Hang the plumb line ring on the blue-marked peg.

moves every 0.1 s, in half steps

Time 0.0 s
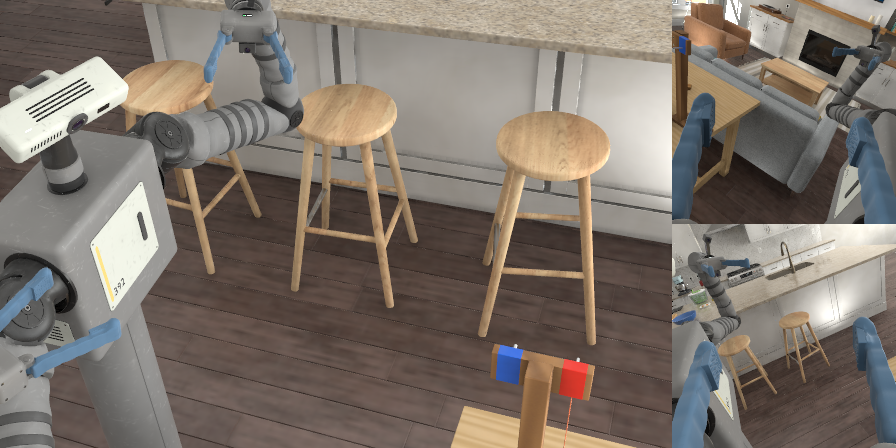C539 R401708468561507579578512439124e372786417 L448700596508514401401486490124e450771680

L500500500500500500496
L509504492
L522510477500498500487
L542520457500496497500
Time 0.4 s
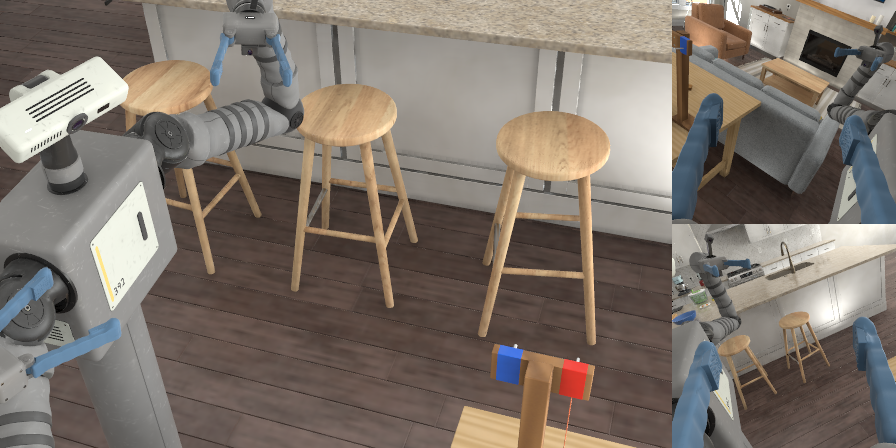C539 R401708468561507579578512439124e372786417 L450701594508514401401487490111e451772679

L561528438500494497490
L579536424500492497500
L589542414500490497490
L597546410500488497500e516516479
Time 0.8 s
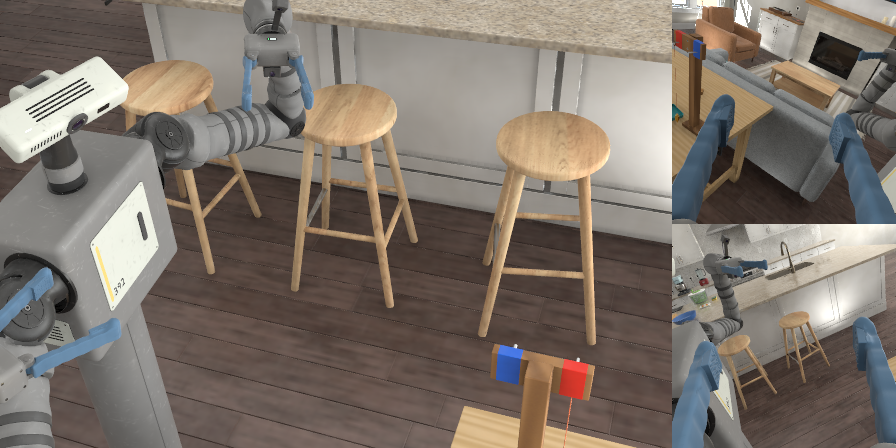C539 R401708468561507579578512439124e372786417 L463707581512515402402488486091e452774677

L598546408499488494490e522514474
L601548408499488494500e527514468
L601548408499488494490
L603548409500488497500
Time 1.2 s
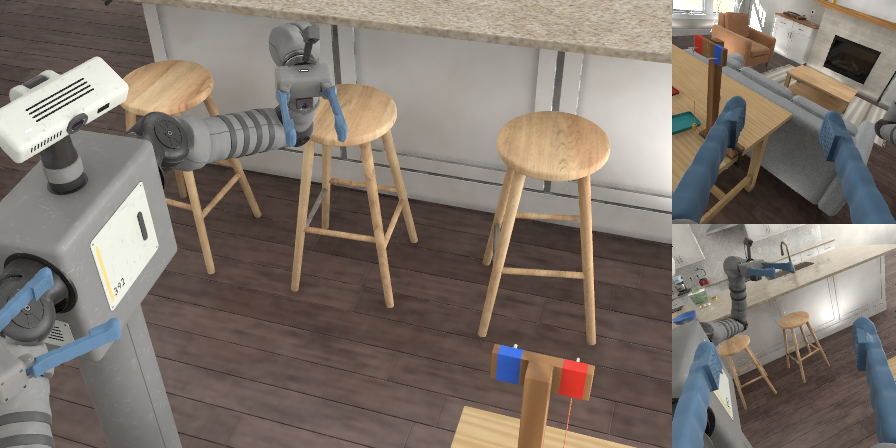C539 R401708468561507579578512439124e372786417 L480715565519514403402491480071e456776672

L603548409500488497490
L601548411500488497500
L603548409499488494490e542522434
L603546409499488494500e541526425
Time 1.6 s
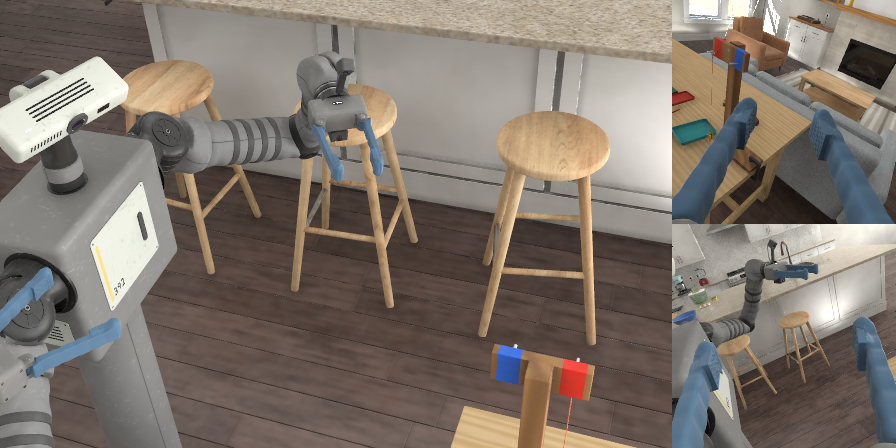C539 R401708468561507579578512439124e372786417 L497723550524514404404493475051e462778664

L603548409499488494490
L601546408500488497500
L601548408500488497490
L601546408500488497500
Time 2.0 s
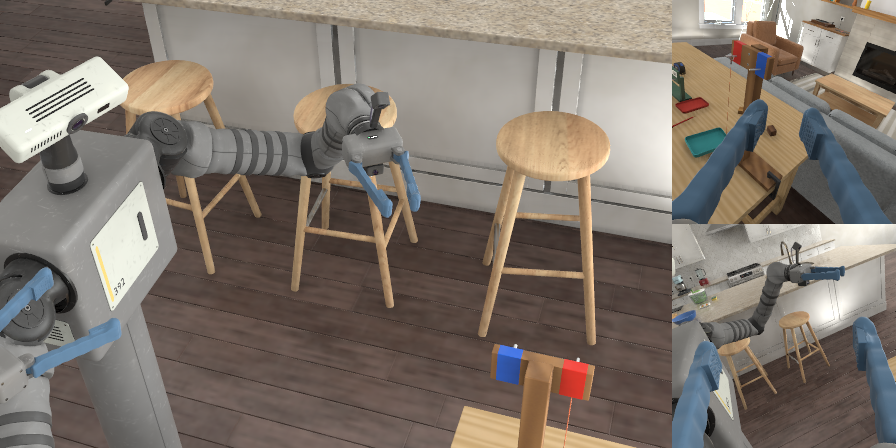C539 R401708468561507579578512439124e372786417 L514730534530513405405495469032e469782650

L601548408499488494490
L599546407499488494500
L599546404501488496494
L599544404500488497500
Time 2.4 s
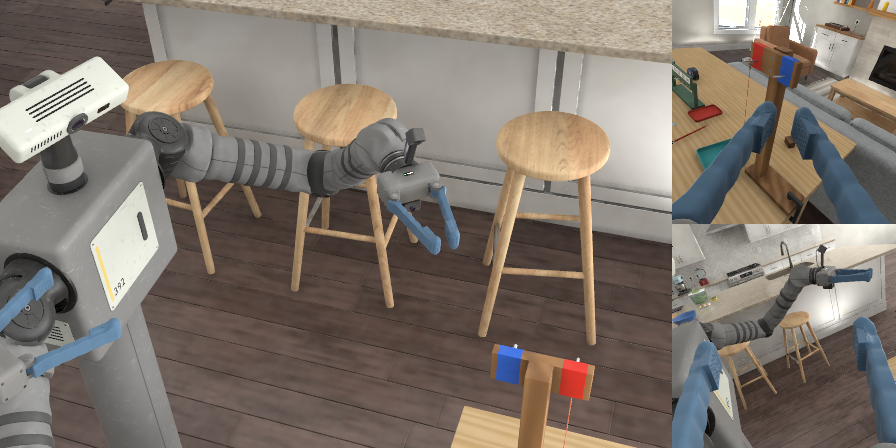C539 R401708468561507579578512439124e372786417 L530738519536512407407497464016e474784636

L597544403500488497500
L597544400499488494500
L594544398499488494500
L590542395500488497500
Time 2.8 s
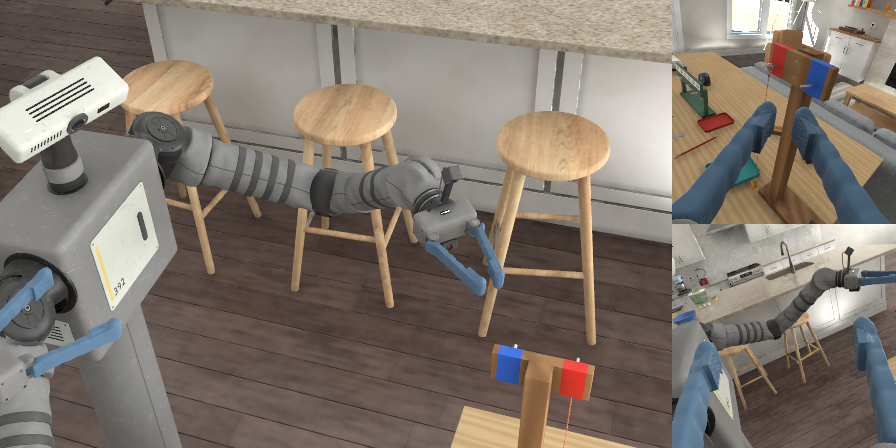C539 R401708468561507579578512439124e372786417 L546745502541511409409499459016e477784619

L587540393e507484380
L582536394
L572532397500496500500
L560526410
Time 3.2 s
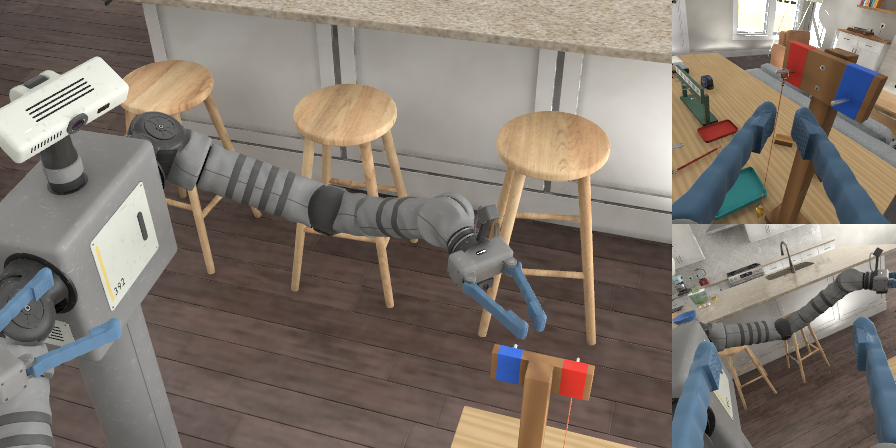C539 R401708468561507579578512439124e372786417 L559751484543511410410500457016e478780599

L546520422
L534514438
L523510455
L516504472
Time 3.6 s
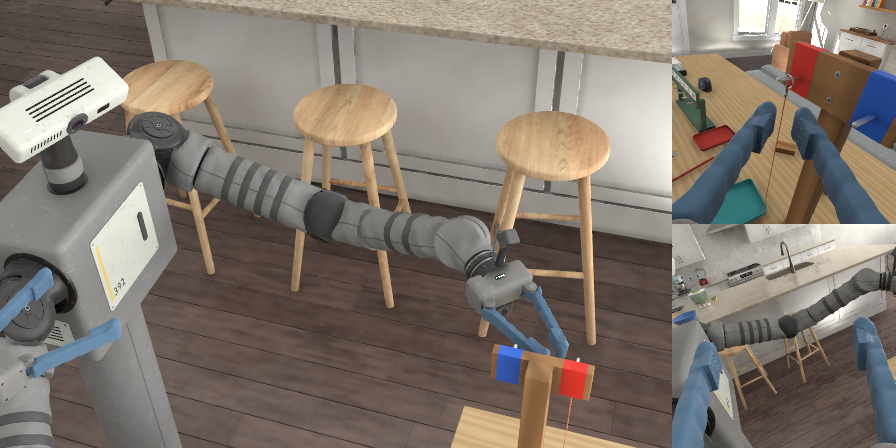C539 R401708468561507579578512439124e372786417 L565754474543511411410500456016e478774587

hold
hold
hold
hold
L502500501506500492500
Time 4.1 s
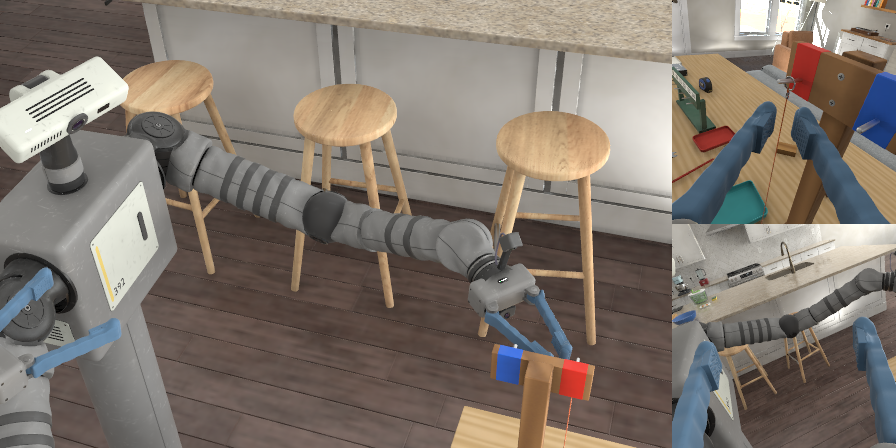C539 R401708468561507579578512439124e372786417 L565754473544511411410500456016e478772585

L503498500514502485503
L504494501522504477500
L507492500529506472505
L507492500531506468500
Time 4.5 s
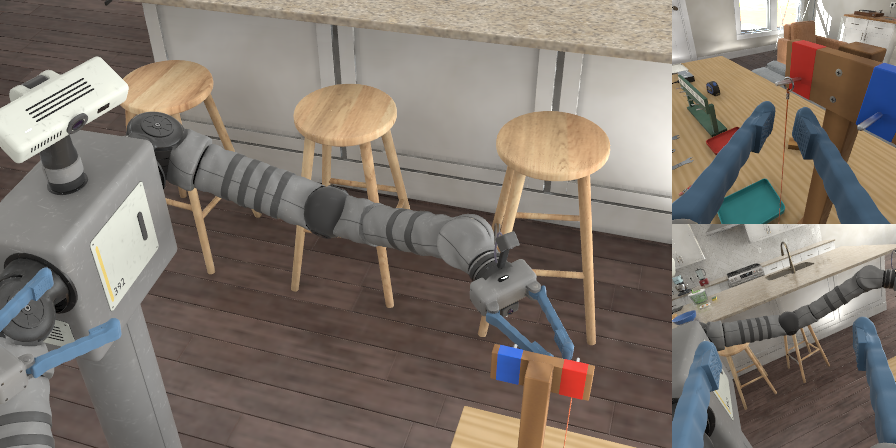C539 R401708468561507579578512439124e372786417 L566753473544515411410514458021e479768585

L508492499532506467503
L507492498532506467500
L507492498532506467500
L507494498532506467500
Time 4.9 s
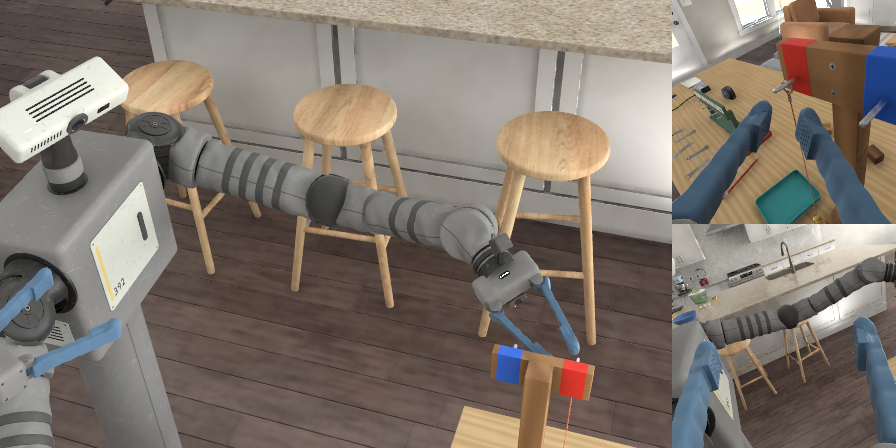C539 R401708468561507579578512439124e372786417 L567752472544523413414539466024e480761584

L510492497533506465504
L508494496535506466500
L506494495534504468500
L506492495532504467500
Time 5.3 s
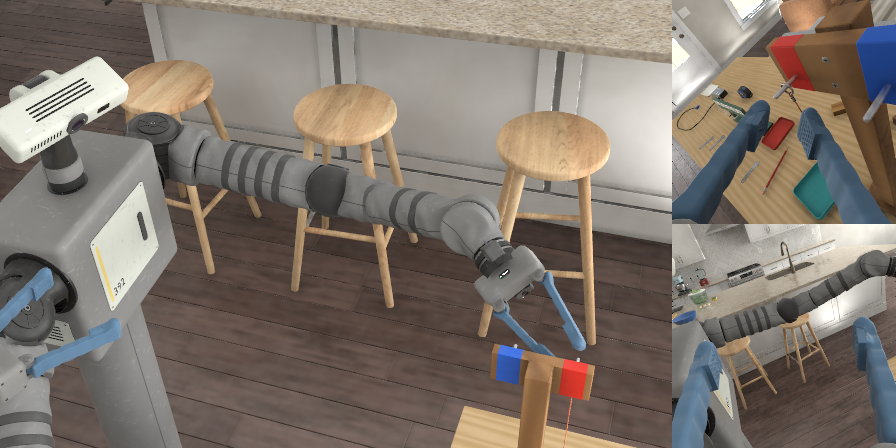C539 R401708468561507579578512439124e372786417 L569751472547530417424561479028e481754583

L508494493532506467504
L508494493532506467500
L508494493532506467500
L506494495532506467500
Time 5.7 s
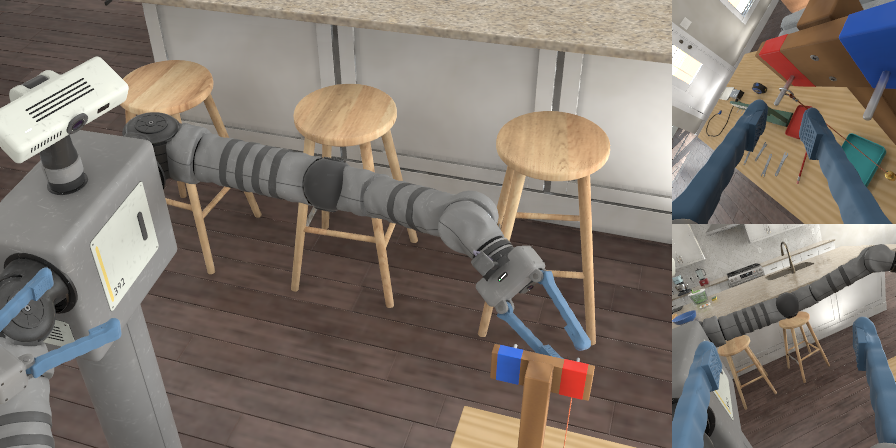C539 R401708468561507579578512439124e372786417 L570750471551535421437577494032e480749580

L506494495532506467500
L505494494530504470500
L506494495528504473503
L505496496520502480503
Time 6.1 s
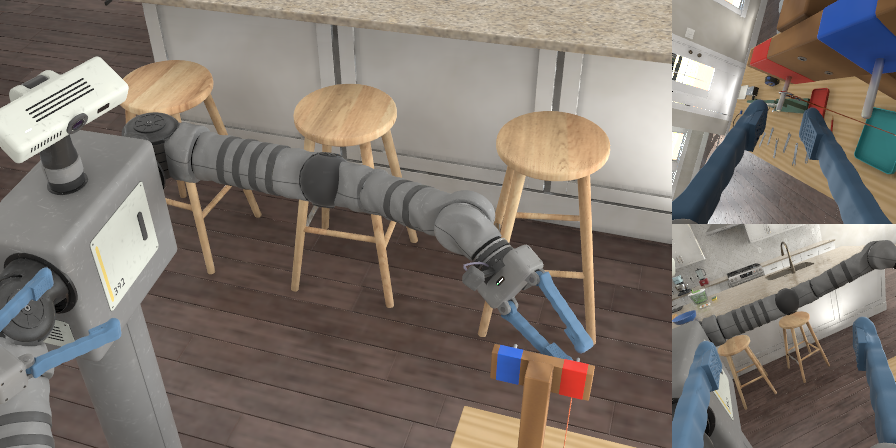C539 R401708468561507579578512439124e372786417 L571749470555539426452587511032e479744577

L502498497515502486503
L501500498
hold
L500500500501500498500
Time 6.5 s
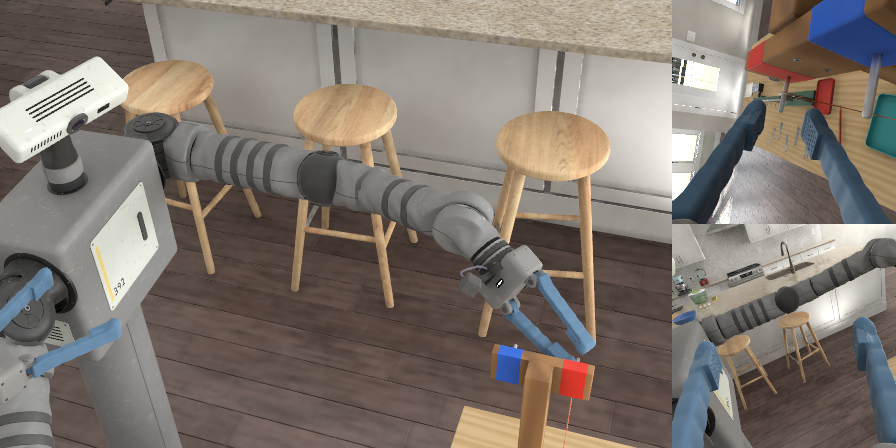C539 R401708468561507579578512439124e372786417 L571749469557541429458589517035e479742575

hold
L500500500
hold
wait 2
L500500490500502500500
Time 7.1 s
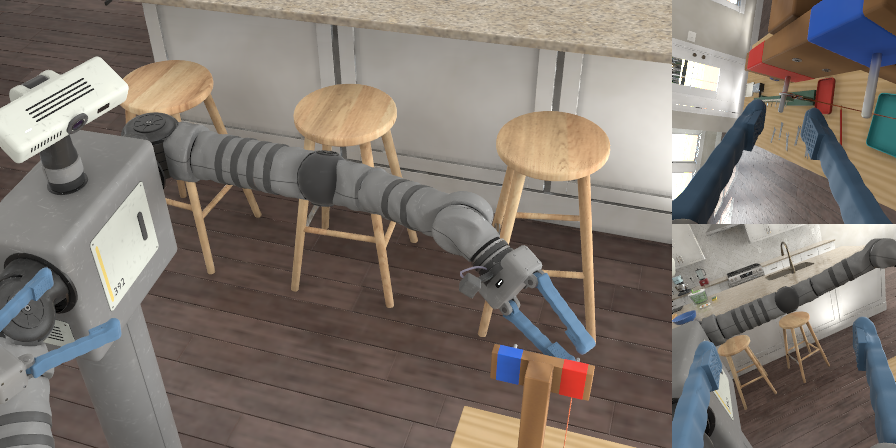C539 R401708468561507579578512439124e372786417 L571749469557540429458589517035e479742576

L500502483
L500504473500502500500
L500504473500502500495
L500504477
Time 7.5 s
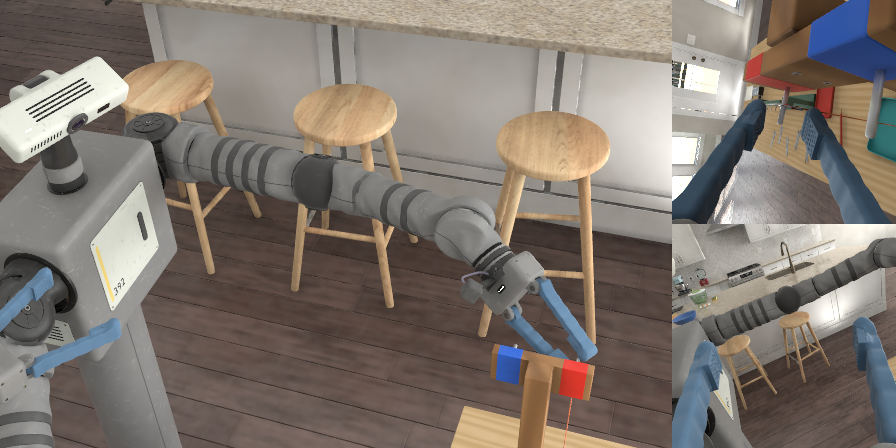C539 R401708468561507579578512439124e372786417 L571749466556540428458589517035e476740570

L499504484
hold
hold
L501500498
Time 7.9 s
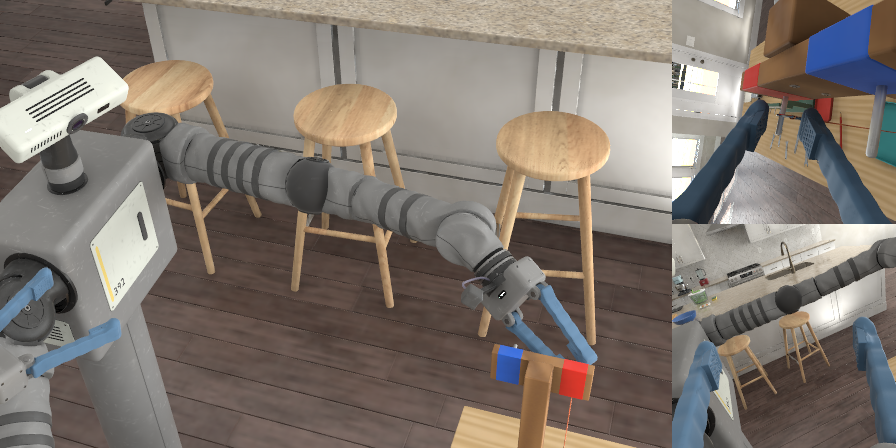C539 R401708468561507579578512439124e372786417 L571750464556540428458589518030e474739566

L501500498500500500483
hold
hold
hold
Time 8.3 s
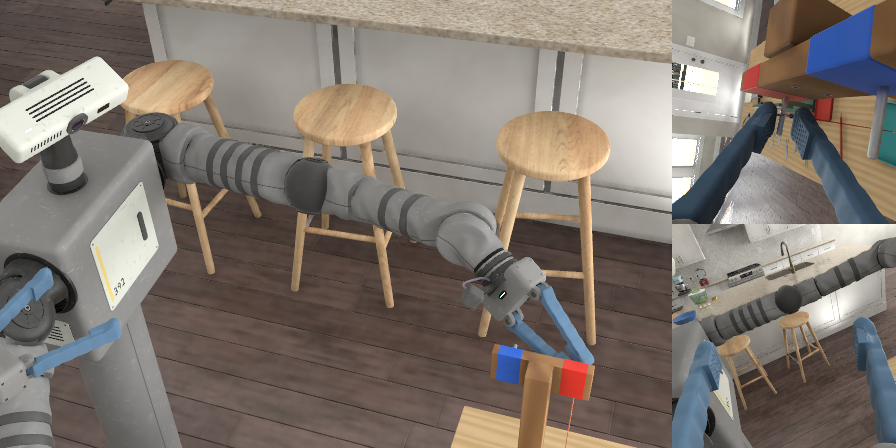C539 R401708468561507579578512439124e372786417 L571750464556540428458589518015e473739566

hold
hold
hold
hold
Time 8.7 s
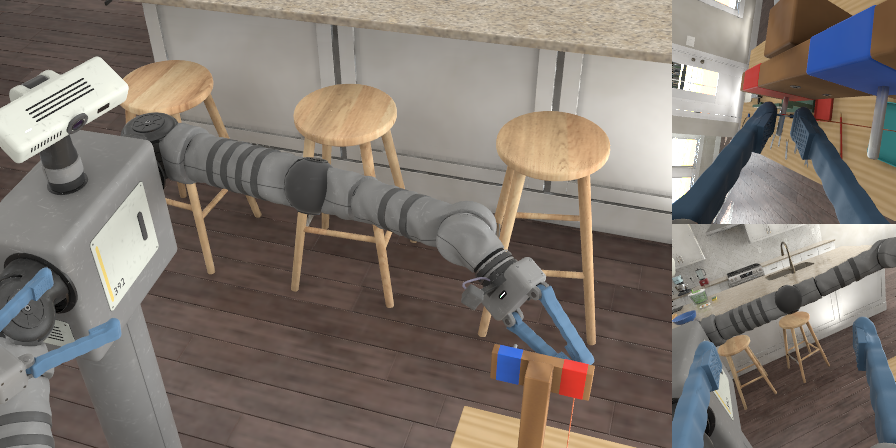C539 R401708468561507579578512439124e372786417 L571750464556540428458589518015e473738566

hold
hold
hold
hold
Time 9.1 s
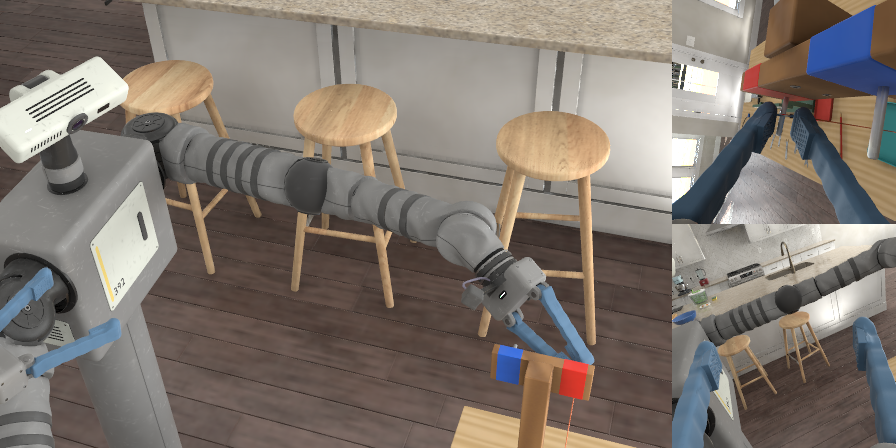C539 R401708468561507579578512439124e372786417 L571750464556540428458589518015e473738566

hold
hold
hold
hold
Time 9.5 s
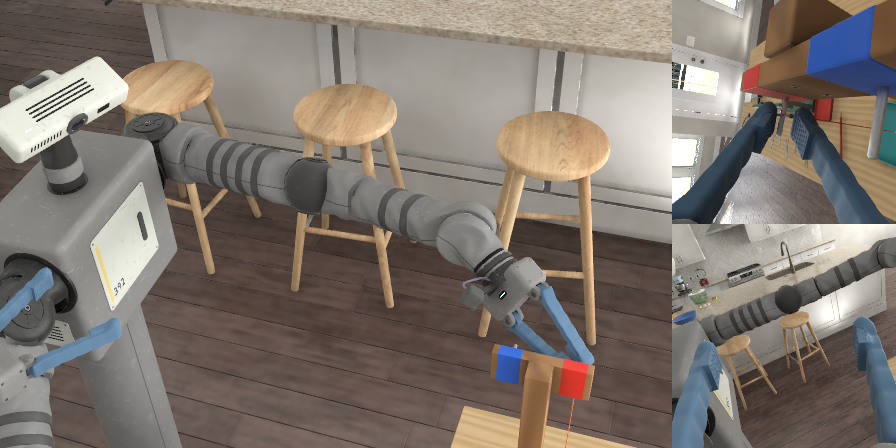C539 R401708468561507579578512439124e372786417 L571750464556540428458589518015e473738566

hold
hold
hold
hold
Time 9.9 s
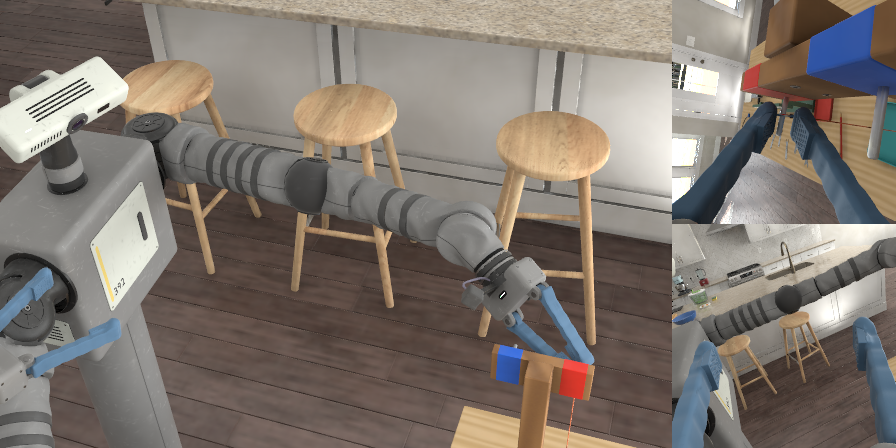C539 R401708468561507579578512439124e372786417 L571750464556540428458589518015e473738566

hold
hold
hold
hold
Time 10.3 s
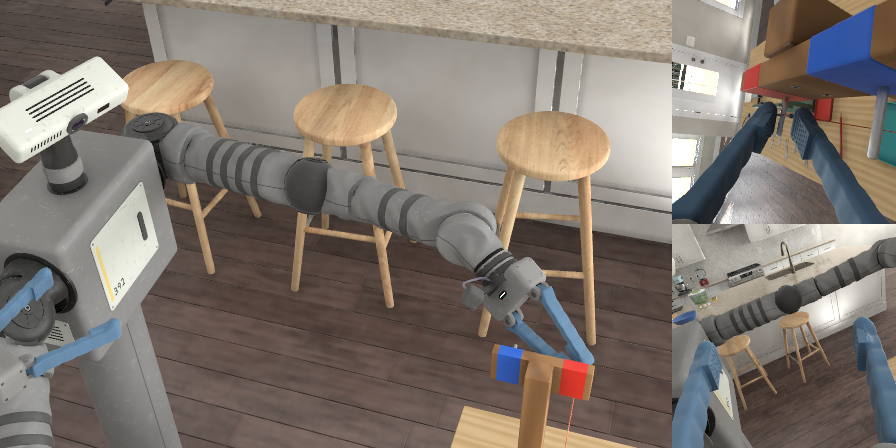C539 R401708468561507579578512439124e372786417 L571750464556540428458589518015e473738566

hold
hold
hold
hold
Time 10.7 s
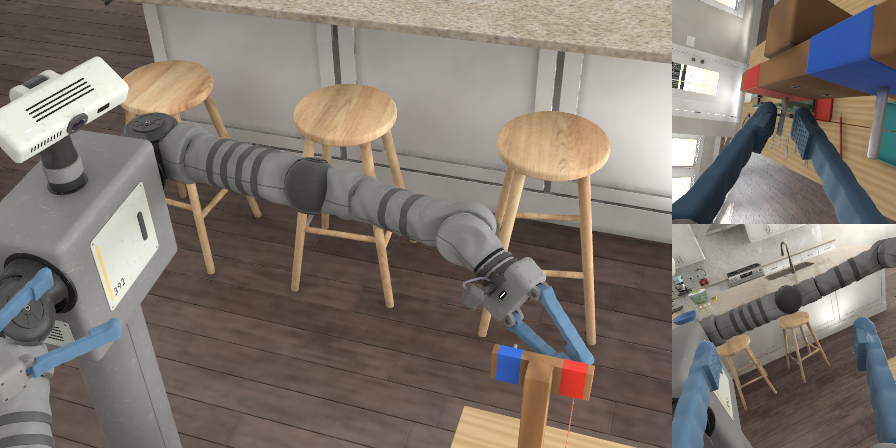C539 R401708468561507579578512439124e372786417 L571750464556540428458589518015e473738566

hold
hold
hold
hold
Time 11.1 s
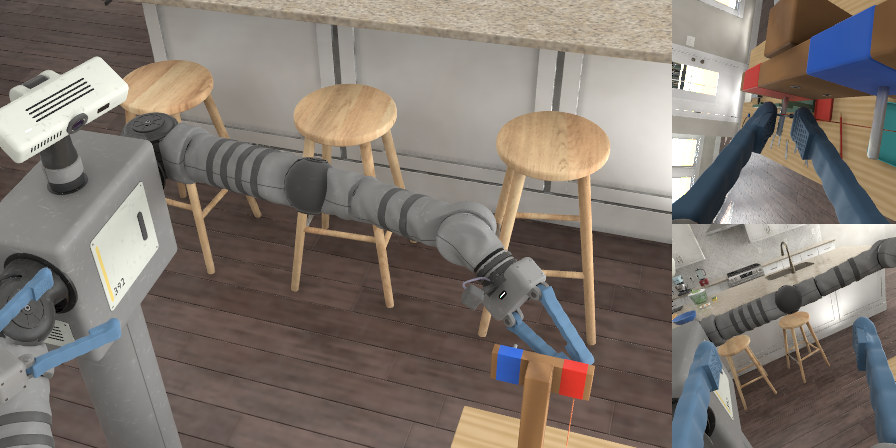C539 R401708468561507579578512439124e372786417 L571750464556540428458589518015e473738566

hold
hold
hold
hold
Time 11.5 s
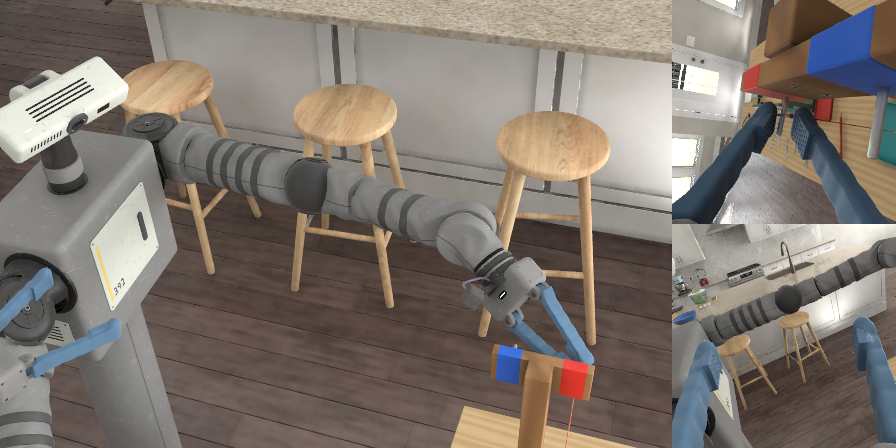C539 R401708468561507579578512439124e372786417 L571750464556540428458589518015e473738566

hold
hold
hold
hold
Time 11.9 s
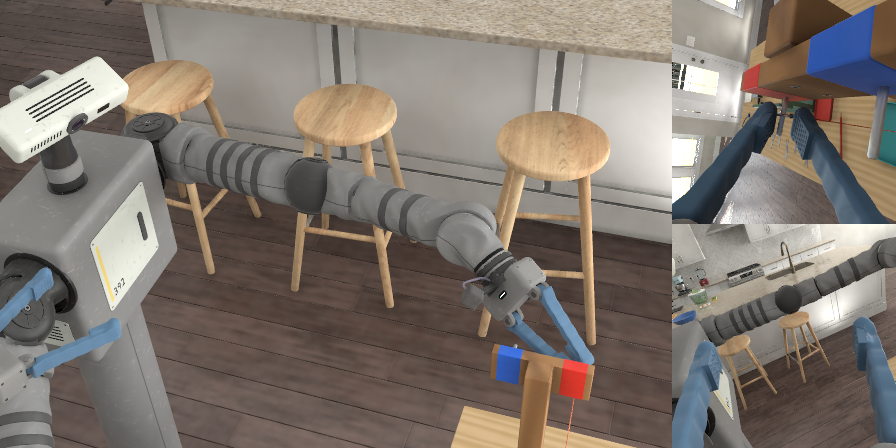C539 R401708468561507579578512439124e372786417 L571750464556540428458589518015e473738566

hold
hold
hold
hold
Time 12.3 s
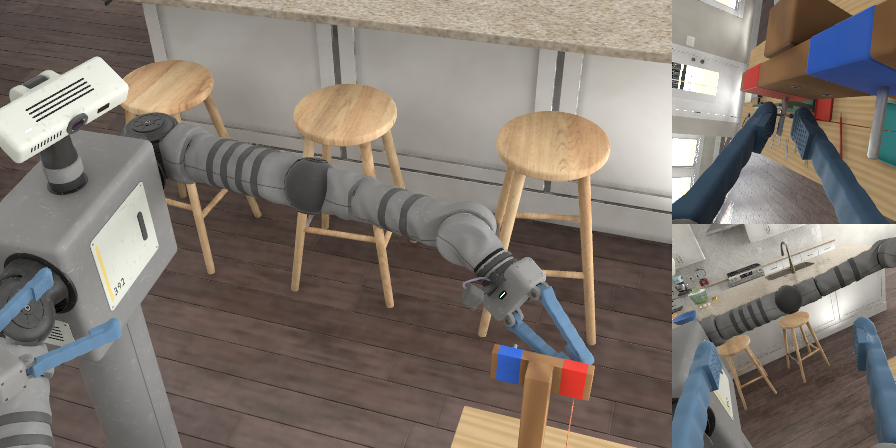C539 R401708468561507579578512439124e372786417 L571750464556540428458589518015e473738566

hold
hold
hold
hold
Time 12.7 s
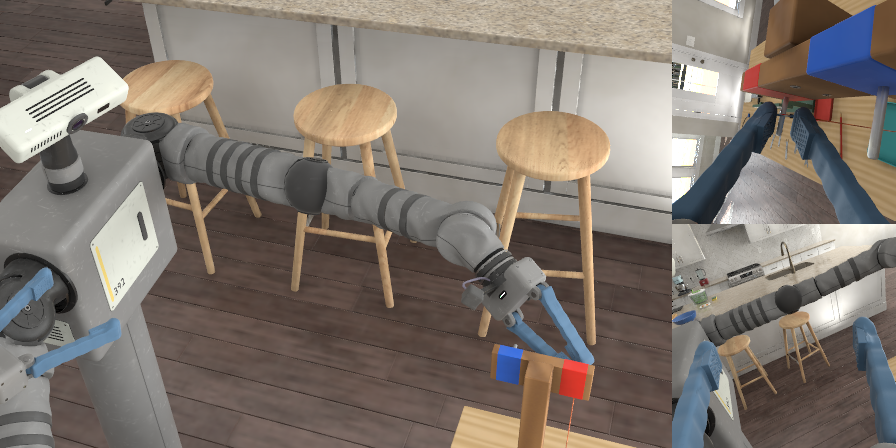C539 R401708468561507579578512439124e372786417 L571750464556540428458589518015e473738566

hold
hold
hold
hold
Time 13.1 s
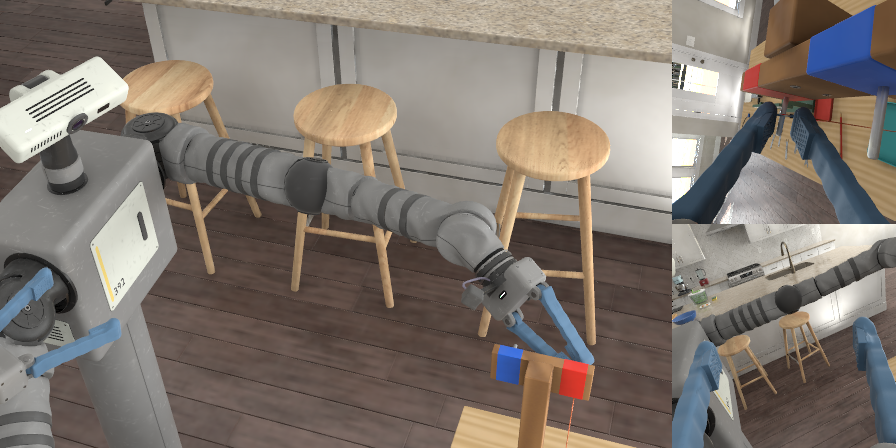C539 R401708468561507579578512439124e372786417 L571750464556540428458589518015e473738566

hold
hold
hold
hold
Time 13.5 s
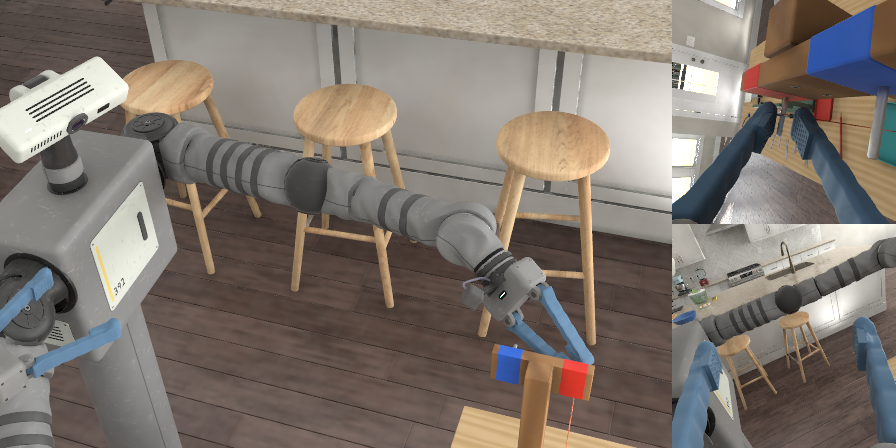C539 R401708468561507579578512439124e372786417 L571750464556540428458589518015e473738566

hold
hold
hold
hold
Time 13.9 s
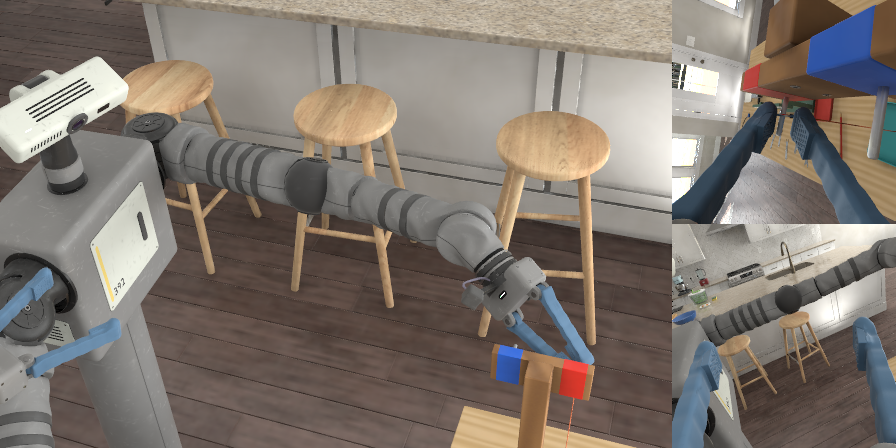C539 R401708468561507579578512439124e372786417 L571750464556540428458589518015e473738566

hold
hold
L501496506
L503494510
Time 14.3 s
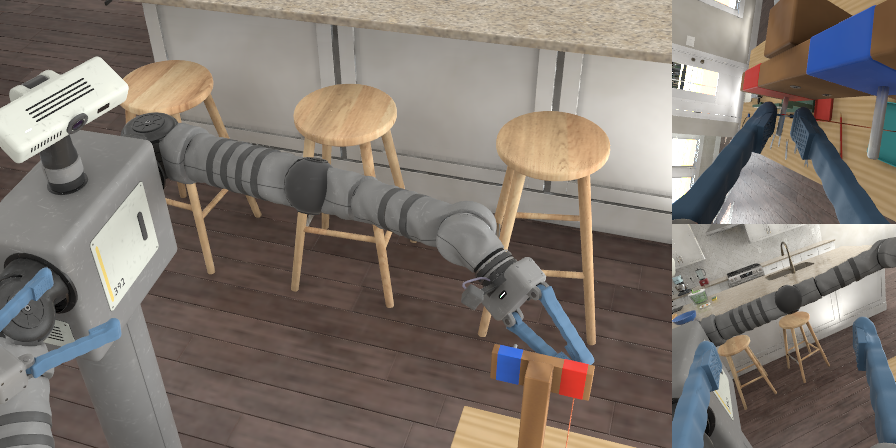C539 R401708468561507579578512439124e372786417 L571750464556541428458589518015e474739566

L505492516
L507494520
L509496524
L509496524
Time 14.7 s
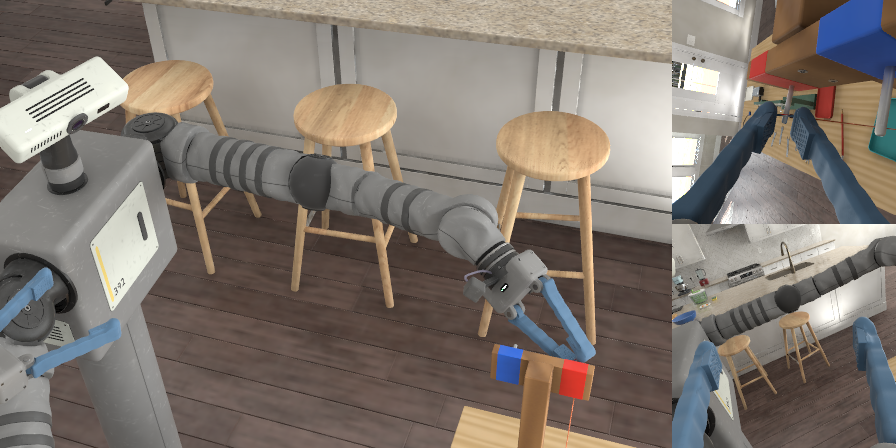C539 R401708468561507579578512439124e372786417 L572749467556540428458589518015e476739570

L508496523
L506496525
L497498528
L484498531e526530562
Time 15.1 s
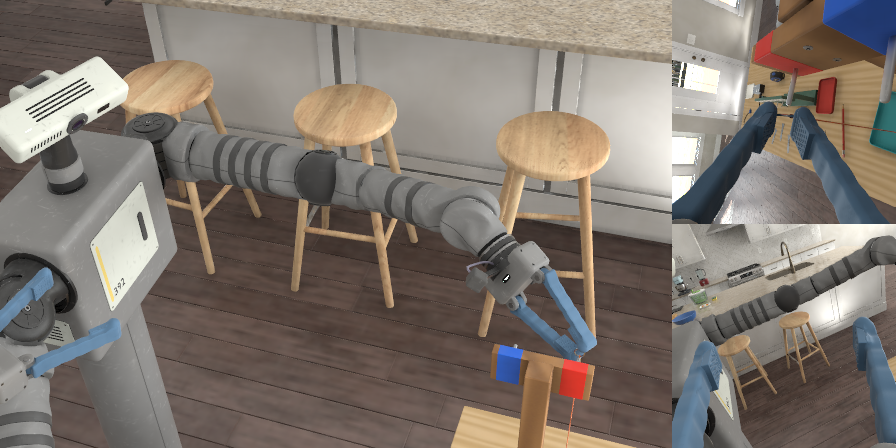C539 R401708468561507579578512439124e372786417 L573748471556540428458589518015e478741575

L472498531
L464498528
L459500525
L456500519
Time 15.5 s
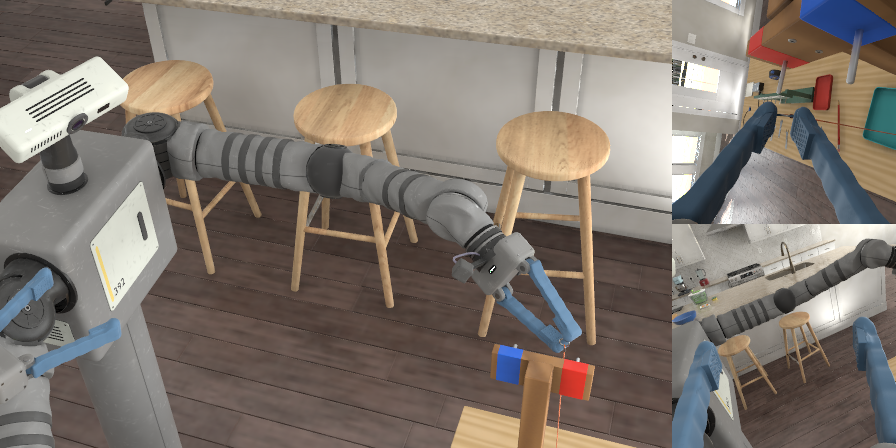C539 R401708468561507579578512439124e372786417 L568748476556540428458589517015e483746586

L454502515
L453500510
L451500509
L452500507
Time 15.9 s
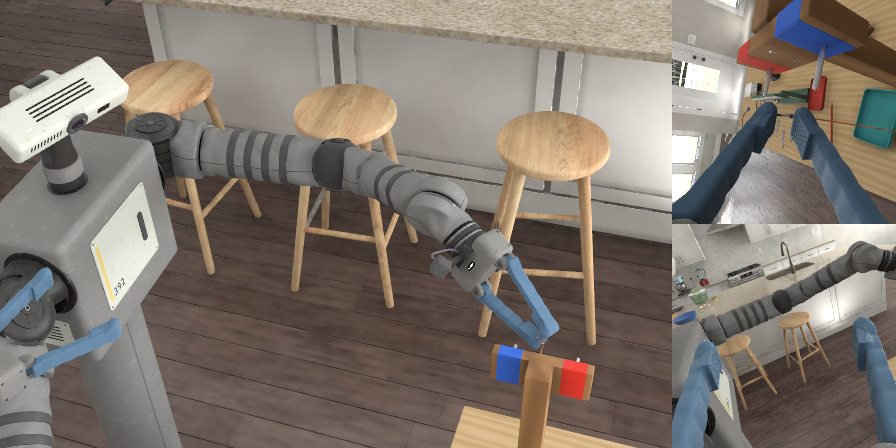C539 R401708468561507579578512439124e372786417 L560748478556540428458589517015e484748594

L455502507
L461502506
L474502505
hold
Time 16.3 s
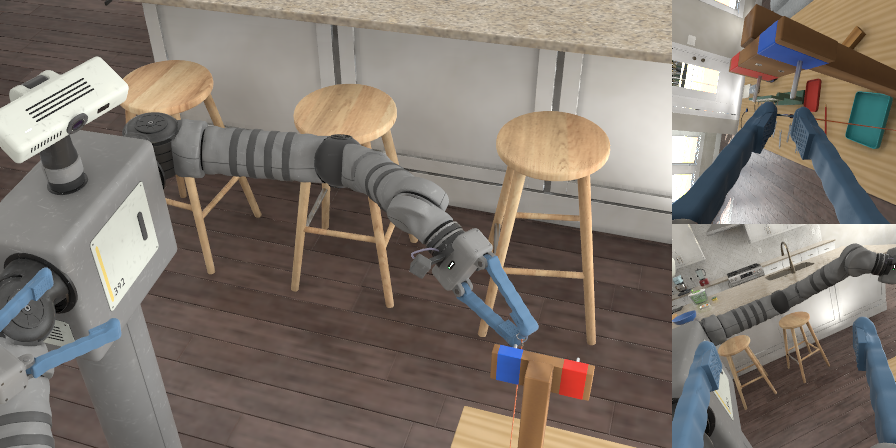C539 R401708468561507579578512439124e372786417 L554748479556540428458589517015e485749599

hold
hold
hold
hold
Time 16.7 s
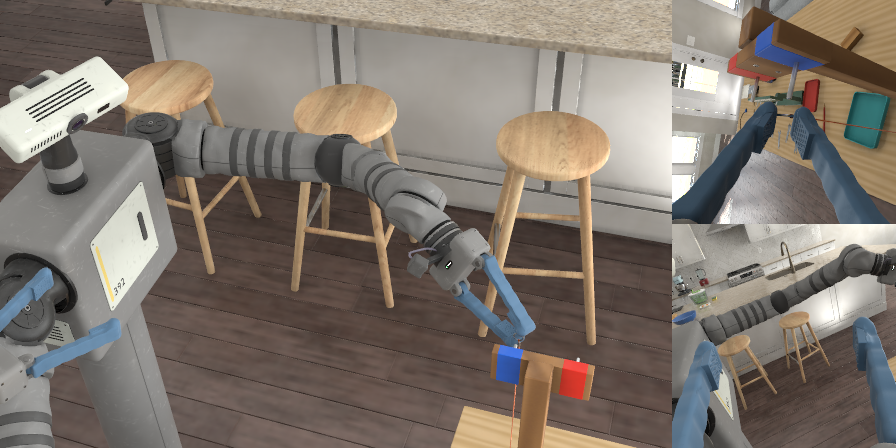C539 R401708468561507579578512439124e372786417 L553748480556540428458589518015e485750599

hold
hold
hold
hold
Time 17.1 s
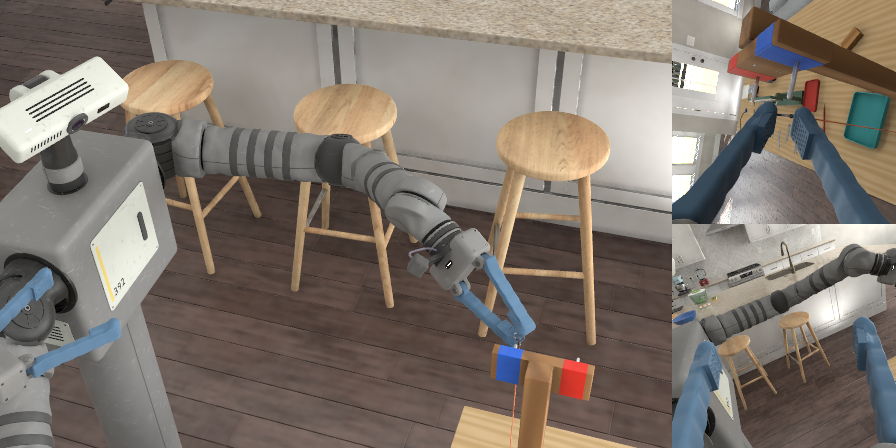C539 R401708468561507579578512439124e372786417 L553748480556540428458589518015e485750599

hold
hold
hold
hold
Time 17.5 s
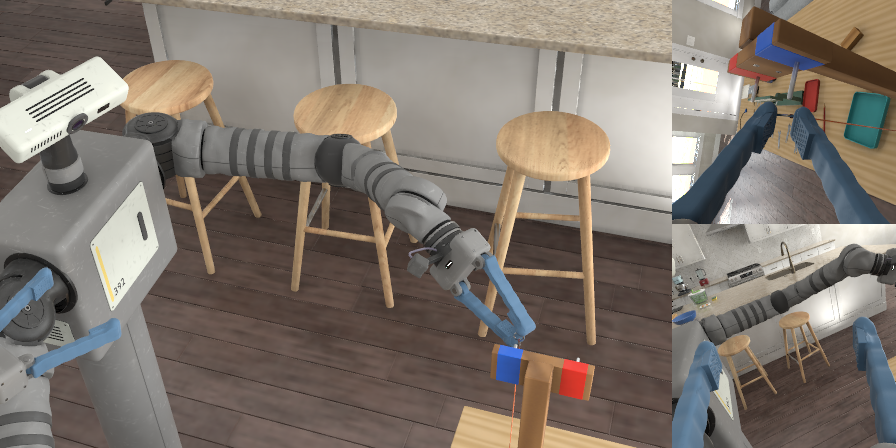C539 R401708468561507579578512439124e372786417 L553748480556540428458589518015e485750599

hold
hold
hold
hold
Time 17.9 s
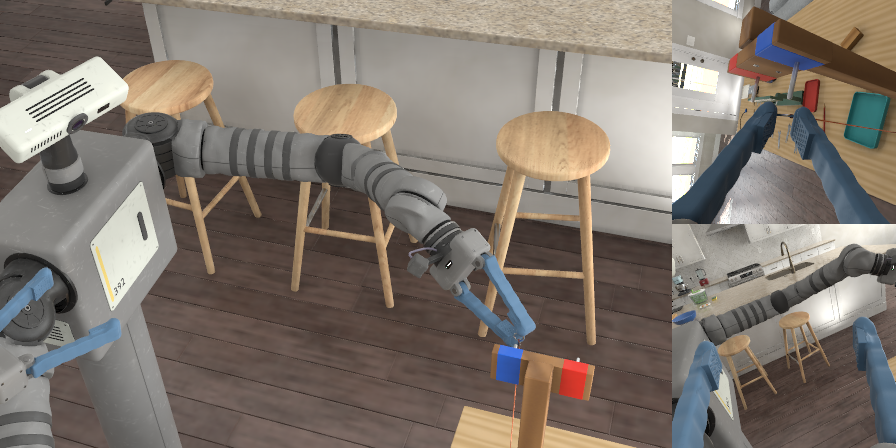C539 R401708468561507579578512439124e372786417 L553748480556540428458589518015e485750599

hold
hold
hold
hold
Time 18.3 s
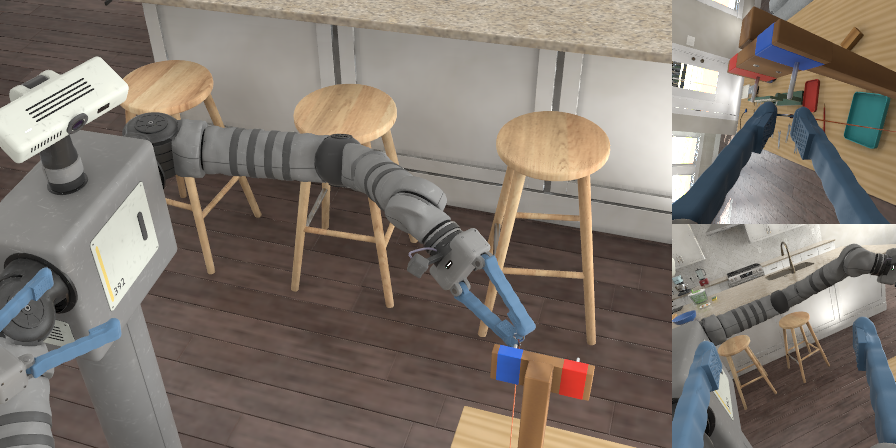C539 R401708468561507579578512439124e372786417 L553748480556540428458589518015e485750599

hold
hold
hold
hold
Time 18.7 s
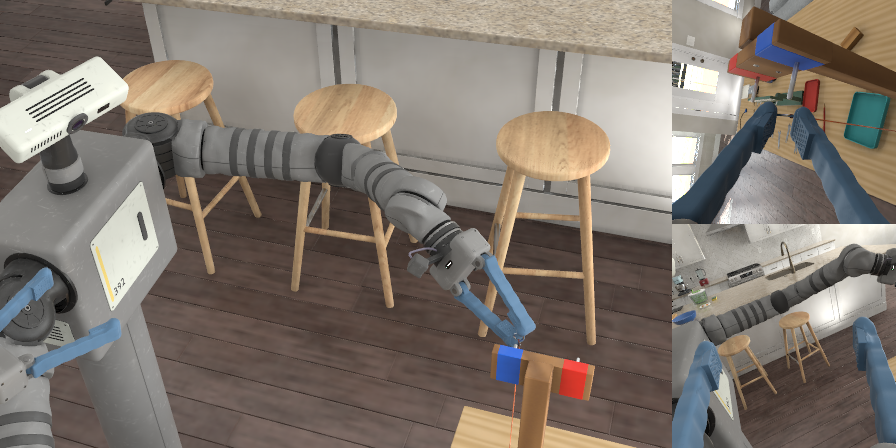C539 R401708468561507579578512439124e372786417 L553748480556540428458589518015e485750599

hold
hold
hold
hold
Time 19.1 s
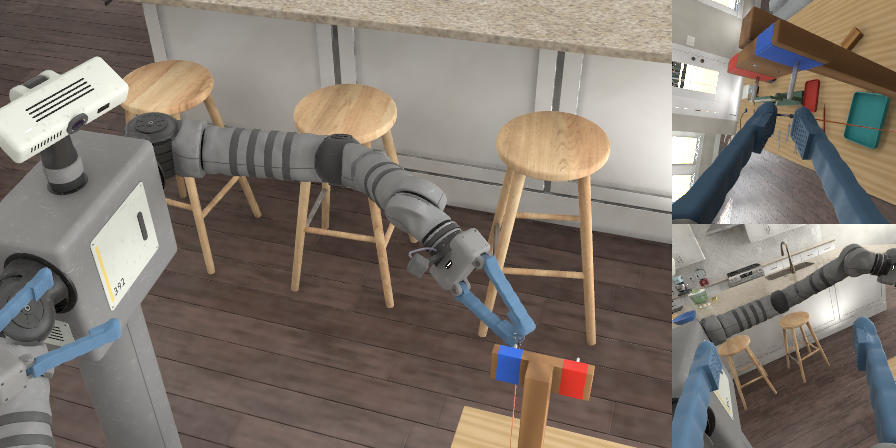C539 R401708468561507579578512439124e372786417 L553748480556540428458589518015e485750599

hold
hold
hold
hold
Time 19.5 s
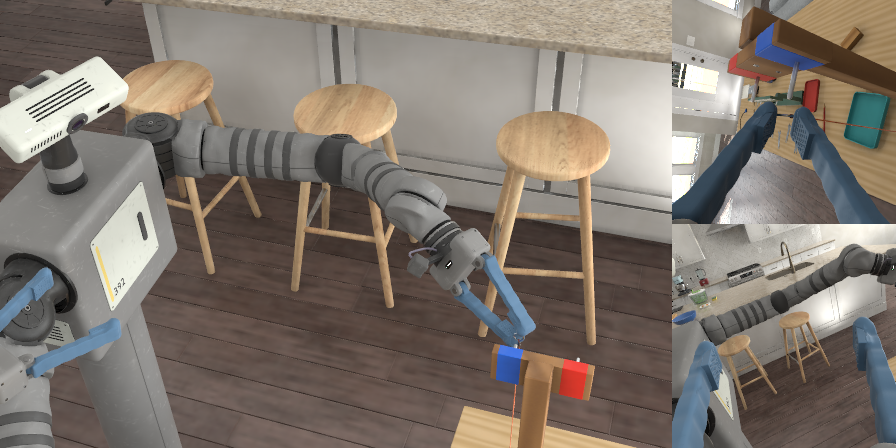C539 R401708468561507579578512439124e372786417 L553748480556540428458589518015e485750599

hold
hold
hold
hold
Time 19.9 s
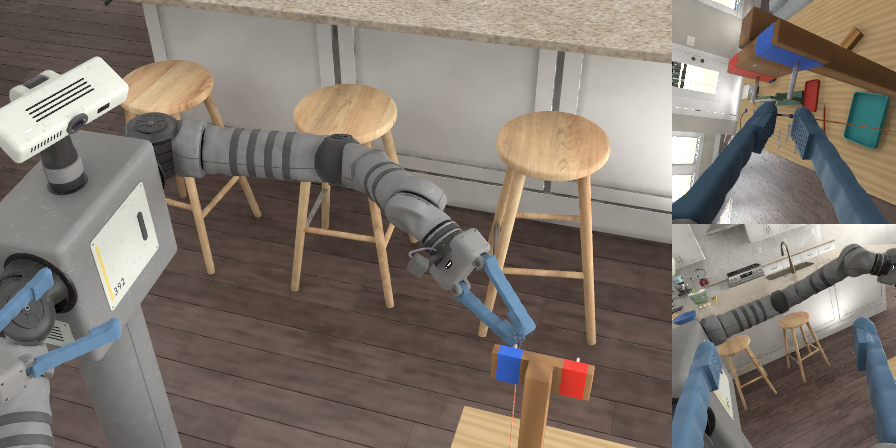C539 R401708468561507579578512439124e372786417 L553748480556540428458589518015e485750599

hold
hold
hold
hold
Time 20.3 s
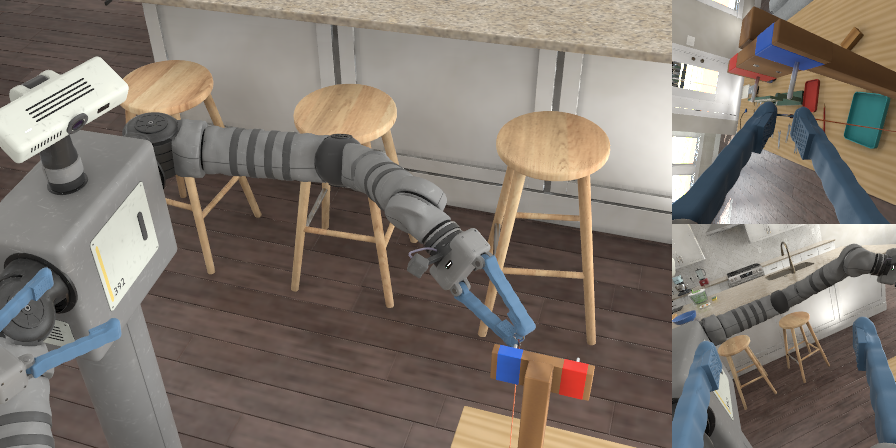C539 R401708468561507579578512439124e372786417 L553748480556540428458589518015e485750599

hold
hold
hold
hold
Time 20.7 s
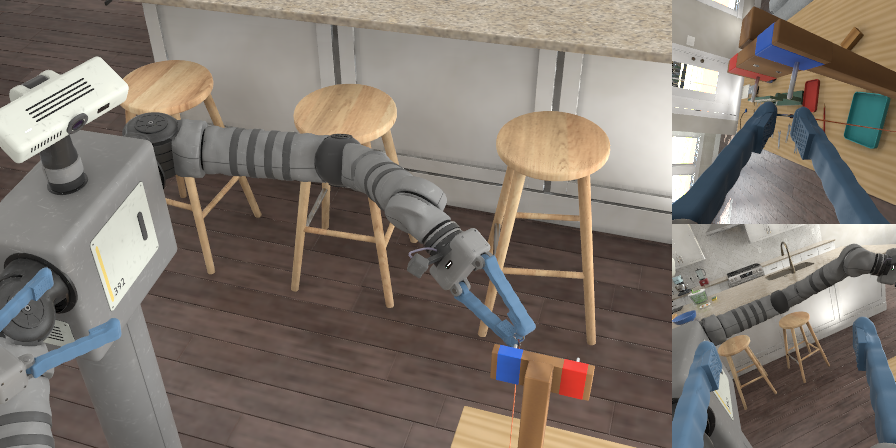C539 R401708468561507579578512439124e372786417 L553748480556540428458589518015e485750599

hold
hold
hold
hold
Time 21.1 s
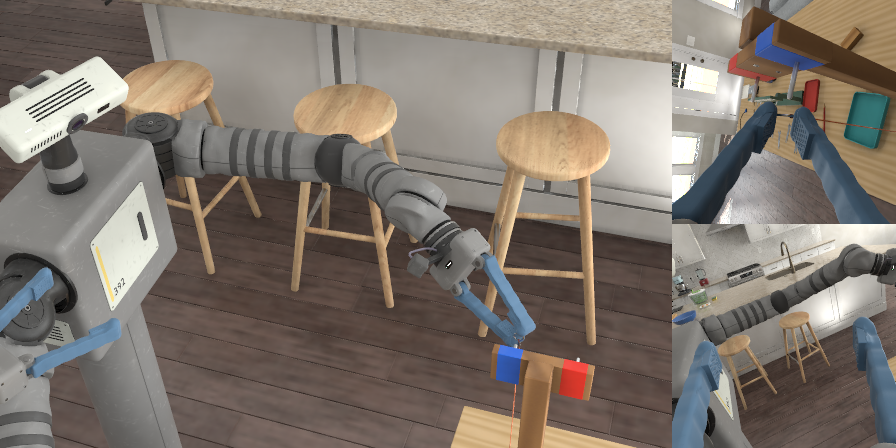C539 R401708468561507579578512439124e372786417 L553748480556540428458589518015e485750599

hold
hold
hold
hold
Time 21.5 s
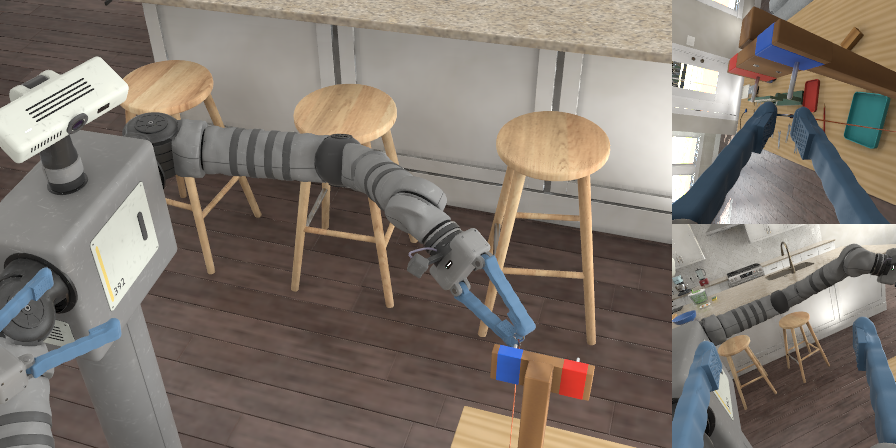C539 R401708468561507579578512439124e372786417 L553748480556540428458589518015e485750599

hold
hold
hold
hold
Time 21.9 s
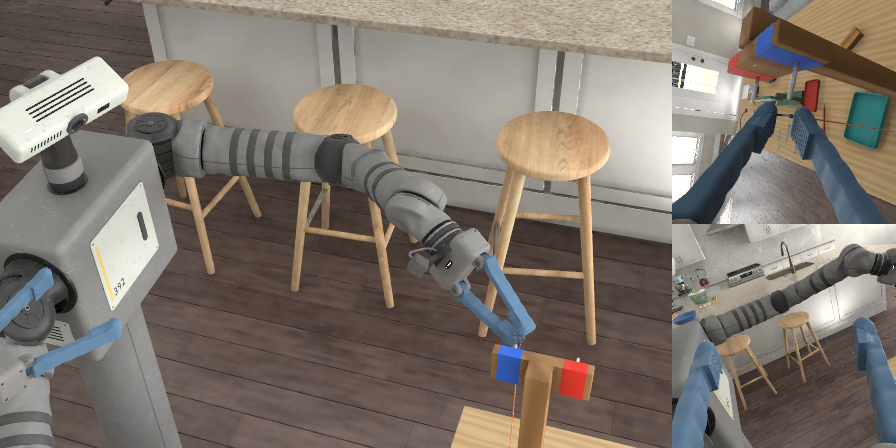C539 R401708468561507579578512439124e372786417 L553748480556540428458589518015e485750599

hold
hold
hold
hold
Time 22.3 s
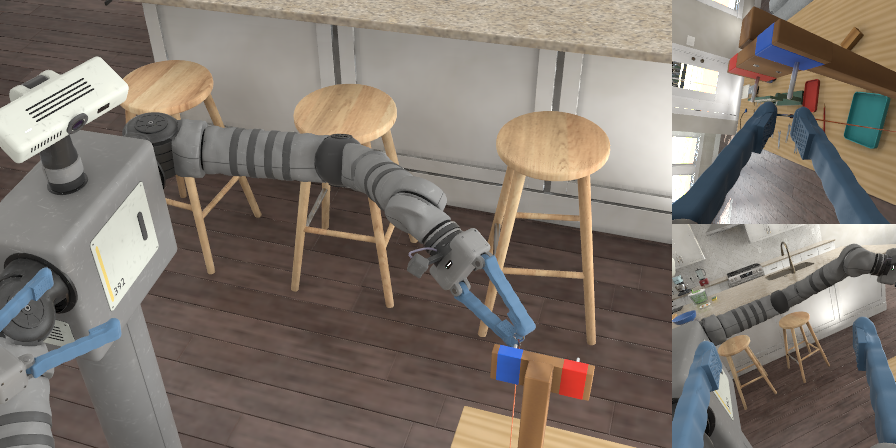C539 R401708468561507579578512439124e372786417 L553748480556540428458589518015e485750599

L498500496
L497500490
L494500485
L495500484
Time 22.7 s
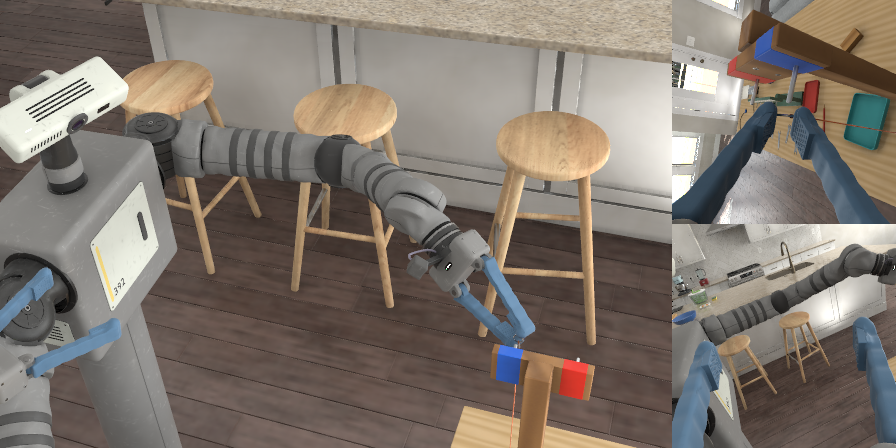C539 R401708468561507579578512439124e372786417 L553748478556540428458589518015e485749598

L493502482
L495502484
L495502484
L494500485
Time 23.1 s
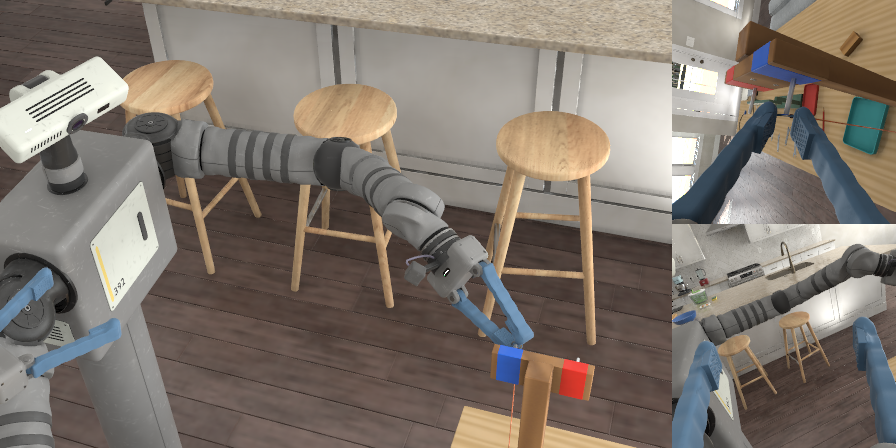C539 R401708468561507579578512439124e372786417 L552748476556540428458589518015e485749596

L492502484
L493504482
L495506484
L497506488
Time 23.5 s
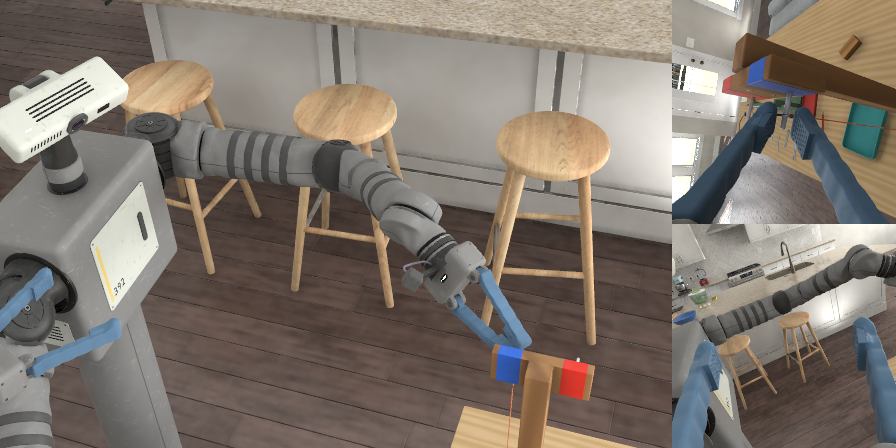C539 R401708468561507579578512439124e372786417 L551749473556540428458589518015e484749593

L496504492
L498502496
hold
hold
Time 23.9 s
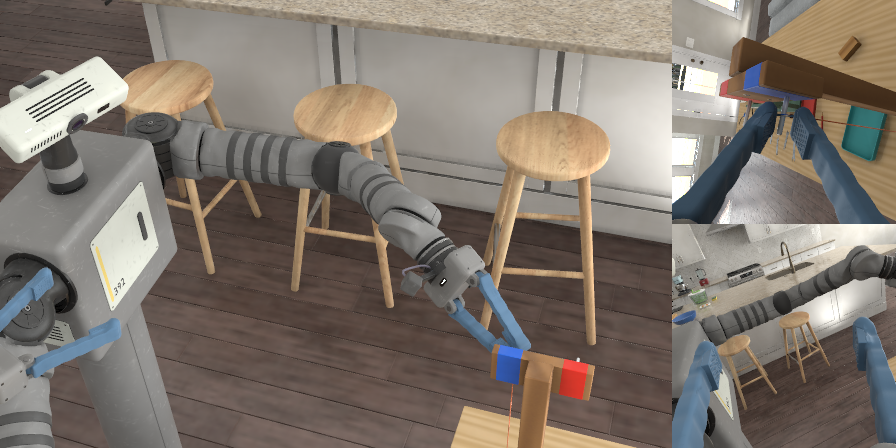C539 R401708468561507579578512439124e372786417 L550750472556540428458589518015e484749593

hold
hold
hold
hold
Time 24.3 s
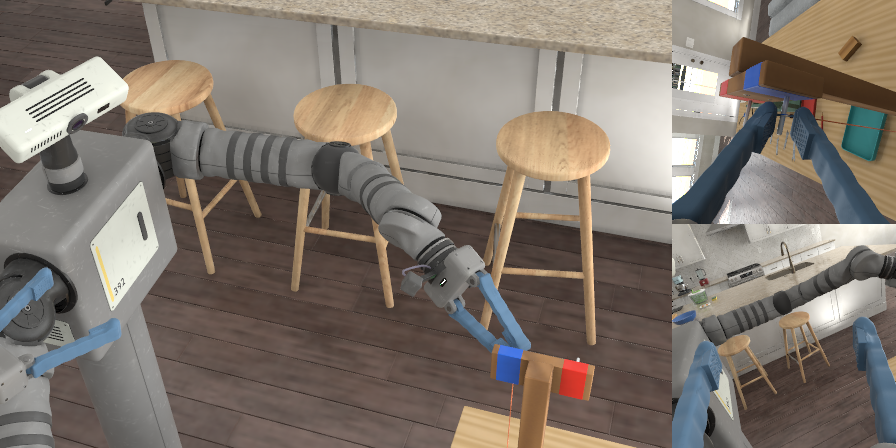C539 R401708468561507579578512439124e372786417 L550750472556540428458589518015e484749593

hold
hold
hold
hold
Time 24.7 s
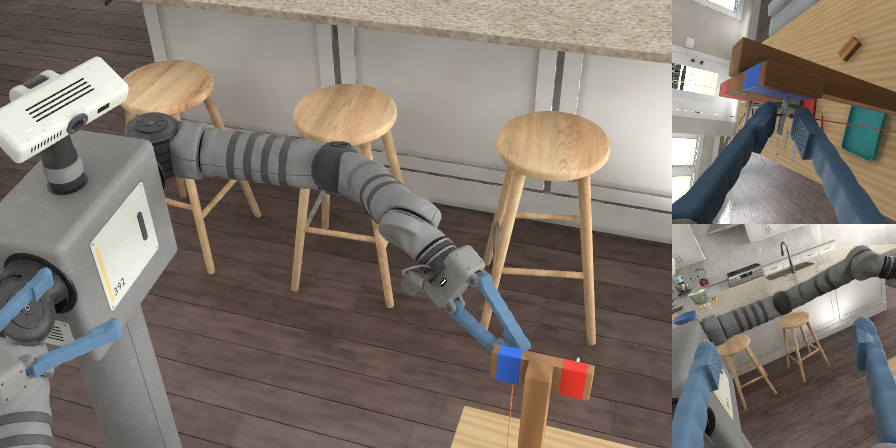C539 R401708468561507579578512439124e372786417 L550750472556540428458589518015e484749593

hold
hold
hold
hold
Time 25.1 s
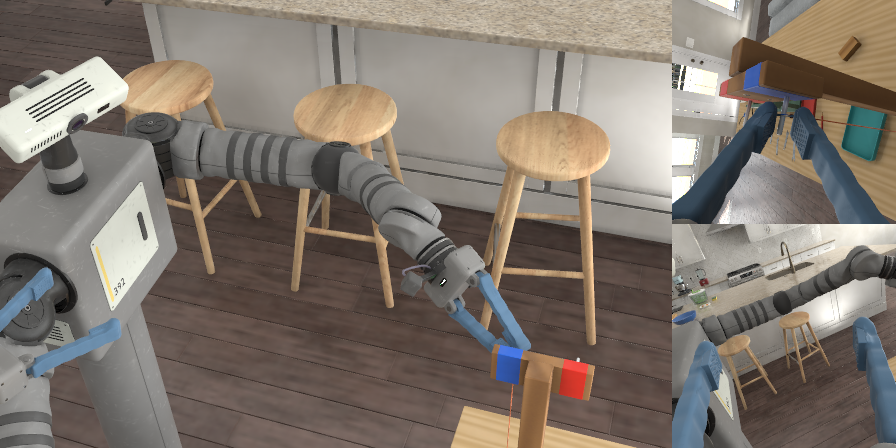C539 R401708468561507579578512439124e372786417 L550750472556540428458589518015e484749593

hold
hold
hold
hold
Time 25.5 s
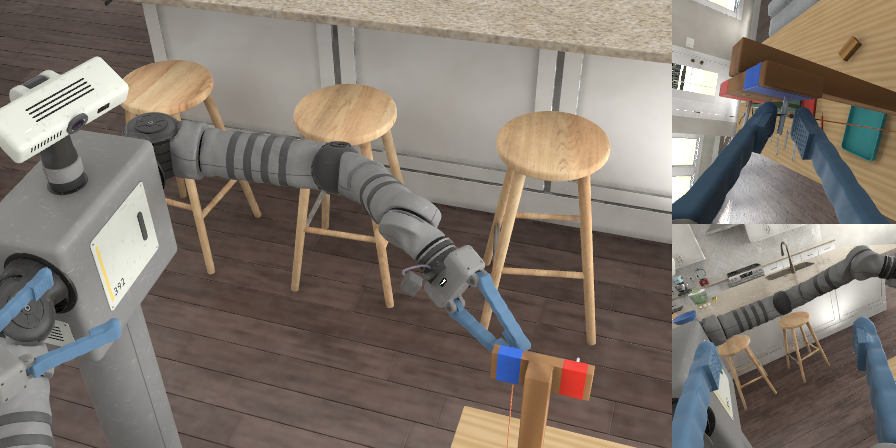C539 R401708468561507579578512439124e372786417 L550750472556540428458589518015e484749593

hold
hold
hold
hold
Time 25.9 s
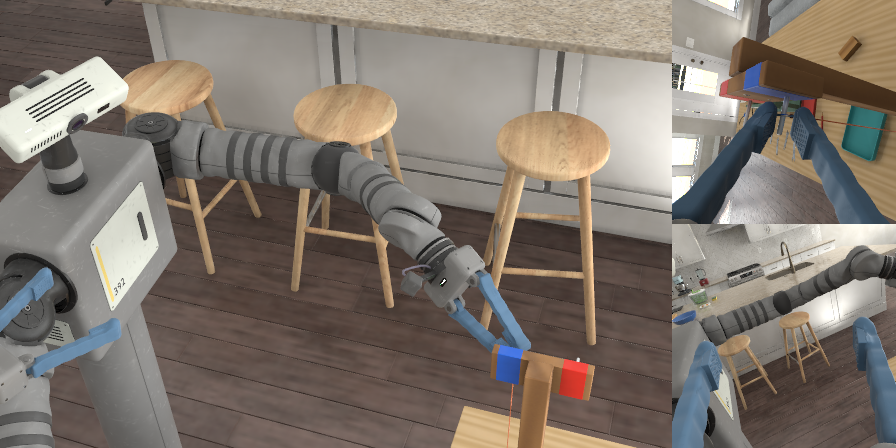C539 R401708468561507579578512439124e372786417 L550750472556540428458589518015e484749593

hold
hold
hold
hold
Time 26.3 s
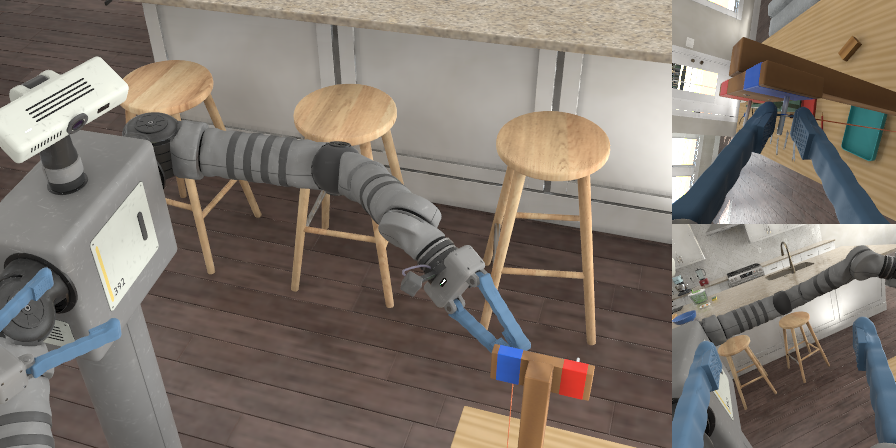C539 R401708468561507579578512439124e372786417 L550750472556540428458589518015e484749593

hold
hold
hold
hold
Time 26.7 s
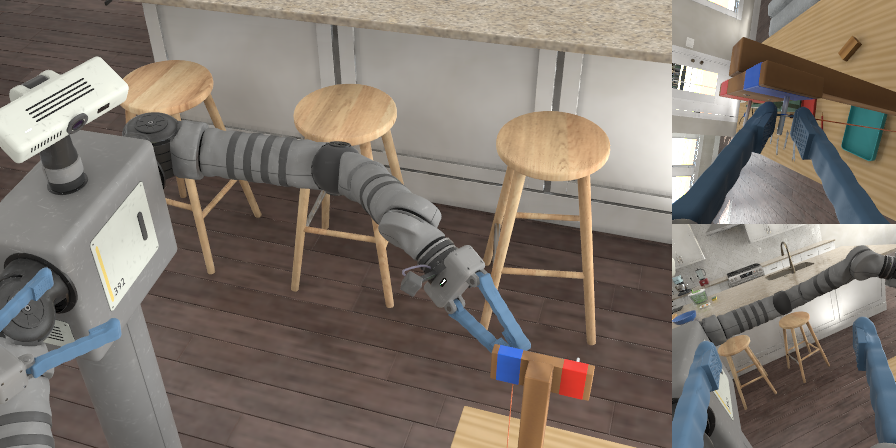C539 R401708468561507579578512439124e372786417 L550750472556540428458589518015e484749593

hold
hold
hold
hold
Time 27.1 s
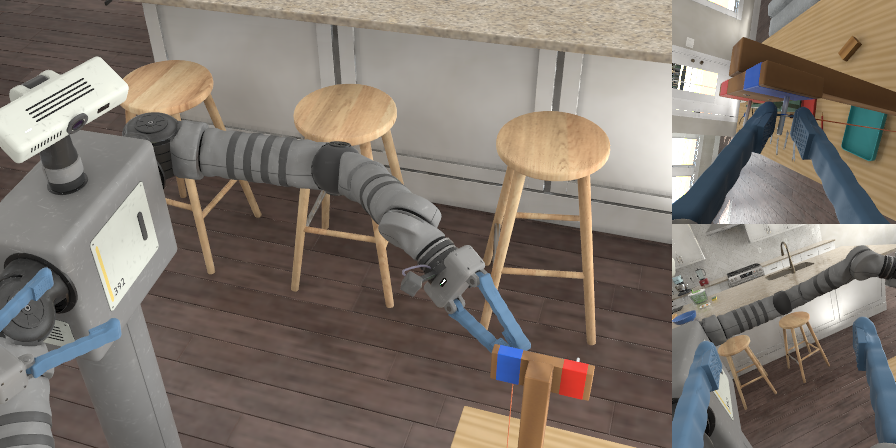C539 R401708468561507579578512439124e372786417 L550750472556540428458589518015e484749593

hold
L500500500500500500521
hold
hold
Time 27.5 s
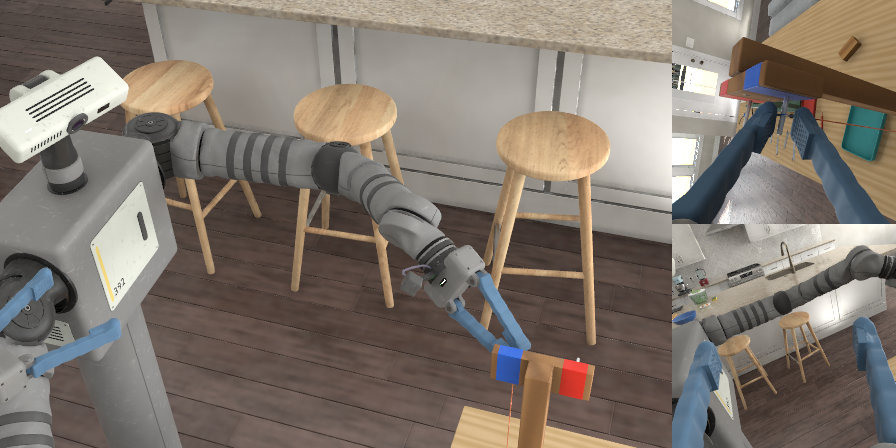C539 R401708468561507579578512439124e372786417 L550750472556540428458589518015e484749593

hold
hold
hold
L500498507
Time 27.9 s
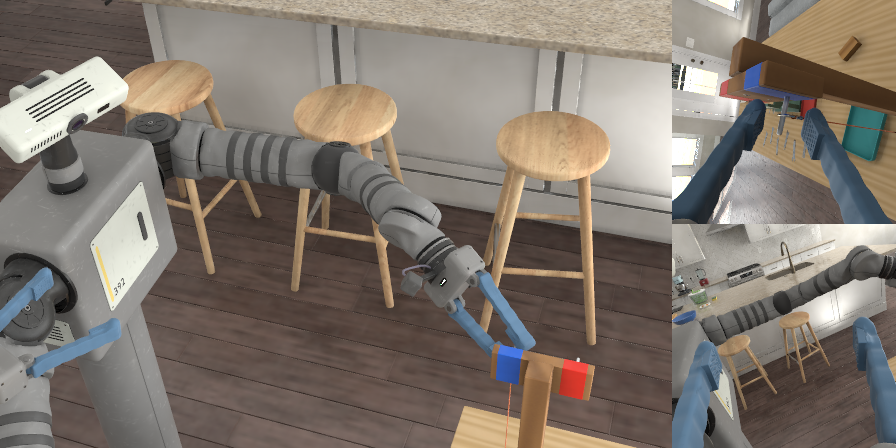C539 R401708468561507579578512439124e372786417 L550750472556540428458589518036e484749593

L498496519
L497492540500500500512
L499490564
L501486583500500500522e508510576
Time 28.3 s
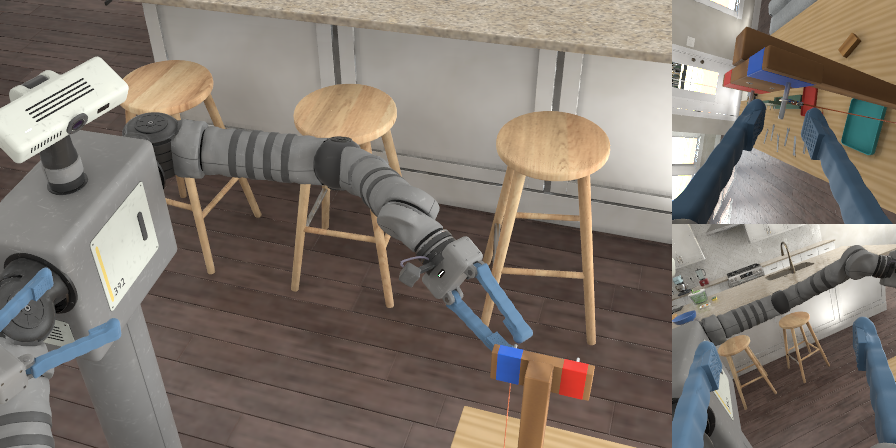C539 R401708468561507579578512439124e372786417 L550748477556540428458589517036e485750598

L502486591
L502486584500500500526
L503490567
L501494543
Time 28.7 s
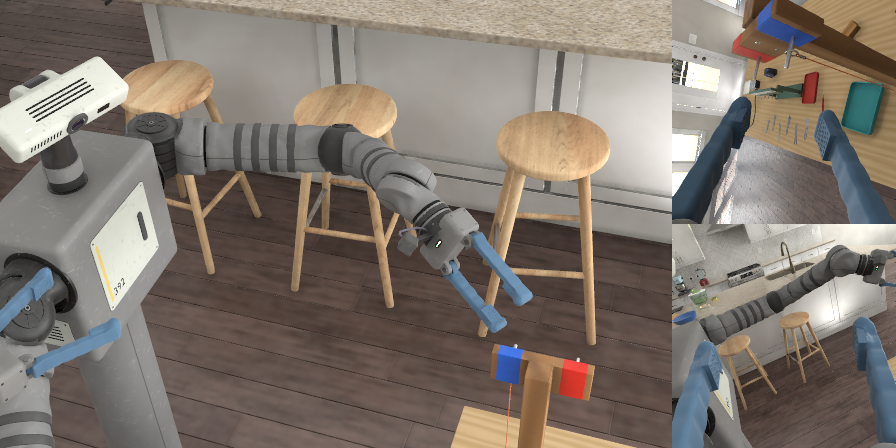C539 R401708468561507579578512439124e372786417 L550746491556540428458589517062e486751611

L500498523
hold
hold
L500500500
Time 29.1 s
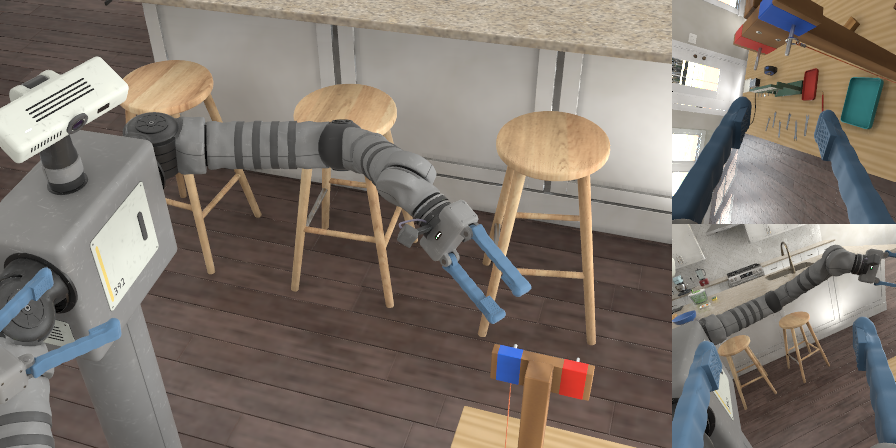C539 R401708468561507579578512439124e372786417 L550746494556540428458589517062e486751614

hold
hold
hold
hold
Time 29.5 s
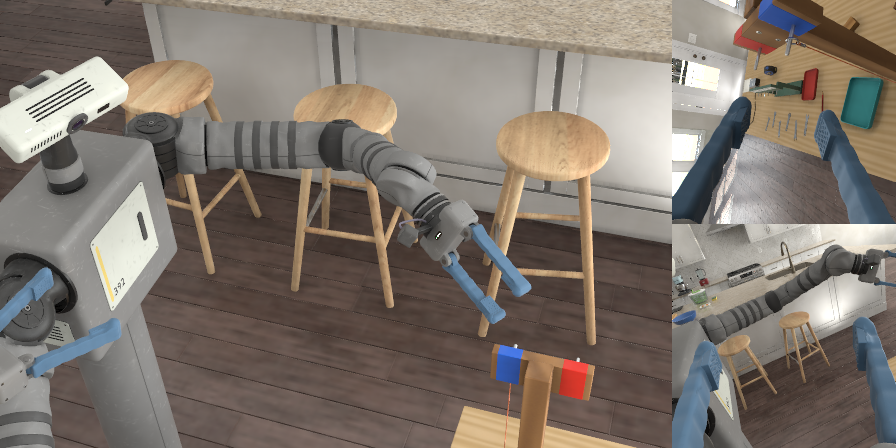C539 R401708468561507579578512439124e372786417 L550746494556540428458589517062e486751614

hold
hold
hold
hold
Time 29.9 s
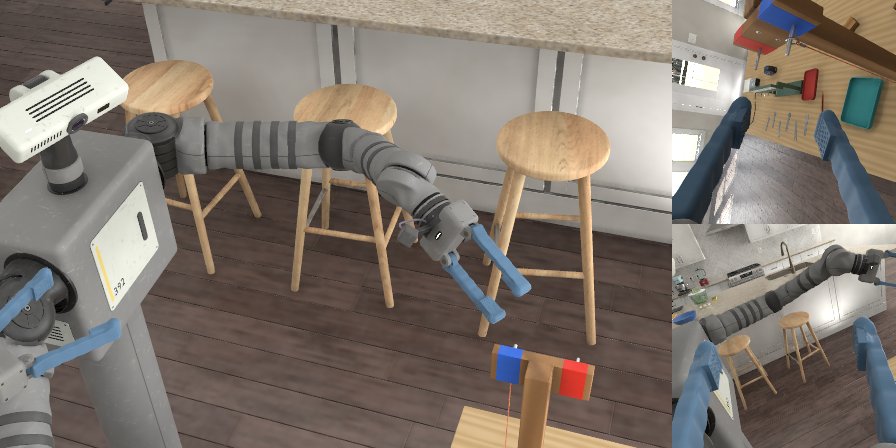C539 R401708468561507579578512439124e372786417 L550746494556540428458589517062e486751614

hold
hold
hold
hold
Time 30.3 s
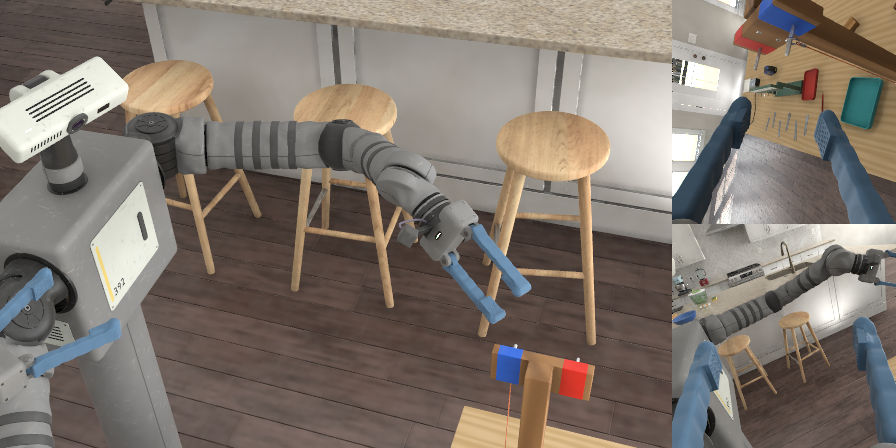C539 R401708468561507579578512439124e372786417 L550746494556540428458589517062e486751614

hold
hold
hold
hold
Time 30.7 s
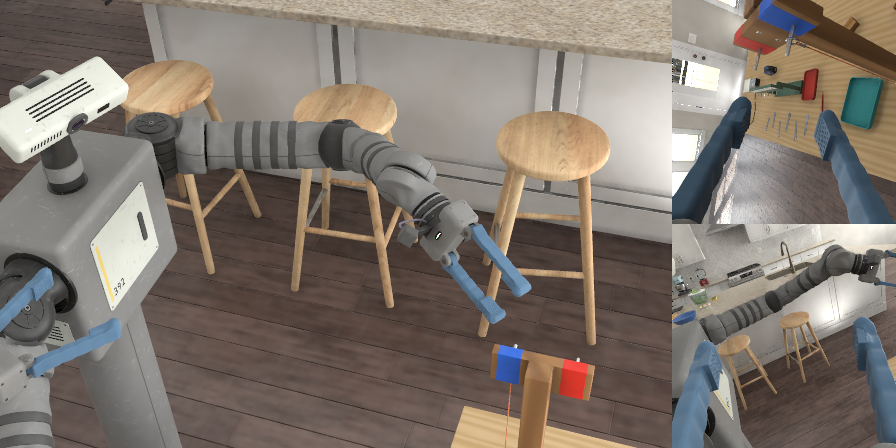C539 R401708468561507579578512439124e372786417 L550746494556540428458589517062e486751614

done
